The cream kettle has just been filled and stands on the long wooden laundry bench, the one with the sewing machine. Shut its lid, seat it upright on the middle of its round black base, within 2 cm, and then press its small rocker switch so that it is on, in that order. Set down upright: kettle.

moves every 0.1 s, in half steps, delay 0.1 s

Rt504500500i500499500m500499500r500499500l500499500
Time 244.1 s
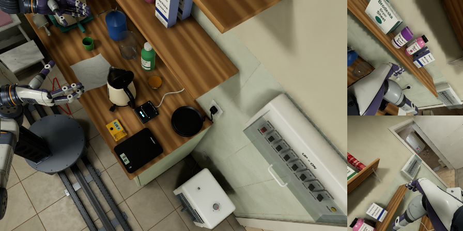C569 R436674347565506576576497435096t515488623i521606624m504606625r487607622l472604602e379714256 L431691418582512444447476418096t515512623i521394624m504394625r487393622l472396602e349709494

Rt516508501i501500500m500486501r500491501l500492504
Rt516517502i501487503r499486503l497488506
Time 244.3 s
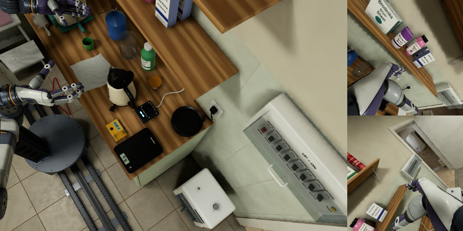C569 R436674347565506576576497435095t524492624i522605624m504599626r487602622l472600604e379714256 L431691418582512444447476418096t515512623i521394624m504394625r487393622l472396602e349709494

Rt513525502i502486503m499487501r497486502l497488505
Rt508524501i501486503m499489501r498486501l497488504
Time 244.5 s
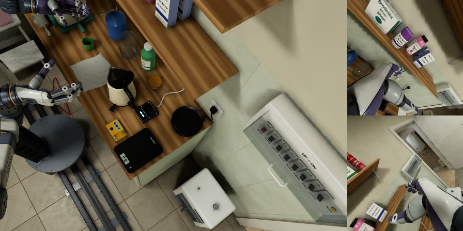C569 R436674347565506576576497435070t532507625i523593627m503592626r486592624l469591608e379714256 L431691418582512444447476418096t515512623i521394624m504394625r487393622l472396602e349709494

Rt506520499i500486502m499490501r499486500l498487504
Rt506513498i499486501m500490501r501486500l499487503
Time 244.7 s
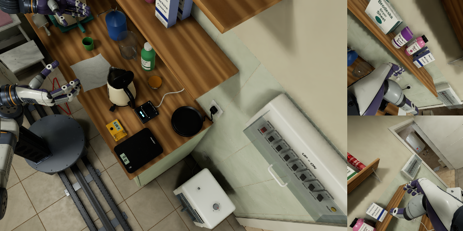C569 R436674347565506576576497435056t535517625i523589628m503586627r485586624l468586610e379714256 L431691418582512444447476418096t515512623i521394624m504394625r487393622l472396602e349709494

Rt507507497i499486500m500490500r501487499l501488502
Rt507503498i499486500m501490500r501487499l501493501
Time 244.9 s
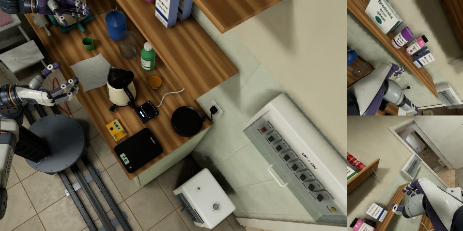C569 R436674347565506576576497435040t540524623i522577628m503579627r486575623l468576612e379714256 L431691418582512444447476418096t515512623i521394624m504394625r487393622l472396602e349709494

Rt507501498i499486498m501490499r501488498l502494500
Rt507500498i499488498m501490499r501490499l501495500
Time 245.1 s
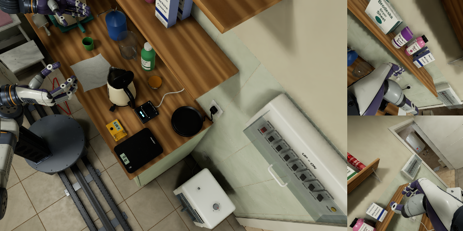C569 R436674347565506576576497435034t543524622i521570628m504574627r486569623l469575612e379714256 L431691418582512444447476418096t515512623i521394624m504394625r487393622l472396602e349709494

Rt507500498i500494499m500490499r501492499l501497500
Rt507500498i500495498m500490499l501497499
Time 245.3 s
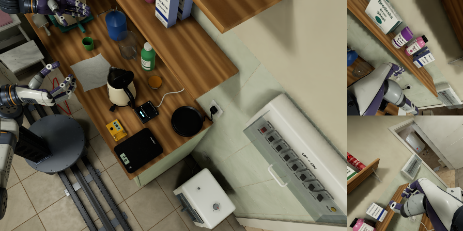C569 R436674347565506576576497435026t549524621i521564627m504567626r487563622l470571612e379714256 L431691418582512444447476418096t515512623i521394624m504394625r487393622l472396602e349709494

Rt507501498m500493499
Rt507501498l501498499 B500498500
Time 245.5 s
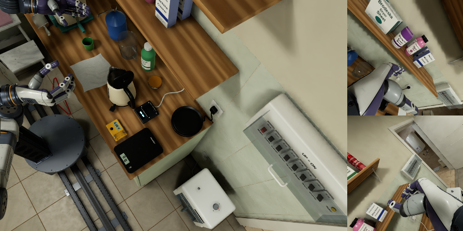C569 R436674347565506576576497435023t552524620i521561625m504562626r487562622l470569611e379714256 L431691418582512444447476418096t515512623i521394624m504394625r487393622l472396602e349709494

Rt507501498l501496499 B500489500
Rt507501497l502496499 B500474500
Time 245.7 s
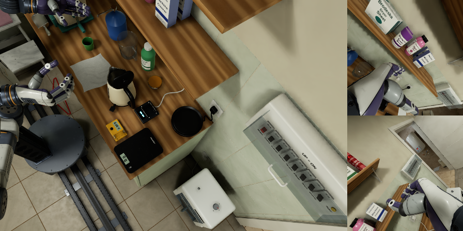C569 R436674347565506576576497435021t556525619i521561625m504561626r487561622l471568611e380714255 L432691417582511444447476419096t515512623i521394624m504394625r487393622l472396602e350709492

Rt507501497l501496499 B500460500
Rt507501497l501497499 B500452500
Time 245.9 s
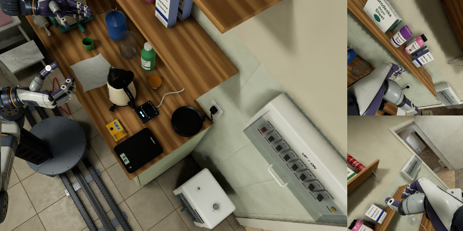C569 R442674338565506576576497435021t562526616i521561625m504561626r487561622l472565610e385714248 L438691409582511444447476419096t515512623i521394624m504394625r487393622l472396602e355709486

Rt507501497 B500451500
Rt507501497 B500458500
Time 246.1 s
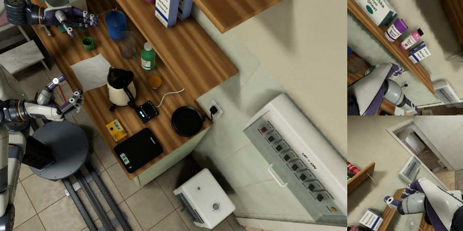C569 R448675329565506576576498435020t565526615i521561625m504561626r487561622l472564609e391714240 L444691400582512444447476418096t515512623i521394624m504394625r487393622l472396602e361709477

Rt506501496 B500473500
Rt506501496
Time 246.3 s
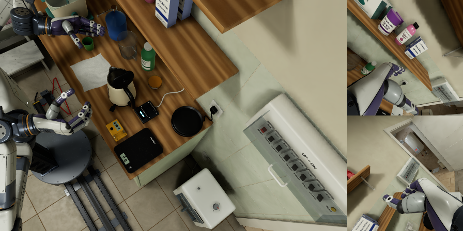C569 R453675323565506576576498435019t569527613i521561625m504561626r487561622l472563609e395714234 L448691393582512444448476418096t515512623i521394624m504394625r487393622l472396602e365709471

Rt506501496
Rt506501496
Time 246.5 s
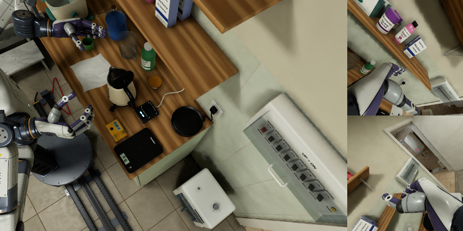C569 R451674325564506576576497436019t574527610i521561625m504561626r487561622l472563609e395714234 L447691396582512444448476418096t515512623i521394624m504394625r487393622l472396602e365709471

Rt506501496
Rt506501496
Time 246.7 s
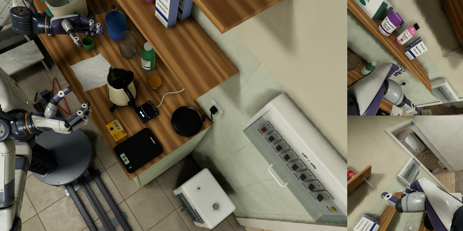C569 R450674326565506576576497435018t577528607i521561625m504561626r487561622l472563609e395714234 L446691397582511444447476418096t515512623i521394624m504394625r487393622l472396602e365709472

Rt506502496
Rt506502496
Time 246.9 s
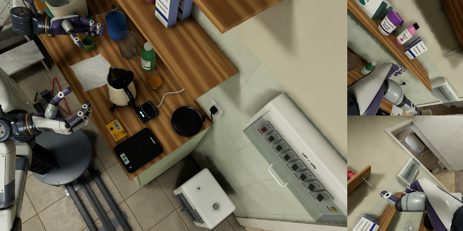C569 R452674324565506576576498435017t581529605i521561625m504561626r487561622l472563609e395714234 L447691395582512444447476418096t515512623i521394624m504394625r487393622l472396602e365709472

Rt505502496
Rt505502495
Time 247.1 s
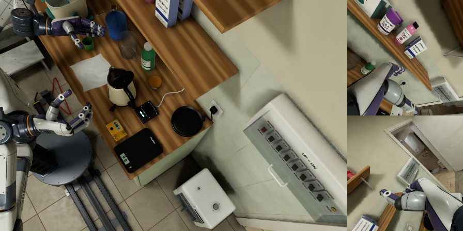C569 R451674325565506576576497435016t584530602i521561625m504561626r487561622l472563609e395714234 L447691396582512444447476418096t515512623i521394624m504394625r487393622l472396602e365709472

Rt505502495
Rt505502495
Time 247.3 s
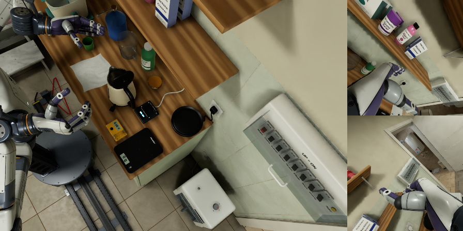C569 R451674325565506576576497435014t588532599i521561625m504561626r487561622l472563609e395714234 L447691396582512444447476418096t515512623i521394624m504394625r487393622l472396602e365709472

R506502500498496501500t505502495
R518506512491486504500t505502495
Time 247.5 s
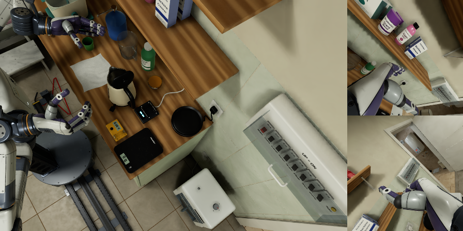C569 R451674325564506577577497436013t590533597i521561625m504561626r487561622l472563609e395714234 L447691395582512444447476418096t515512623i521394624m504394625r487393622l472396602e365709472

R531512524481474507500t505502495
R540520532478468509500t504502495
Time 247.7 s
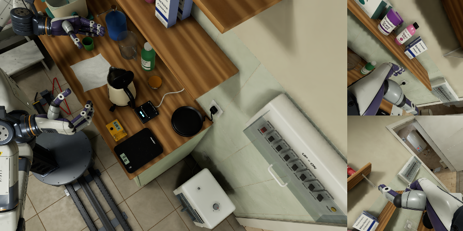C569 R455676328555515582584495445012t594534593i521561625m504561626r487561622l472563609e400717234 L446691396582512444447476418096t515512623i521394624m504394625r487393622l472396602e365709472

R543528533479468506500t504502495
R539536534481468505500t504503495
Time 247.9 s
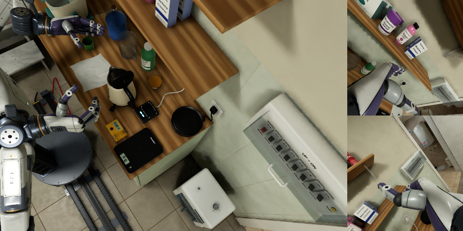C569 R458679331547520586588494453011t595535591i521561625m504561626r487561622l472563609e407720235 L447691396582512444447476418096t515512623i521394624m504394625r487393622l472396602e365709472

R533542536480466504500t504502495
R532548539481466501500t504503494e539536511
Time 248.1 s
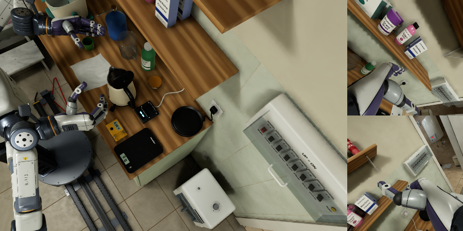C569 R461683334536527589593493464009t598537587i521561625m504561626r487561622l473564609e413725237 L447691395582512444447476418096t515512623i521394624m504394625r487393622l472396602e365709472

R530554540482466498500t506504490l501500500
R530562540481466496500t507506487l502501500
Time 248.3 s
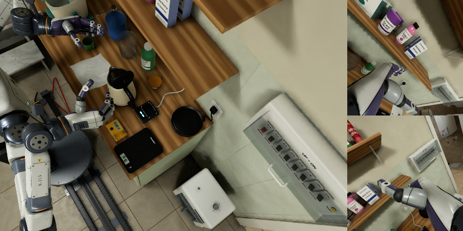C569 R465690340523534591597490480006t602540581i521561625m504561626r487561622l474564609e415728237 L447691396582512444447476418096t515512623i521394624m504394625r487393622l472396602e365709472

R529568540483464496500t506506488l503501500
R527574543484466493500l503501499
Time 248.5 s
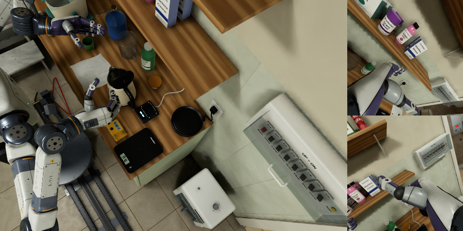C569 R467696343514538591599488490003t606543574i521561625m504561626r487561622l474564609e415729237 L447691396582512444447476418096t515512623i521394624m504394625r487393622l472396602e365709472

R526580544486466492500
R524586546486466492500
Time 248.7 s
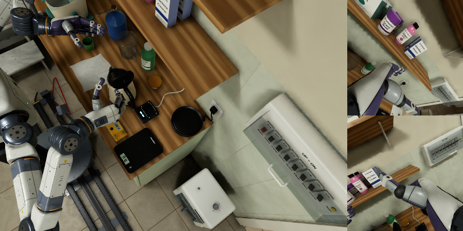C569 R469704347504543590599485502002t607544571i521561625m504561626r487561622l474564609e415730237 L447691395582512444447476418096t515512623i521394624m504394625r487393622l472396602e365709472

R524592546486464492500l503500500
R523594547489466489500
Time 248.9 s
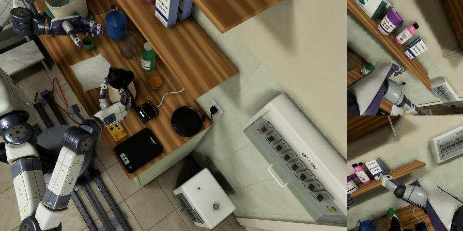C569 R471716353491548587597483519001t607545571i521561625m504561626r487561622l474565609e417730238 L447691396582512444447476418096t515512623i521394624m504394625r487393622l472396602e365709472

R520598546491466488500
R516600547490468487500
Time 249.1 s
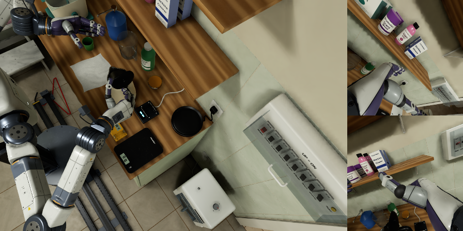C569 R473726358483551584593479531001t607545571i521561625m504561626r487561622l474565609e420731239 L447691396582512444447476418096t515512623i521394624m504394625r487393622l472396602e365709472

R514600548492470486500
R513602549495472487500
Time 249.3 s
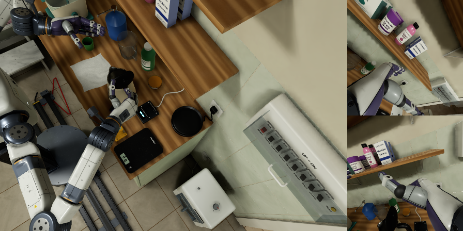C569 R474733361479553582589477539001t607545571i521561625m504561626r487561622l474564609e425733241 L447691395582512444448476418096t515512623i521394624m504394625r487393622l472396602e365709472

R508602548495472487500
R505600547497472486500
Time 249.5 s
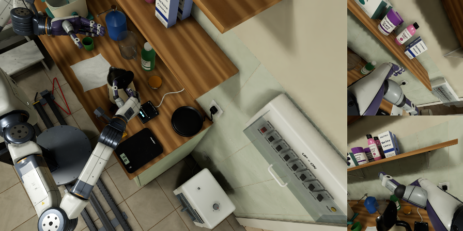C569 R475744366473556578584474548001t607545571i521561625m504561626r487561622l474564609e430735244 L447691396582512444448476418096t515512623i521394624m504394625r487393622l472396602e365709472

R502600549497474486500
R498600550499474486500
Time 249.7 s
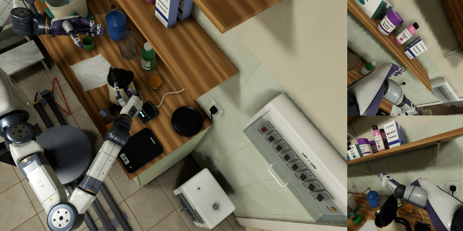C569 R475754371468558575578471556001t607545571i521561625m504561626r487561622l474564609e435738248 L447691396582512444448476418096t515512623i521394624m504394625r487393622l472396602e365709472

R494588545499478486500
R497554527501486491500
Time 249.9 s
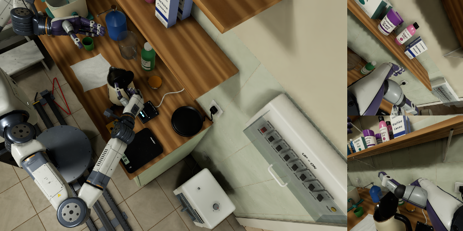C569 R474765377464560572570467563001t607545571i521561625m504561626r487561622l474564609e439742252 L447691396582512444448476418096t515512623i521394624m504394625r487393622l472396602e365709472

R499518509
hold
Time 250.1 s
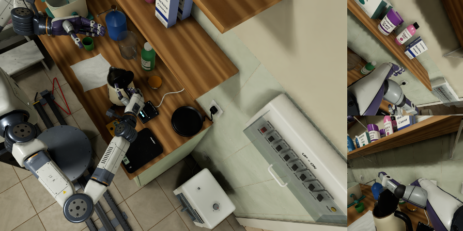C569 R475766377463560571569466564001t607545571i521561625m504561626r487561622l474564609e441743253 L447691396582512444447476418096t515512623i521394624m504394625r487393622l472396602e365709472

hold
R483504533497502499500
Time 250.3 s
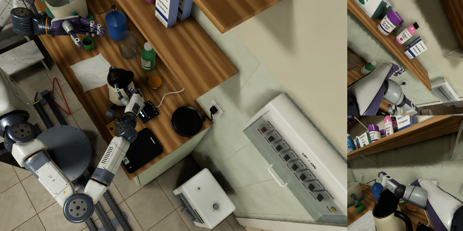C569 R474766377464560571569466564001t607545571i521561625m504561626r487561622l474564609e441743253 L447691395582512444447476418096t515512623i521394624m504394625r487393622l472396602e365709472

R465508565
R455504578e541502544
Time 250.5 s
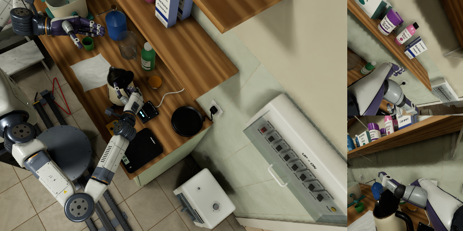C569 R471767383464561571569466564001t607545571i521561625m504561626r487561622l474564609e444745257 L447691395582512444447476418096t515512623i521394624m504394625r487393622l472396602e365709472

R459502565e534494538
R463502553
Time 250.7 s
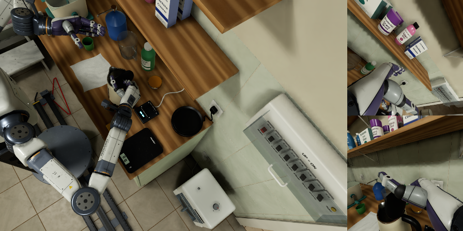C569 R467767390464561571569466564001t607545571i521560625m504561626r487561622l474564609e447744261 L447691396582512444448476418096t515512623i521394624m504394625r487393622l472396602e365709472

R464506546
R465512543
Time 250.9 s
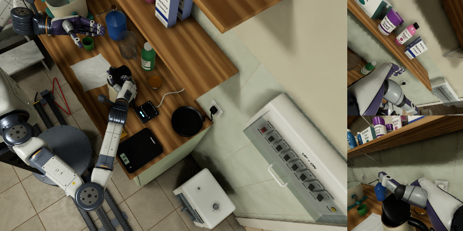C569 R463768396464561571569466564001t607545571i521560625m504561626r487561622l474564609e450745264 L447691395582512444447476418096t515512623i521394624m504394625r487393622l472396602e365709472

R469520542
R476524537
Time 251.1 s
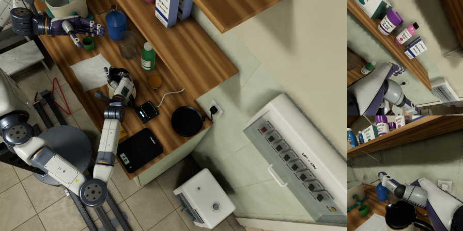C569 R460770400464561571569466564001t607545571i521560625m504561626r487561622l474564609e452747268 L447691395582512444447476418096t515512623i521394624m504394625r487393622l472396602e365709472

R481524529
R491514514
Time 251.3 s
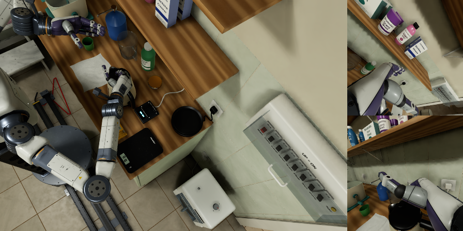C569 R458773403464561571569467564001t607545571i521560625m504561626r487561622l474564609e454751271 L447691396582512444447476418096t515512623i521394624m504394625r487393622l472396602e365709472

hold
hold
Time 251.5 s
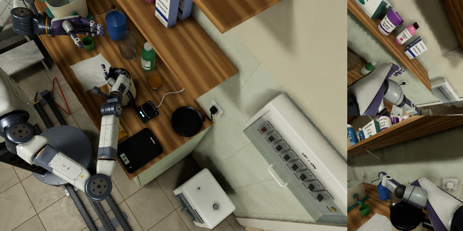C569 R458773403464561571569466564001t607545571i521560625m504561626r487561622l474564609e454752271 L447691395582512444447476418096t515512623i521394624m504394625r487393622l472396602e365709472

hold
hold
R517496478507504506500
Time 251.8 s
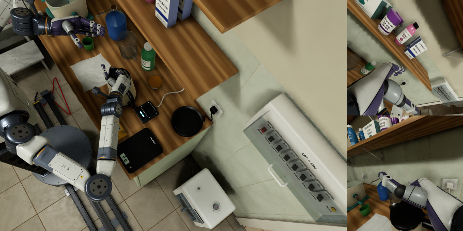C569 R458773403464561571569466564001t607545571i521560625m504561626r487561622l474564609e454752271 L447691396582512444447476418096t515512623i521394624m504394625r487393622l472396602e365709472

R534492455513508512500
R551494433518514519500
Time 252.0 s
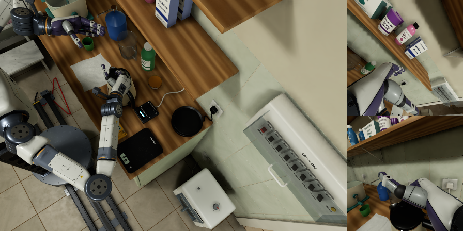C569 R461772399464556574572466560001t607545571i521560625m504561626r487561622l474564609e451750267 L447691396582512444447476418096t515512623i521394624m504394625r487393622l472396602e365709472

R555498427521516522500
R559508430521516522500
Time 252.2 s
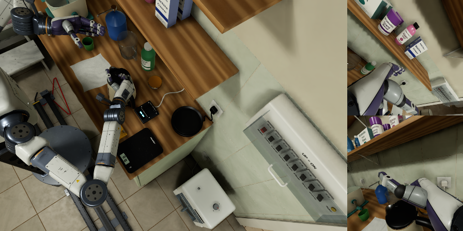C569 R467771392465548580578468554001t607545571i521560625m504561626r487561622l474564609e447748261 L447691395582512444447476418096t515512623i521394624m504394625r487393622l472396602e365709472

R558518439523516521500
R554528447524516523500
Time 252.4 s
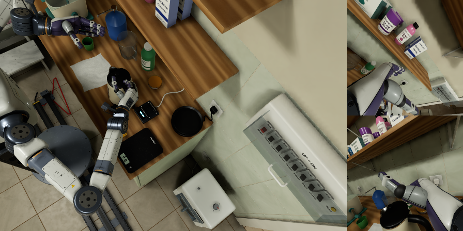C569 R472772385466538586583469546001t607545571i521560625m504561626r487561622l474564609e444746257 L447691395582512444447476418096t515512623i521394624m504394625r487393622l472396602e365709472

R550538453522516524500
R547544456522518524500
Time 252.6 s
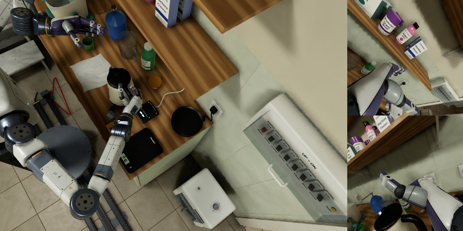C569 R476774382468531589587472541001t607545571i521560625m504561626r487561622l474564609e442747256 L447691396582512444447476418096t515512623i521394624m504394625r487393622l472396602e365709472

R541550463523518521500
R536556471523518521500
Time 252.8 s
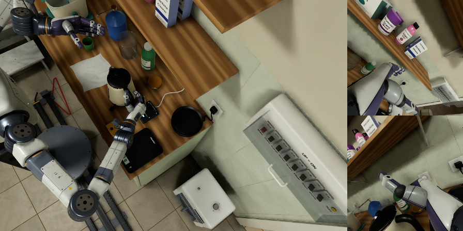C569 R482780377472519594592477532001t607545571i521560625m504561626r487561622l474564609e442748255 L447691395582512444447476418096t515512623i521394624m504394625r487393622l472396602e365709472

R531560480522516524500
R525564488522516524500
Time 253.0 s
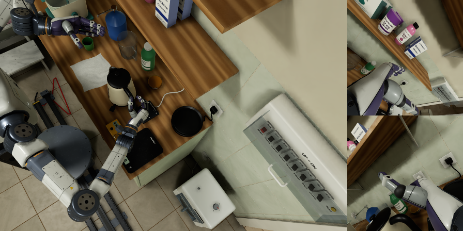C569 R485785374477509597595482524001t607545571i521560625m504561626r487561622l474564609e443751257 L447691396582512444447476418096t515512623i521394624m504394625r487393622l472396602e365709472

R519566493523518521500
R510568498523518521500
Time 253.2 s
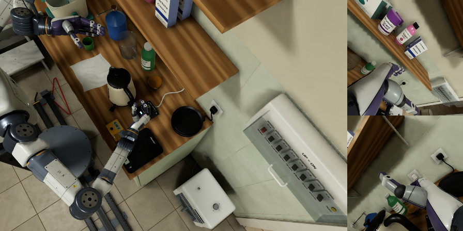C569 R487790374480502598597486520001t607545571i521560625m504561626r487561622l474564609e444756259 L447691396582512444447476418096t515512623i521394624m504394625r487393622l472396602e365709472

R502568506522518524500
R495558510519514521500e511542534
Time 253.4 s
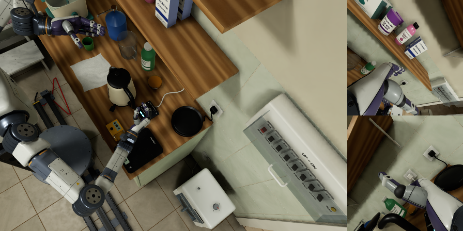C569 R488798374489490599599494511001t607545571i521560625m504561626r487561622l474564609e445761263 L447691395582512444447476418096t515512623i521394624m504394625r487393622l472396602e365709472

R494544511514510514500e507536529
R497522508509506507500
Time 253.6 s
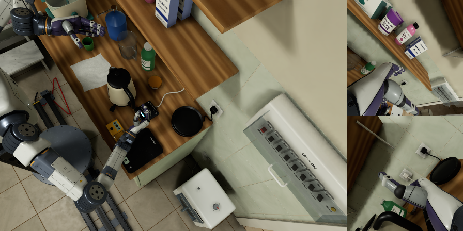C569 R488802374492485599600498507001t607545571i521560625m504561626r487561622l474564609e446765266 L447691395582512444447476418096t515512623i521394624m504394625r487393622l472396602e365709472

R497510503
hold
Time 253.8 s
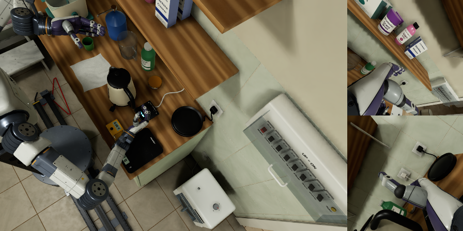C569 R488804375494482598600500506001t607545571i521560625m504561626r487561622l474564609e446766266 L447691396582512444447476418096t515512623i521394624m504394625r487393622l472396602e365709472

hold
hold
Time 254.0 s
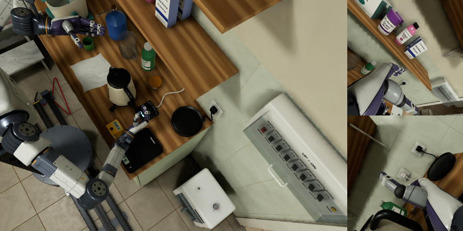C569 R488804375494482598600500506001t607545571i521560625m504561626r487561622l474564609e446766266 L447691395582512444447476418096t515512623i521394624m504394625r487393622l472396602e365709472

R484492525
R469484553
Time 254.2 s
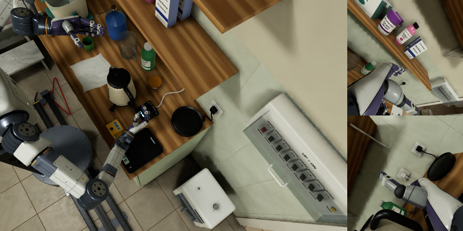C569 R487803376495483598600500506001t607545571i521560625m504561626r487561622l474564609e446767267 L447691395582512444447476418096t515512623i521394624m504394625r487393622l472396602e365709472

R457480572
R457484572498502501500
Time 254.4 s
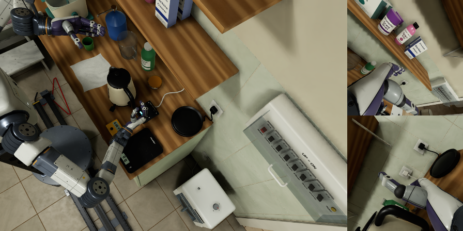C569 R483801384494482598600500506001t607545571i521560625m504561626r487561622l474564609e447769270 L447691395582512444447476418096t515512623i521394624m504394625r487393622l472396602e365709472

R464488561e510522532
R475490546500500500500e509516529
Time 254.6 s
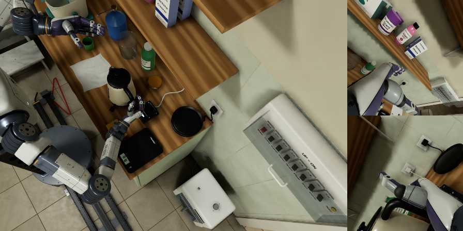C569 R478800392495483598600500505001t607545571i521560625m504561626r487561622l474564609e448772273 L447691396582512444447476418096t515512623i521394624m504394625r487393622l472396602e365709472

R486494529e505510519
R488498520e502508512
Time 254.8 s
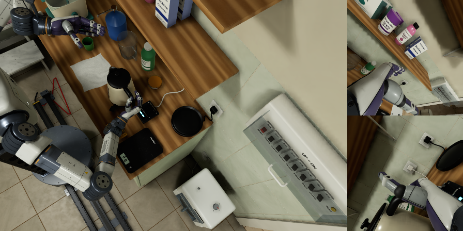C569 R477799394495483598600500505001t607545571i521560625m504561626r487561622l474564609e449773275 L447691396582512444447476418096t515512623i521394624m504394625r487393622l472396602e365709472

hold
hold
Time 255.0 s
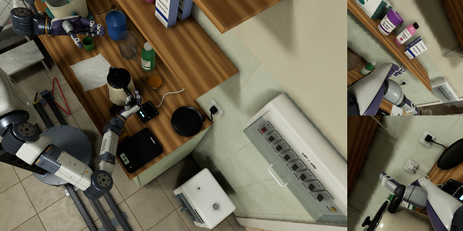C569 R477799395495483598600500505001t607545571i521560625m504561626r487561622l474564609e449774276 L447691396582512444447476418096t515512623i521394624m504394625r487393622l472396602e365709472

hold
Ri500494500m500493500r500493500l504495500
R500500500i500487495m501488494r501488495l505490498
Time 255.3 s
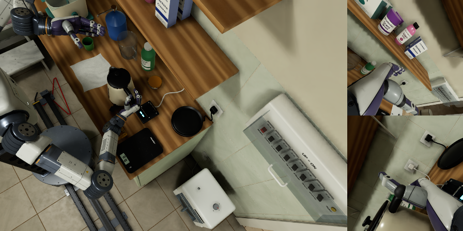C569 R477799395495483598600500505000t607545571i521560625m504560626r487560622l474564609e449774276 L447691396582512444447476418096t515512623i521394624m504394625r487393622l472396602e365709472

Ri500487495m501488494r501488495
Ri499487494m501488493r501488494l505490497
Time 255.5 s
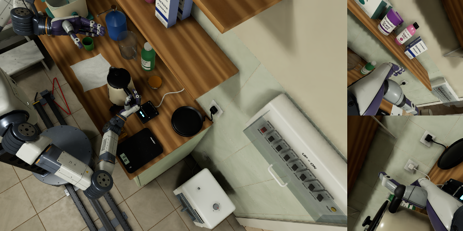C569 R477799395495483598600500505000t607545571i521549621m505551621r488551618l474556608e449774276 L447691396582512444447476418096t515512623i521394624m504394625r487393622l472396602e365709472

Ri499489493m500489492r501489493l506491496
Ri499491494m500489492r502489493l506491496
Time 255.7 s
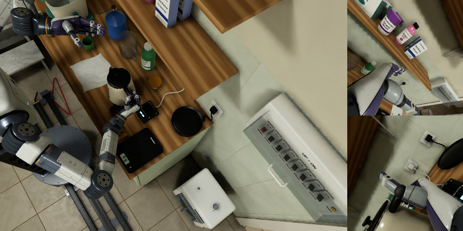C569 R477799395495483598600500505000t607545571i521543618m505544618r488545615l474551607e449774276 L447691396582512444447476418096t515512623i521394624m504394625r487393622l472396602e365709472

Rm500490492r502490492l506491495
Ri499496496m500491491r503491492l507492495
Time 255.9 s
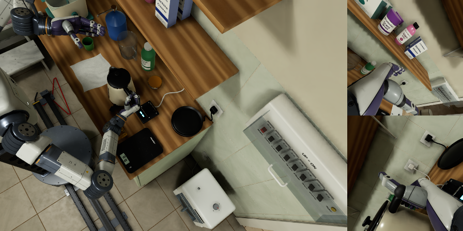C569 R477799395495483598600500505000t607545571i520538614m505536611r490537609l474545604e449774276 L447691396582512444447476418096t515512623i521394624m504394625r487393622l472396602e365709472

Ri500497496m500491490r502491491l507492494
Rm500492490r501491491l507492494
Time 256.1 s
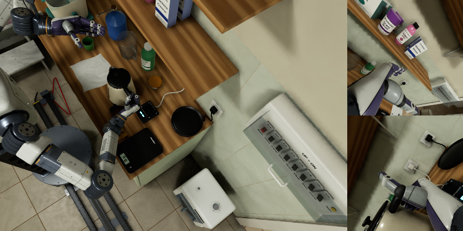C569 R477799395495483598600500505000t607545571i520536612m505532606r491533605l474543603e449774276 L447691396582512444447476418096t515512623i521394624m504394625r487393622l472396602e365709472

Ri500498496m500494491r500492491l507492494
Ri499498496m500496493r500493490l508493493
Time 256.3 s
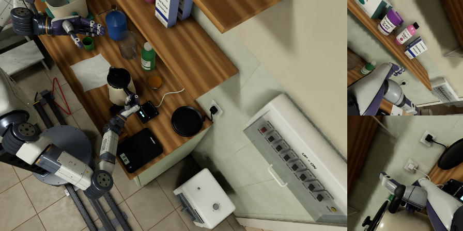C569 R477799395494483598600500506000t607545571i520534609m505527599r491526598l477533597e449774276 L447691396582512444447476418096t515512623i521394624m504394625r487393622l472396602e365709472

Ri499498496m500498495r501495492l510495492
Ri499498496m500500495r501497493l510496493
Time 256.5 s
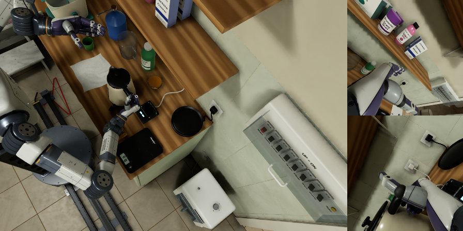C569 R477799395494483598600500506000t607545571i519533607m505526596r492524593l480531594e449774276 L447691396582512444447476418096t515512623i521394624m504394625r487393622l472396602e365709472

Ri500498496r500499495
Ri500498496m500500496r500500496l507499496
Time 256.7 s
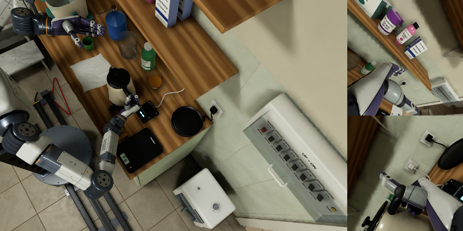C569 R477799395494483598600500506000t607545571i519532604m505526593r493522590l483528591e449774276 L447691396582512444447476418096t515512623i521394624m504394625r487393622l472396602e365709472

Ri500498496m500500496r500500496l507499495
Ri500499496m500500496r500500496l507498494
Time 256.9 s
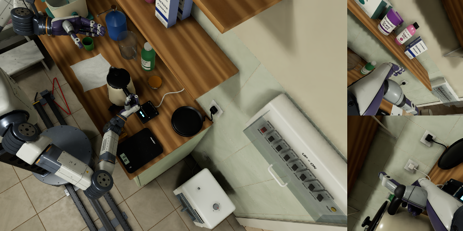C569 R477799395494483598600500506000t607545571i519531602m505526591r493522587l484527589e449774276 L447691396582512444447476418096t515512623i521394624m504394625r487393622l472396602e365709472

Ri500499496m500501496r499500496l507498494
Ri500499496m500501496r499501497l507498494
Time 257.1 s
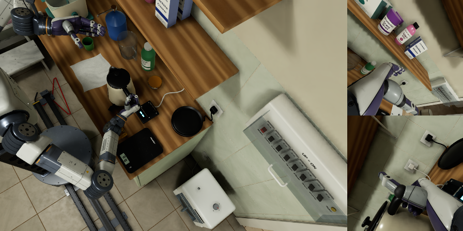C569 R477799395494483598600500506000t607545571i519530599m505526588r493522584l485526588e449774276 L447691396582512444447476418096t515512623i521394624m504394625r487393622l472396602e365709472

Ri500499496m500501496r499501497l507498493
Ri500499496m500501496r499501497l507498493
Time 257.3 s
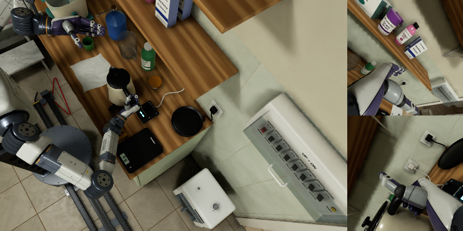C569 R477799395494483598600500506000t607545571i519530597m505527586r493523582l485525587e449774276 L447691396582512444447476418096t515512623i521394624m504394625r487393622l472396602e365709472

Ri500500496m500501496r499501497l507498492
Ri500500496m500501496r499501497l507497492
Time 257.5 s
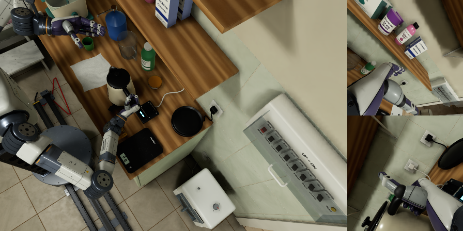C569 R477799395494483598600500506000t607545571i519529594m505528583r493523578l486525585e449774276 L447691396582512444447476418096t515512623i521394624m504394625r487393622l472396602e365709472

Ri500500496m500501496r498501497
Ri500500496m500501496r498502497l507498492
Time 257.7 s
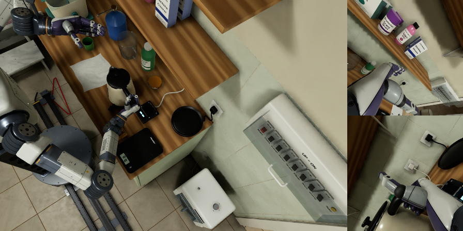C569 R477799395494483598600500506000t607545571i519529591m505528580r493524575l487524584e449774276 L447691396582512444447476418096t515512623i521394624m504394625r487393622l472396602e365709472

Ri500500496m500502496r498502497l506498492
Ri500500496m500502496r499502498l506498492
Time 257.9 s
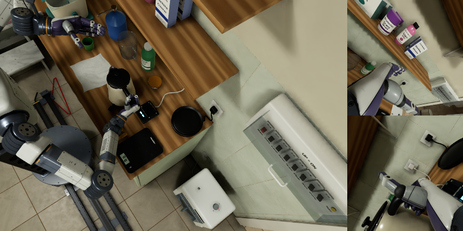C569 R477799395494483598600500506000t607545571i519529589m505529578r493525572l488523583e449774276 L447691396582512444447476418096t515512623i521394624m504394625r487393622l472396602e365709472

Ri500500496r499502498l506498492
Ri500500496m501502496r499502498
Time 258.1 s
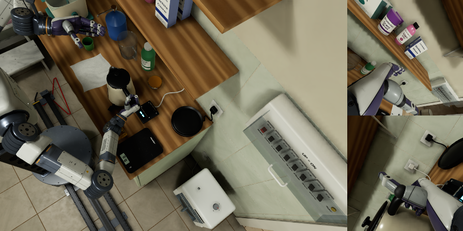C569 R477799395494483598600500506000t607545571i519529587m505530577r493526570l489522581e449774276 L447691396582512444447476418096t515512623i521394624m504394625r487393622l472396602e365709472

Ri500501497r499502498
Ri500501497m501502497r499502498
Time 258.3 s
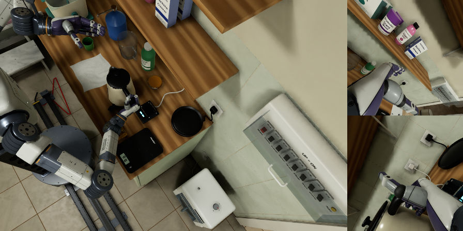C569 R476799396494483598600500506000t607545571i519530584m506531575r493527569l490522579e449774276 L447691396582512444447476418096t515512623i521394624m504394625r487393622l472396602e365709472

Ri500501497m501502497r498502498
Ri500501496r498502498
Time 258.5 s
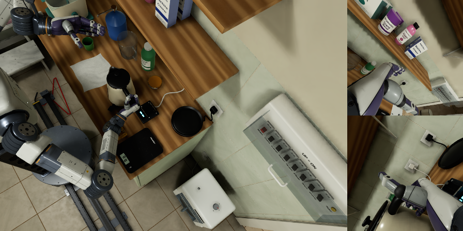C569 R476799396495482598600500505000t607545571i519530582m506531574r492528568l491521579e449774276 L447691396582512444447476418096t515512623i521394624m504394625r487393622l472396602e365709472

Ri500501496r499502498
R502498493i500501497m500501498r499503498
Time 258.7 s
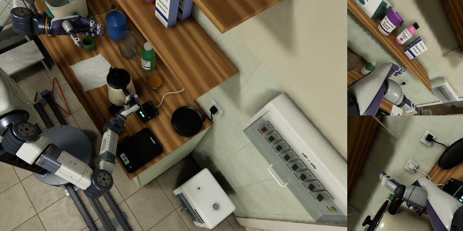C569 R476799396495482598600500505000t607545571i519531580m506532574r492529567l491521578e449774276 L447691396582512444447476418096t515512623i521394624m504394625r487393622l472396602e365709472

R503498490i500501497r499503498
Ri500501497r499502498
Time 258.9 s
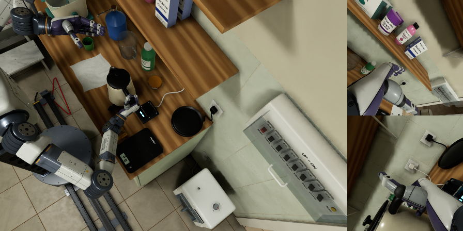C569 R476799395495482598600500505000t607545571i519532578m506532573r492530566l491521578e449774276 L447691396582512444447476418096t515512623i521394624m504394625r487393622l472396602e365709472

R503496492i500501497m500501498r499502497
R503492497i501501497r498502497
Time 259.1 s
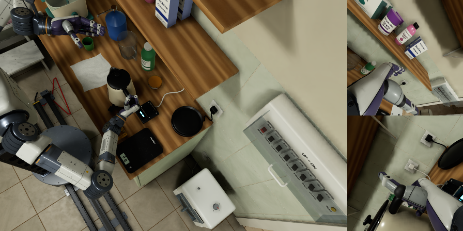C569 R476799395495483598600500505000t607545571i519532577m506532573r492530566l491521577e449774276 L447691396582512444447476418096t515512623i521394624m504394625r487393622l472396602e365709472

R503486497501500502500i501501497
R502476499503500501500i501501496m501501498l503500498
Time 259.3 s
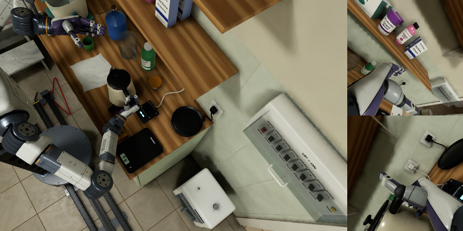C569 R476799395495482598600500505000t607545571i519533576m506532572r491530565l491521577e449774276 L447691396582512444447476418096t515512623i521394624m504394625r487393622l472396602e365709472

R501466502504500500500m501502498
R498454505505500502500
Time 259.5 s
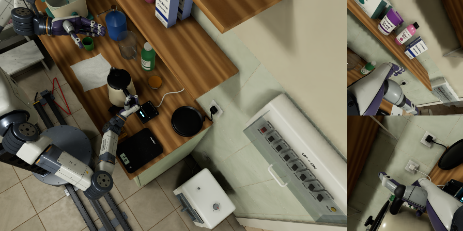C569 R477796395495481598600499505000t607545571i519533577m506532573r491530565l491521578e449773275 L447691396582512444447476418096t515512623i521394624m504394625r487393622l472396602e365709472

R498442505l500500499
R495428504
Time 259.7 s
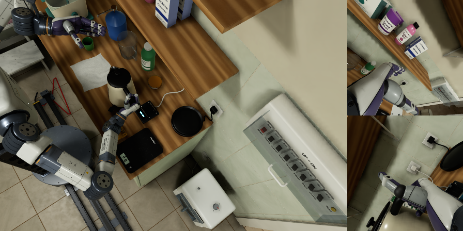C569 R477792395495481598600499505000t607545571i519533577m506533573r491530565l491521578e449772274 L447691396582512444447476418096t515512623i521394624m504394625r487393622l472396602e365709472

R496430501505500507500
R498444501
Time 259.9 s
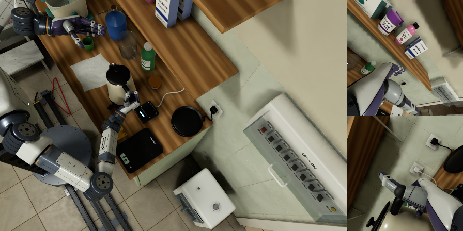C569 R476784396495480598600499505000t607545571i519533577m506533574r490530566l490521578e449769273 L447691396582512444447476418096t515512623i521394624m504394625r487393622l472396602e365709472

R498460501
hold
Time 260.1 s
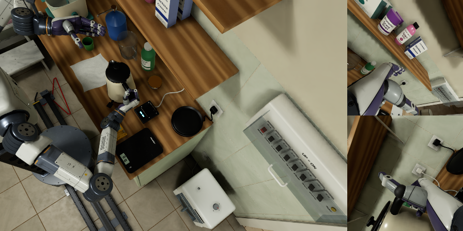C569 R477782396495480598600500505000t607545571i519533577m506533574r490530566l490521578e449768272 L447691396582512444447476418096t515512623i521394624m504394625r487393622l472396602e365709472

R497486499
hold
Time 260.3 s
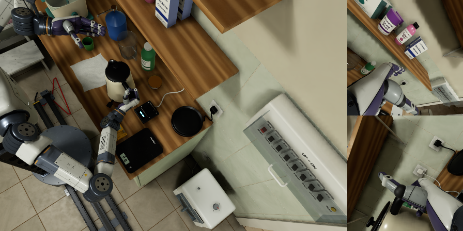C569 R477781396495480598600499505000t607545571i519533577m506533574r490530566l490521578e449767272 L447691396582512444447476418096t515512623i521394624m504394625r487393622l472396602e365709472

R497494499505500507500
hold
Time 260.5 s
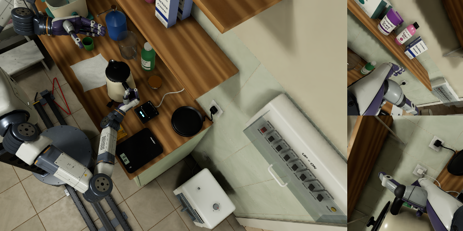C569 R477781396495480598600500505000t607545571i519533577m506533574r490530566l490521578e449767272 L447691396582512444447476418096t515512623i521394624m504394625r487393622l472396602e365709472

hold
hold
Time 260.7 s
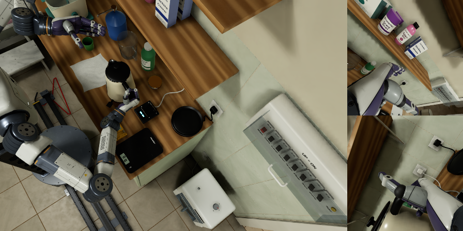C569 R477781396495480598600500505000t607545571i519533577m506533574r490530566l490521578e449768272 L447691396582512444447476418096t515512623i521394624m504394625r487393622l472396602e365709472

R498492501505500507500
R500492500
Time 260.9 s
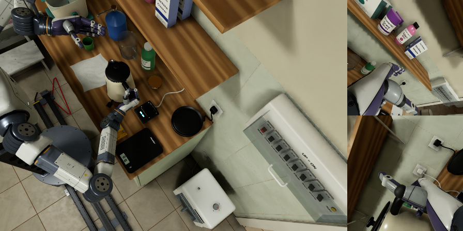C569 R477781396495479598600500505000t607545571i519533577m506533574r490530566l490521578e449768272 L447691396582512444447476418096t515512623i521394624m504394625r487393622l472396602e365709472

R507492495504502505500
R517492489504504505500e503488497
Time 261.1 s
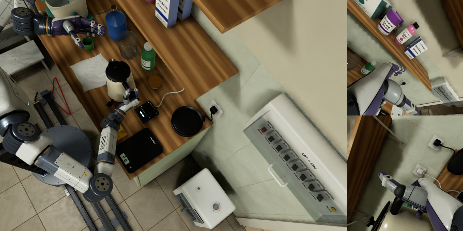C569 R477781395495479598600500505000t607545571i519533577m506533574r490530566l490521578e449768272 L447691396582512444447476418096t515512623i521394624m504394625r487393622l472396602e365709472

R531490481504506505500
R544488474504508505500
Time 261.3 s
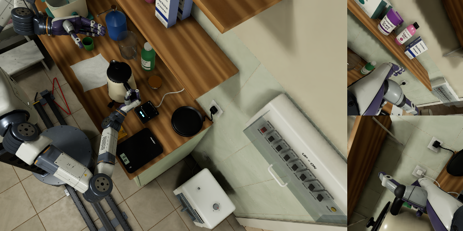C569 R482780393498479598600500502000t607545571i519533577m506533574r490530566l490521578e450766272 L447691396582512444447476418096t515512623i521394624m504394625r487393622l472396602e365709472

R564490465502510506500
R580490456502512506500
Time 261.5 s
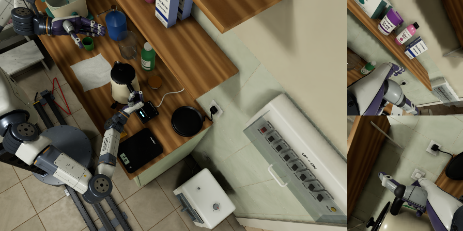C569 R489780389501479598600500499000t607545571i519533577m506533574r490530566l490521578e449765270 L447691396582512444447476418096t515512623i521394624m504394625r487393622l472396602e365709472

R590488450504514505500
R593488447505514507500
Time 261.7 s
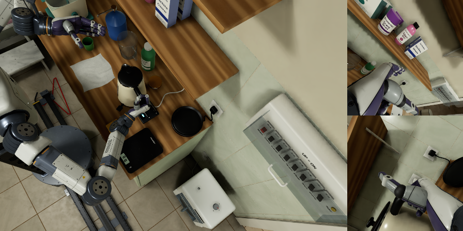C569 R496780385505479598600500495000t607545571i519533577m506533574r490530566l490521578e449763268 L447691396582512444447476418096t515512623i521394624m504394625r487393622l472396602e365709472

R593490447505514507500
R596490448504514505500e503486497
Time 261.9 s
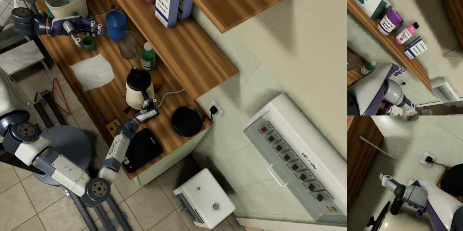C569 R508779378510479597599500490000t607545571i519533577m506533574r490530566l490521578e448762267 L447691396582512444447476418096t515512623i521394624m504394625r487393622l472396602e365709472

R596492448504514505500e506492504
R597492447506514504500e507496508
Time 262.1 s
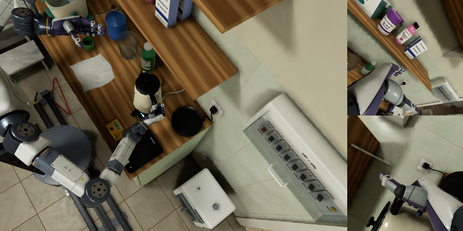C569 R516779374513479597599500486000t607545571i519533577m506533574r490530566l490521578e449761267 L447691396582512444448476418096t515512623i521394624m504394625r487393622l472396602e365709472

R596494448507516506500e505500509
R596494448507516506500e510502515
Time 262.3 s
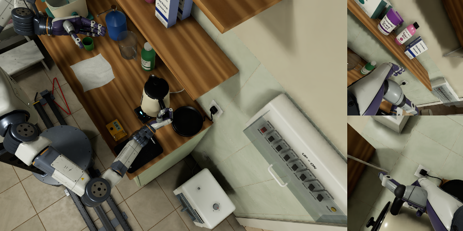C569 R528780368519478596598500480000t607545571i519533577m506533574r490530566l490521578e449761268 L448691396582512444448476418096t515512623i521394624m504394625r487393622l472396602e365709472

R596494448505518507500e512506521
R595498446504520505500e514508525
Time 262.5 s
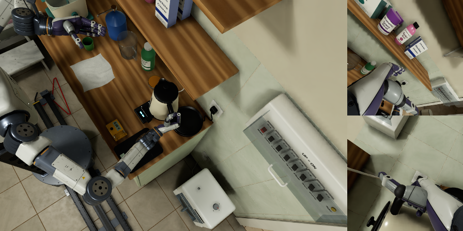C569 R536780363523478595597500476000t607545571i519533577m506533574r490530566l490521578e451761270 L448691396582512444448476418096t515512623i521394624m504394625r487393622l472396602e365709472

R594500449506522504500e514514531
R588504451506524504500e516518537
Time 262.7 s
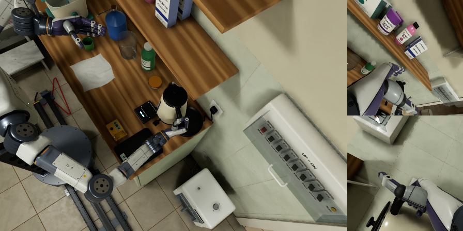C569 R549781357532478592595500468000t607545571i519533577m506533574r490530566l490521578e452762273 L447691396582512444448476418096t515512623i521394624m504394625r487393622l472396602e365709472

R572506459507524506500e514518535
R553508471507522506500e513520534
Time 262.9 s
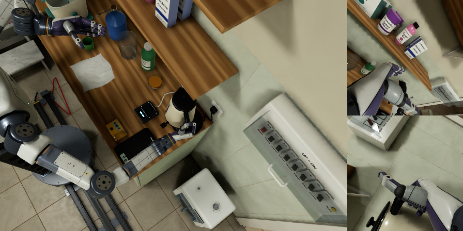C569 R556783352539478589592500460000t607545571i519533578m506533574r490530566l490521578e453764276 L448691396582512444448476418096t515512623i521394624m504394625r487393622l472396602e365709472

R533508481508518503500e508518527
R517508489506512504500e508514521
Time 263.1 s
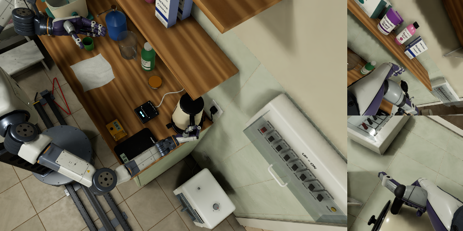C569 R559785351543477587590500455000t607545571i519533578m506533574r490530566l490521578e454766279 L448691396582512444448476418096t515512623i521394624m504394625r487393622l472396602e365709472

R509508495e507510517
R503508497e505510513
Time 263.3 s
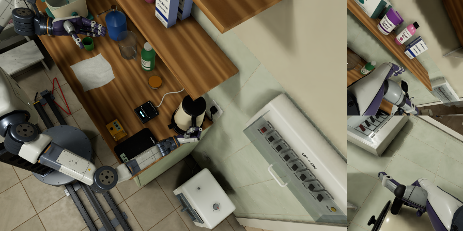C569 R561787350545478587589501454000t607545571i519533578m506533574r490530566l490521578e454767281 L448691396582512444447476418096t515512623i521394624m504394625r487393622l472396602e365709472

R499504498e504508509
R497496499508500503500e504504505
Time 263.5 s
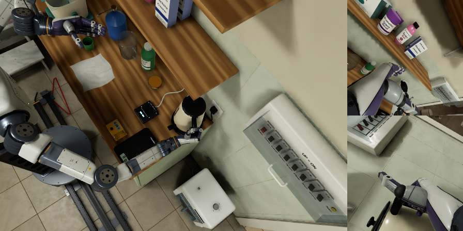C569 R561788350545478587589501454000t607545571i519533578m506533574r490530566l490521578e454768282 L448691396582512444447476418096t515512623i521394624m504394625r487393622l472396602e365709472

hold
hold
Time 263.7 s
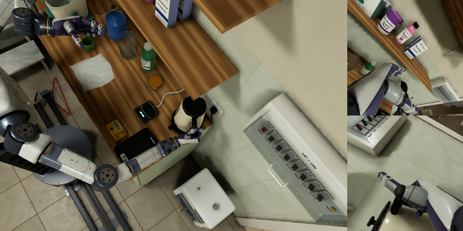C569 R561788350545477586589501454000t607545571i519533578m506533574r490530566l490521578e455768282 L448691396582512444448476418096t515512623i521394624m504394625r487393622l472396602e365709472

R496488500507502502500
hold
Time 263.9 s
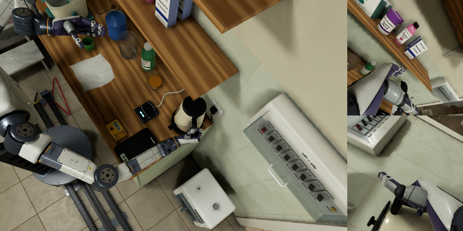C569 R561788350545477586589501454000t607545571i519533578m506533574r490530566l490521578e455768282 L448691396582512444448476418096t515512623i521394624m504394625r487393622l472396602e365709472

R496492500507500502500
R496500500
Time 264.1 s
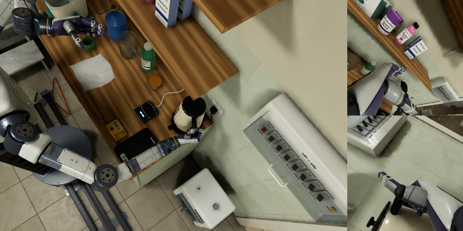C569 R561788350545476586589501454000t607545571i519533578m506533574r490530566l490521578e455768282 L448691396582512444447476418096t515512623i521394624m504394625r487393622l472396602e365709472

R493508498
R494512500
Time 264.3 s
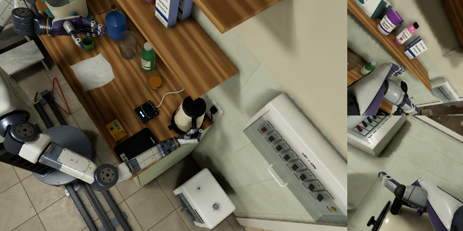C569 R560790349545476586589501454000t607545571i519533578m506533574r490530566l490521578e454769283 L448691396582512444448476418096t515512623i521394624m504394625r487393622l472396602e365709472

R496510500
R496506501
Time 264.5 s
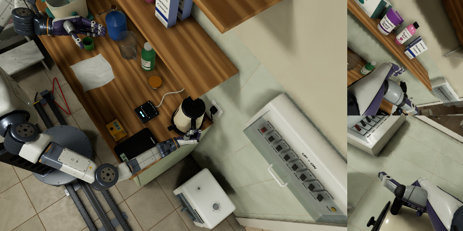C569 R560792350545476586589501454000t607545571i519533578m506533574r490530566l490521578e454770283 L448691396582512444448476418096t515512623i521394624m504394625r487393622l472396602e365709472

R496504501
R496502501503500503500
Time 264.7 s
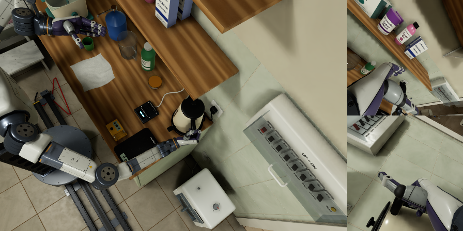C569 R560793350545476586589501454000t607545571i519533578m506533574r490530566l490521578e454771284 L448691396582512444448476418096t515512623i521394624m504394625r487393622l472396602e365709472

R496502501501500502500
R498502501499500503500
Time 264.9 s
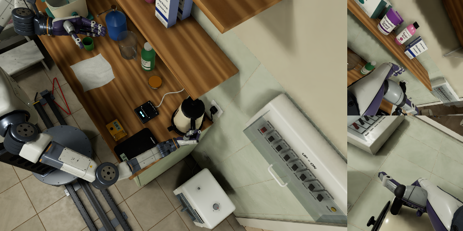C569 R560794350545477587589499454000t607545571i519533577m506533573r490530566l490521578e454771284 L448691396582512444447476418096t515512623i521394624m504394625r487393622l472396602e365709472

R496504501499500503500
R496502501499500503500
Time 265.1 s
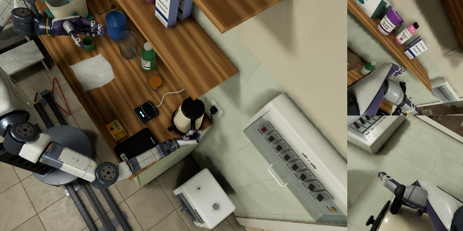C569 R560794350545478587589499454000t607545571i519533576m506533573r490530565l490521578e455771285 L447691396582512444447476418096t515512623i521394624m504394625r487393622l472396602e365709472

hold
hold
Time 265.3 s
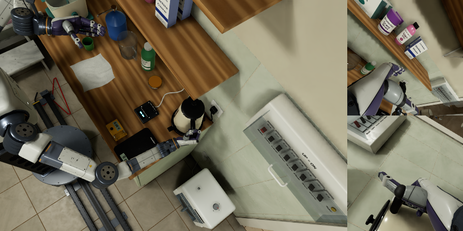C569 R560794350545479587589498454000t607545571i520533576m506533573r490531565l490521578e455771285 L447691396582512444447476418096t515512623i521394624m504394625r487393622l472396602e365709472

Ri500499504m500501507r500500507l497503507
Ri501500506m500502509r500501508l496504509
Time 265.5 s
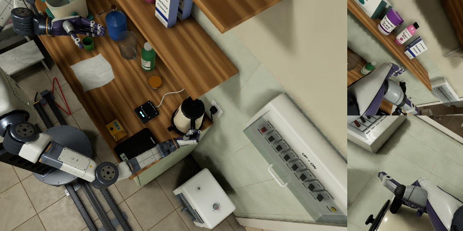C569 R560794350545479587589499454000t607545571i520533577m506533574r490530566l489522579e454771285 L447691396582512444447476418096t515512623i521394624m504394625r487393622l472396602e365709472

Ri501503508m500503509r499502508l493503508
Ri502504509m499503509r498502509l493504508
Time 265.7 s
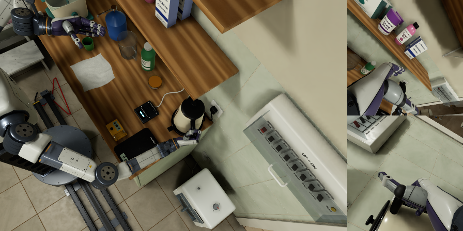C569 R560794350545479587589499454000t607545571i520533582m506535581r490531573l486525586e454771285 L447691395582512444447476418096t515512623i521394624m504394625r487393622l472396602e365709472

Ri501504509m499504509r498503509l493504508
R499502503i501504507m499504509r499503509l494505508
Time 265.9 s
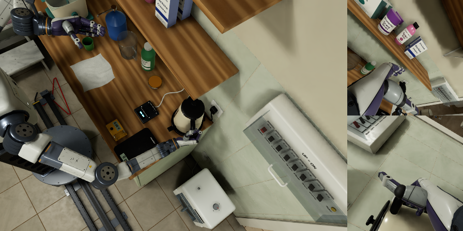C569 R560794350545478587589499454000t607545571i521536588m506537586r489533579l481527591e454771285 L447691395582512444447476418096t515512623i521394624m504394625r487393622l472396602e365709472

R498506501495500498500i499500504m500505509r500504509l495507507
Ri499498502m500506509r501505508l495507507
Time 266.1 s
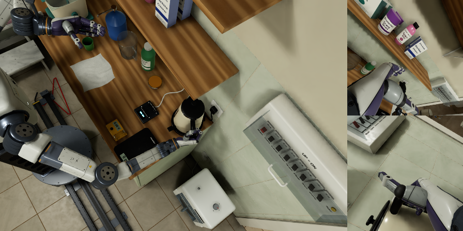C569 R560794350544479587589498454000t607545571i521538591m505540592r488535584l477530595e454771285 L447691395582512444447476418096t515512623i521394624m504394625r487393622l472396602e365709472

Ri499496501m500506508r501505508l496508507
R501502502i499498502m499507508r500506508l497509506
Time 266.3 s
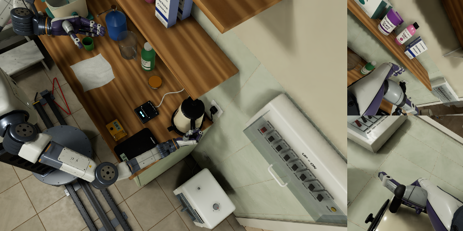C569 R560795350544480587589497454000t607545571i520536592m506543597r489538589l474535600e454771285 L447691396582512444447476418096t515512623i521394624m504394625r487393622l472396602e365709472

Ri500499503m499508508r500506508l499510506
Ri500500504m499508508r500507508l499510505
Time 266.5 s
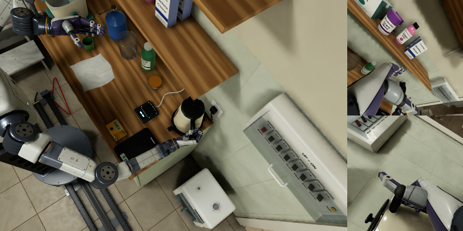C569 R560795350544480587589497454000t607545571i520535594m505548602r489542594l473541604e454771285 L447691395582512444447476418096t515512623i521394624m504394625r487393622l472396602e365709472

Ri500500503m499509507r500507507l499511505
Ri500500504m500509507r500508507l499511504
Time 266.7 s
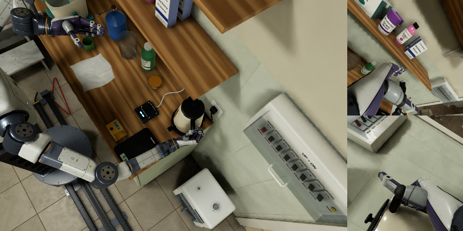C569 R560795350544480587589497454000t607545571i520535596m504553607r489546599l473547607e454771285 L447691395582512444447476418096t515512623i521394624m504394625r487393622l472396602e365709472

Ri500501504m500510506r500509507l498511503
Ri500501504m500509506r499509506l498511503
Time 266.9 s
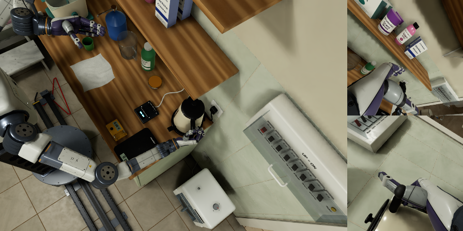C569 R560795350544480587589497454000t607545571i520535600m504561612r489553604l471556610e454771285 L447691395582512444447476418096t515512623i521394624m504394625r487393622l472396602e365709472

Ri500501504m500507505r499509506l498512502
Ri500501504m500505504r499510505l499512501
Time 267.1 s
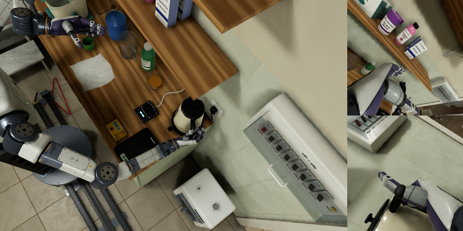C569 R560795350544480587589497454000t607545571i520536601m504564615r488557607l470562611e454771285 L447691395582512444447476418096t515512623i521394624m504394625r487393622l472396602e365709472

R500502500i500501504m500503504r500510505l499512501
R499504498i500501504m500503504r500511504l498512500
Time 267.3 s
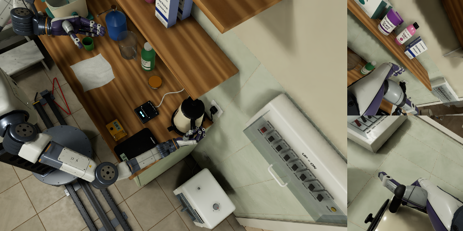C569 R560795350544480587589497454000t607545571i520537605m504567618r488565611l470572612e454771285 L447691395582512444447476418096t515512623i521394624m504394625r487393622l472396602e365709472

R500506494i500502504m500503503r500509504l498512499
R500504489i500502504m500504503r500506503l498509499
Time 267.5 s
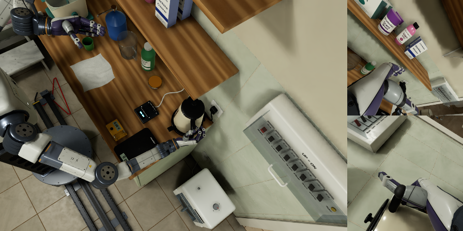C569 R560796349544480587589498454000t607545571i520538607m504569620r488571614l468579611e454771285 L447691396582512444447476418096t515512623i521394624m504394625r487393622l472396602e365709472

R501502480i500502504m500504503r500504503l499509498
R500500468i500502504m500503503r500504503l499506499
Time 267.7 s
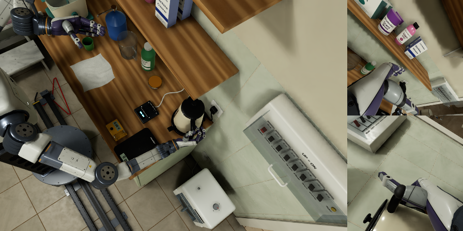C569 R560796347544480587589498454000t607545571i520539610m504572622r488573615l467583610e454771284 L447691396582512444447476418096t515512623i521394624m504394625r487393622l472396602e365709472

R500498451i500502504m500503503
R500498434i500503503m500503502r500504502
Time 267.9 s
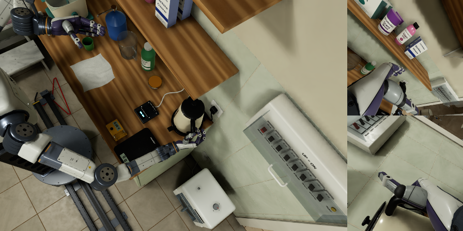C569 R560796342544480587589498454000t607545571i520540613m504574624r488575617l467586610e453770282 L447691396582512444447476418096t515512623i521394624m504394625r487393622l472396602e365709472

R496500429493500498500i500503504r500504502l500501499
R492500435480502497500i500503503m500501501l500502499e489470455
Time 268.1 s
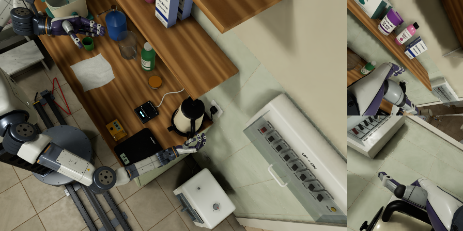C569 R559796336544481588589496454000t607545571i520542614m504575625r488577618l467586610e452769278 L447691396582512444447476418096t515512623i521394624m504394625r487393622l472396602e365709472

R484500453467502493500i500502503r499503502l500501500e488464453
R474502467462502491500i500503503r499503502
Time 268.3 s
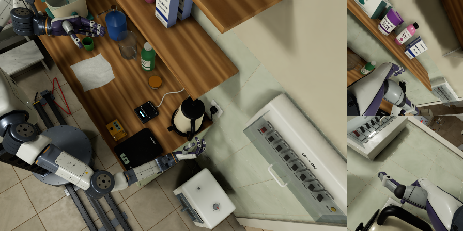C569 R558796331545490589588490454000t607545571i520544616m504575625r488579619l467588609e451765273 L447691395582512444447476418096t515512623i521394624m504394625r487393622l472396602e365709472

R463508482463500493500r500503502
R455510494463500493500i500503503r500503502l500500499
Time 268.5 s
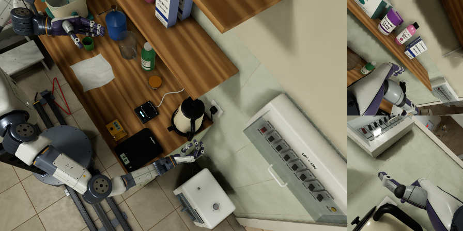C569 R554797329545501589588482456001t607545571i520545618m504575625r487581620l467587610e449762268 L447691396582512444447476418096t515512623i521394624m504394625r487393622l472396602e365709472

R448512503463500493500i500503503l500502499
R445516513462500491500l500500499
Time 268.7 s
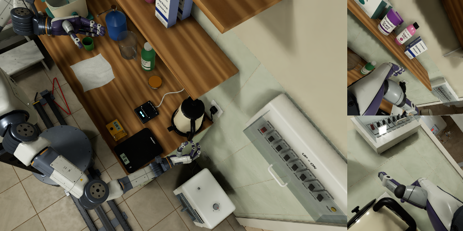C569 R549799329546512588587474458002t607545571i520547620m504575625r488583622l467587609e447759264 L447691395582512444447476418096t515512623i521394624m504394625r487393622l472396602e365709472

R442518522462500491500i500503503l500499500
R440522532462500491500i501504503
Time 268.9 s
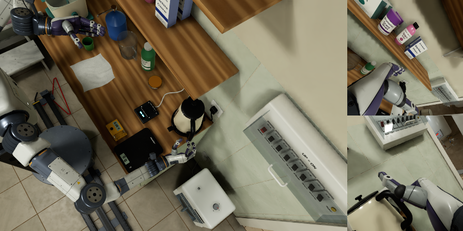C569 R542802331547524585586464463003t607545571i520550622m504575625r487583622l467587609e445757261 L447691395582512444447476418096t515512623i521394624m504394625r487393622l472396602e365709472

R439524537461500494500
R442526540461500494500i501505503
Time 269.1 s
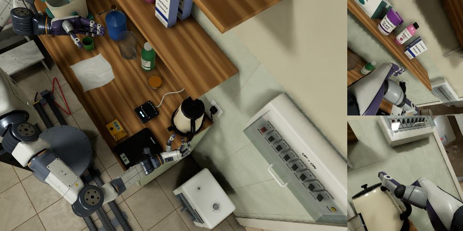C569 R537804334547532582585460467004t607545571i521552624m504575625r487583622l467586609e443756259 L447691396582512444447476418096t515512623i521394624m504394625r487393622l472396602e365709472

R446526543462500491500i500504502
R451528545462500491500
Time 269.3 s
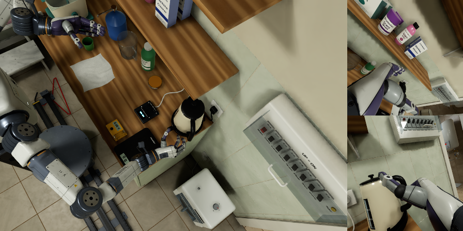C569 R530808339549544575584452474006t607545571i521555626m504575625r487583622l467586609e443756258 L447691396582512444447476418096t515512623i521394624m504394625r487393622l472396602e365709472

R456528547462500491500
R465528548460500492500
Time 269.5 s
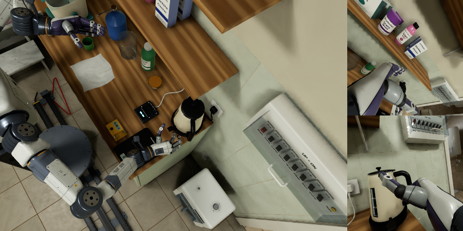C569 R527810343550550571583448478006t607545571i521556626m504575625r487583622l467586609e443756259 L447691396582512444447476418096t515512623i521394624m504394625r487393622l472396602e365709472

R477530545460500492500
R489530543463500493500e520512529
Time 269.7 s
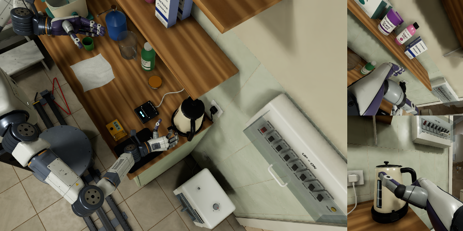C569 R524814348552560561581442488006t607545571i521556626m504575625r487583622l467586609e445758261 L447691396582512444447476418096t515512623i521394624m504394625r487393622l472396602e365709472

R499528537465502492500
R508522527470502494500
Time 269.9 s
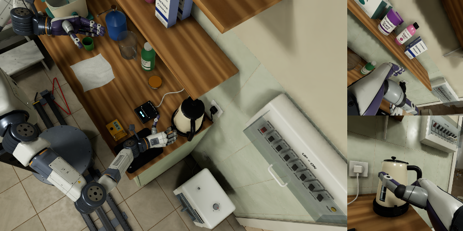C569 R525817351554564555580440493006t607545571i521556626m504575625r487583622l467586609e447759264 L447691396582512444447476418096t515512623i521394624m504394625r487393622l472396602e365709472

R511516517479500495500
hold
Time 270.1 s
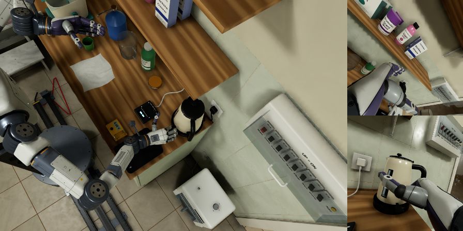C569 R526819353555568549578438498006t607545571i521556626m504575625r487583622l467586609e448760266 L447691396582512444447476418096t515512623i521394624m504394625r487393622l472396602e365709472

R503502501496500500500
R499500498
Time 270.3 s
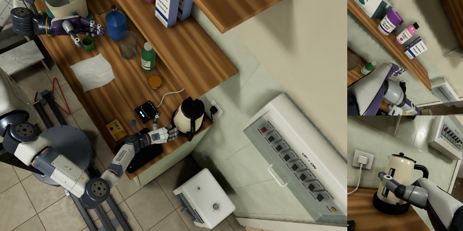C569 R526819353555568548579438499006t607545571i521556626m504575625r487583622l467586609e449760267 L447691395582512444447476418096t515512623i521394624m504394625r487393622l472396602e365709472

hold
R500502500
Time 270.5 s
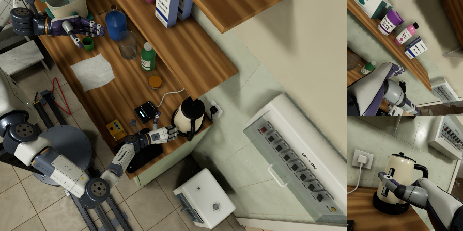C569 R526819353555568548579438499006t607545571i521556626m504575625r487583622l467586609e449760267 L447691395582512444447476418096t515512623i521394624m504394625r487393622l472396602e365709472

R502514499
R501528497502498499500
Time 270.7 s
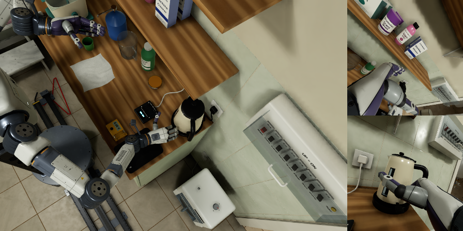C569 R526820353555568548579438499006t607545571i521556626m504575625r487583622l467586609e449761267 L447691396582512444447476418096t515512623i521394624m504394625r487393622l472396602e365709472

R501534497
R500530500
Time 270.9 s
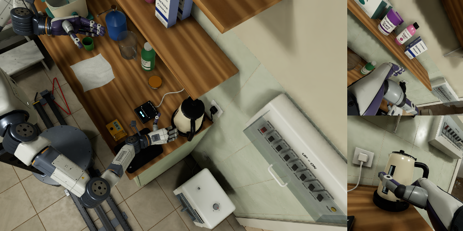C569 R526823352554568549578438499006t607545571i521556626m504575625r487583622l467586609e449762268 L447691396582512444447476418096t515512623i521394624m504394625r487393622l472396602e365709472

R500526500
R500522500
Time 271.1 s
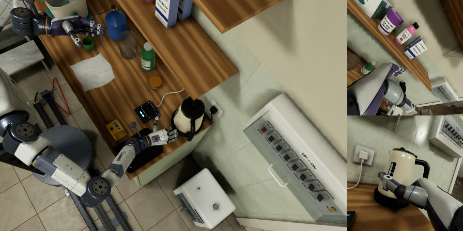C569 R526826352554568549578438499006t607545571i521556626m504575625r487583622l467586609e449764269 L447691396582512444447476418096t515512623i521394624m504394625r487393622l472396602e365709472

R500516500
R500514500
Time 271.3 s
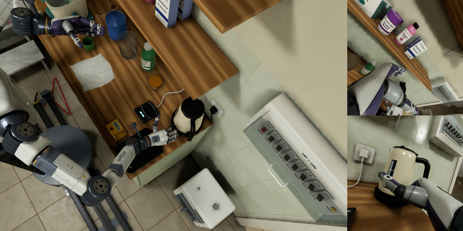C569 R526828352555568549578438499006t607545571i521556626m504575625r487583622l467586609e449765269 L447691396582512444447476418096t515512623i521394624m504394625r487393622l472396602e365709472

R500510500i500499499
R500502500
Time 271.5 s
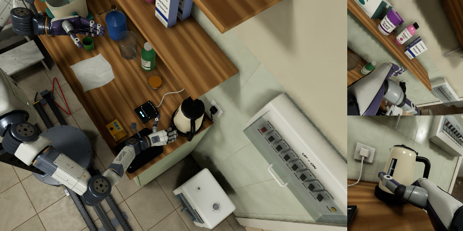C569 R526829352554568549578438499006t607545571i521556625m504575625r487583622l467586609e449765270 L447691396582512444447476418096t515512623i521394624m504394625r487393622l472396602e365709472

R500486500
R499470498
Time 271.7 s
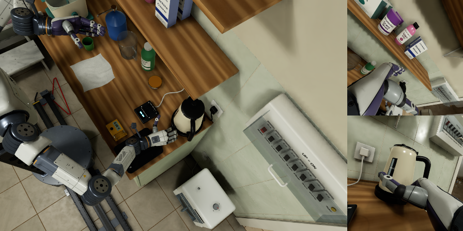C569 R526828352554568549578438499006t607545571i521555625m504575625r487583622l467586609e449765270 L447691396582512444447476418096t515512623i521394624m504394625r487393622l472396602e365709472

R491458493i500501501
R478454487
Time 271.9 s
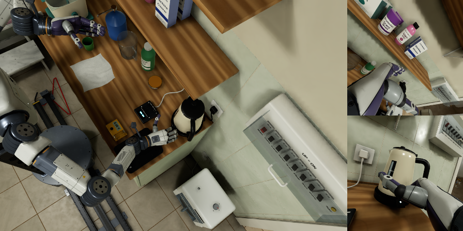C569 R526824352555568549578438499006t607545571i521555625m504575625r487583622l467586609e448763268 L447691396582512444447476418096t515512623i521394624m504394625r487393622l472396602e365709472

R480468488
R492484495
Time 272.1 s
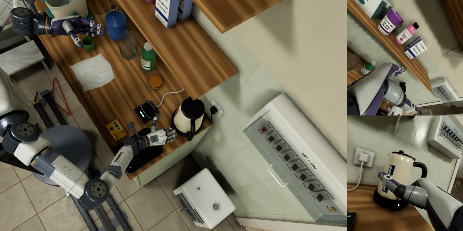C569 R523820350555568549578438499006t607545571i521556626m504575625r487583622l467586609e447760265 L447691395582512444447476418096t515512623i521394624m504394625r487393622l472396602e365709472

hold
hold
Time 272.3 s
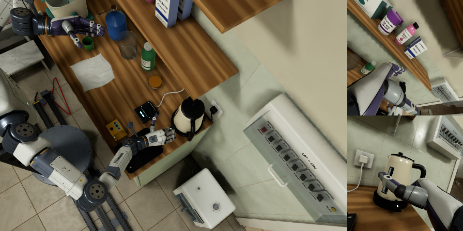C569 R523820350555568549578438499006t607545571i521556626m504575625r487583622l467586609e447760264 L447691395582512444447476418096t515512623i521394624m504394625r487393622l472396602e365709472

hold
R482476488t489486521i500527501m500515500r500507500l506502500
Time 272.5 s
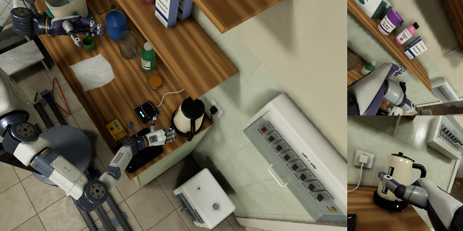C569 R523820350555568549578438499006t607545571i521556626m504575625r487583622l467586609e447760264 L447691396582512444447476418096t515512623i521394624m504394625r487393622l472396602e365709472

R467450476t468470540i500537502m500527500r500518500l505515495
R457428467t440455548i500546498m500526500r500522500l504517493
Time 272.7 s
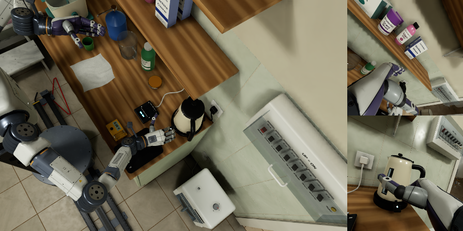C569 R520815348555568549578438499036t597531590i521577628m504588626r487590622l471591608e445756261 L447691396582512444447476418096t515512623i521394624m504394625r487393622l472396602e365709472

R454422469t419457533m500518499
R455418468t440471514r500508499
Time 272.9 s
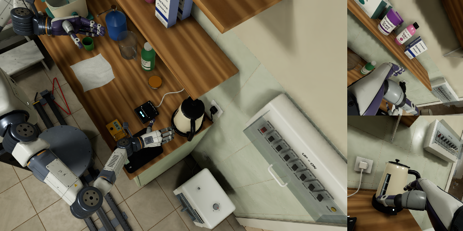C569 R514805344555568549578438499093t538495624i521603625m504604626r487605622l471603603e442751256 L447691395582512444447476418096t515512623i521394624m504394625r487393622l472396602e365709472

R461418470t466487502
R467426476t491495499
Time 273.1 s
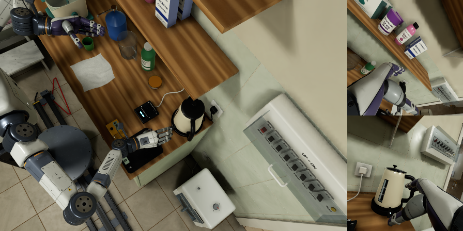C569 R510797341555568549578438499096t519488623i521604625m504606625r487607621l471604602e438745251 L447691396582512444447476418096t515512623i521394624m504394625r487393622l472396602e365709472

R476442483t495499499
R488468492
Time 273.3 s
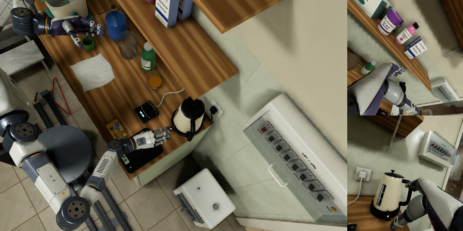C569 R508792340555568549578438499096t518488623i521604625m504606625r487607621l472604602e434741248 L447691395582512444447476418096t515512623i521394624m504394625r487393622l472396602e365709472

R497488497t497500500
hold
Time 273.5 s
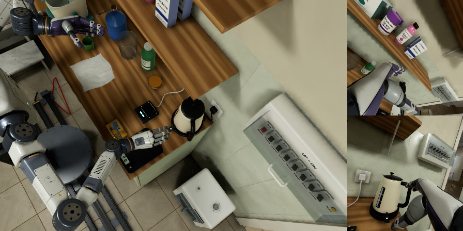C569 R508791340555568549578438499096t516488623i521604625m504606625r487607621l472604602e434740247 L447691396582512444447476418096t515512623i521394624m504394625r487393622l472396602e365709472

hold
hold
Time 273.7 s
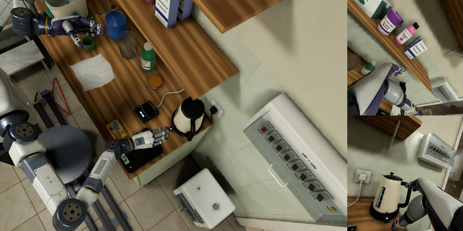C569 R508791340555568549578438499096t515488623i521604625m504606625r487607621l472604602e434740247 L447691396582512444447476418096t515512623i521394624m504394625r487393622l472396602e365709472

hold
hold
hold
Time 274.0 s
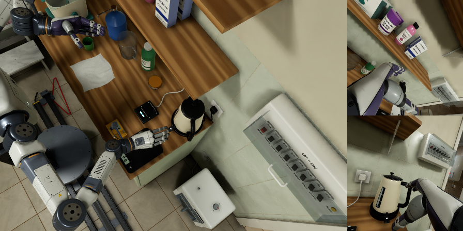C569 R508791340555568549578438499096t515488623i521604625m504606625r487607621l472604602e434740247 L447691396582512444447476418096t515512623i521394624m504394625r487393622l472396602e365709472

hold
hold
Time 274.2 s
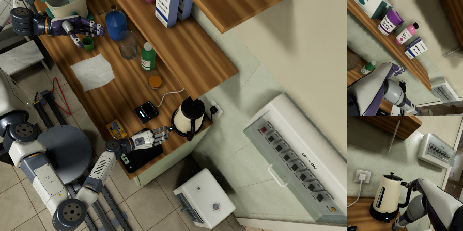C569 R508791340555568549578438499096t515488623i521604625m504606625r487607621l472604602e434740247 L447691396582512444447476418096t515512623i521394624m504394625r487393622l472396602e365709472

hold
hold
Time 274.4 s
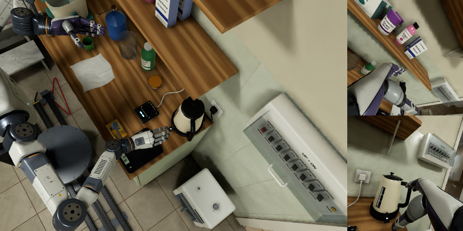C569 R508791340555568549578438499096t515488623i521604625m504606625r487607621l472604602e434740247 L447691396582512444447476418096t515512623i521394624m504394625r487393622l472396602e365709472

hold
hold
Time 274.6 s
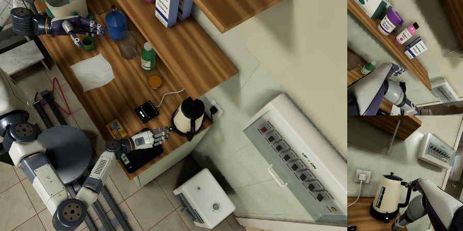C569 R508791340555568549578438499096t515488623i521604625m504606625r487607621l472604602e434740247 L447691396582512444447476418096t515512623i521394624m504394625r487393622l472396602e365709472

done
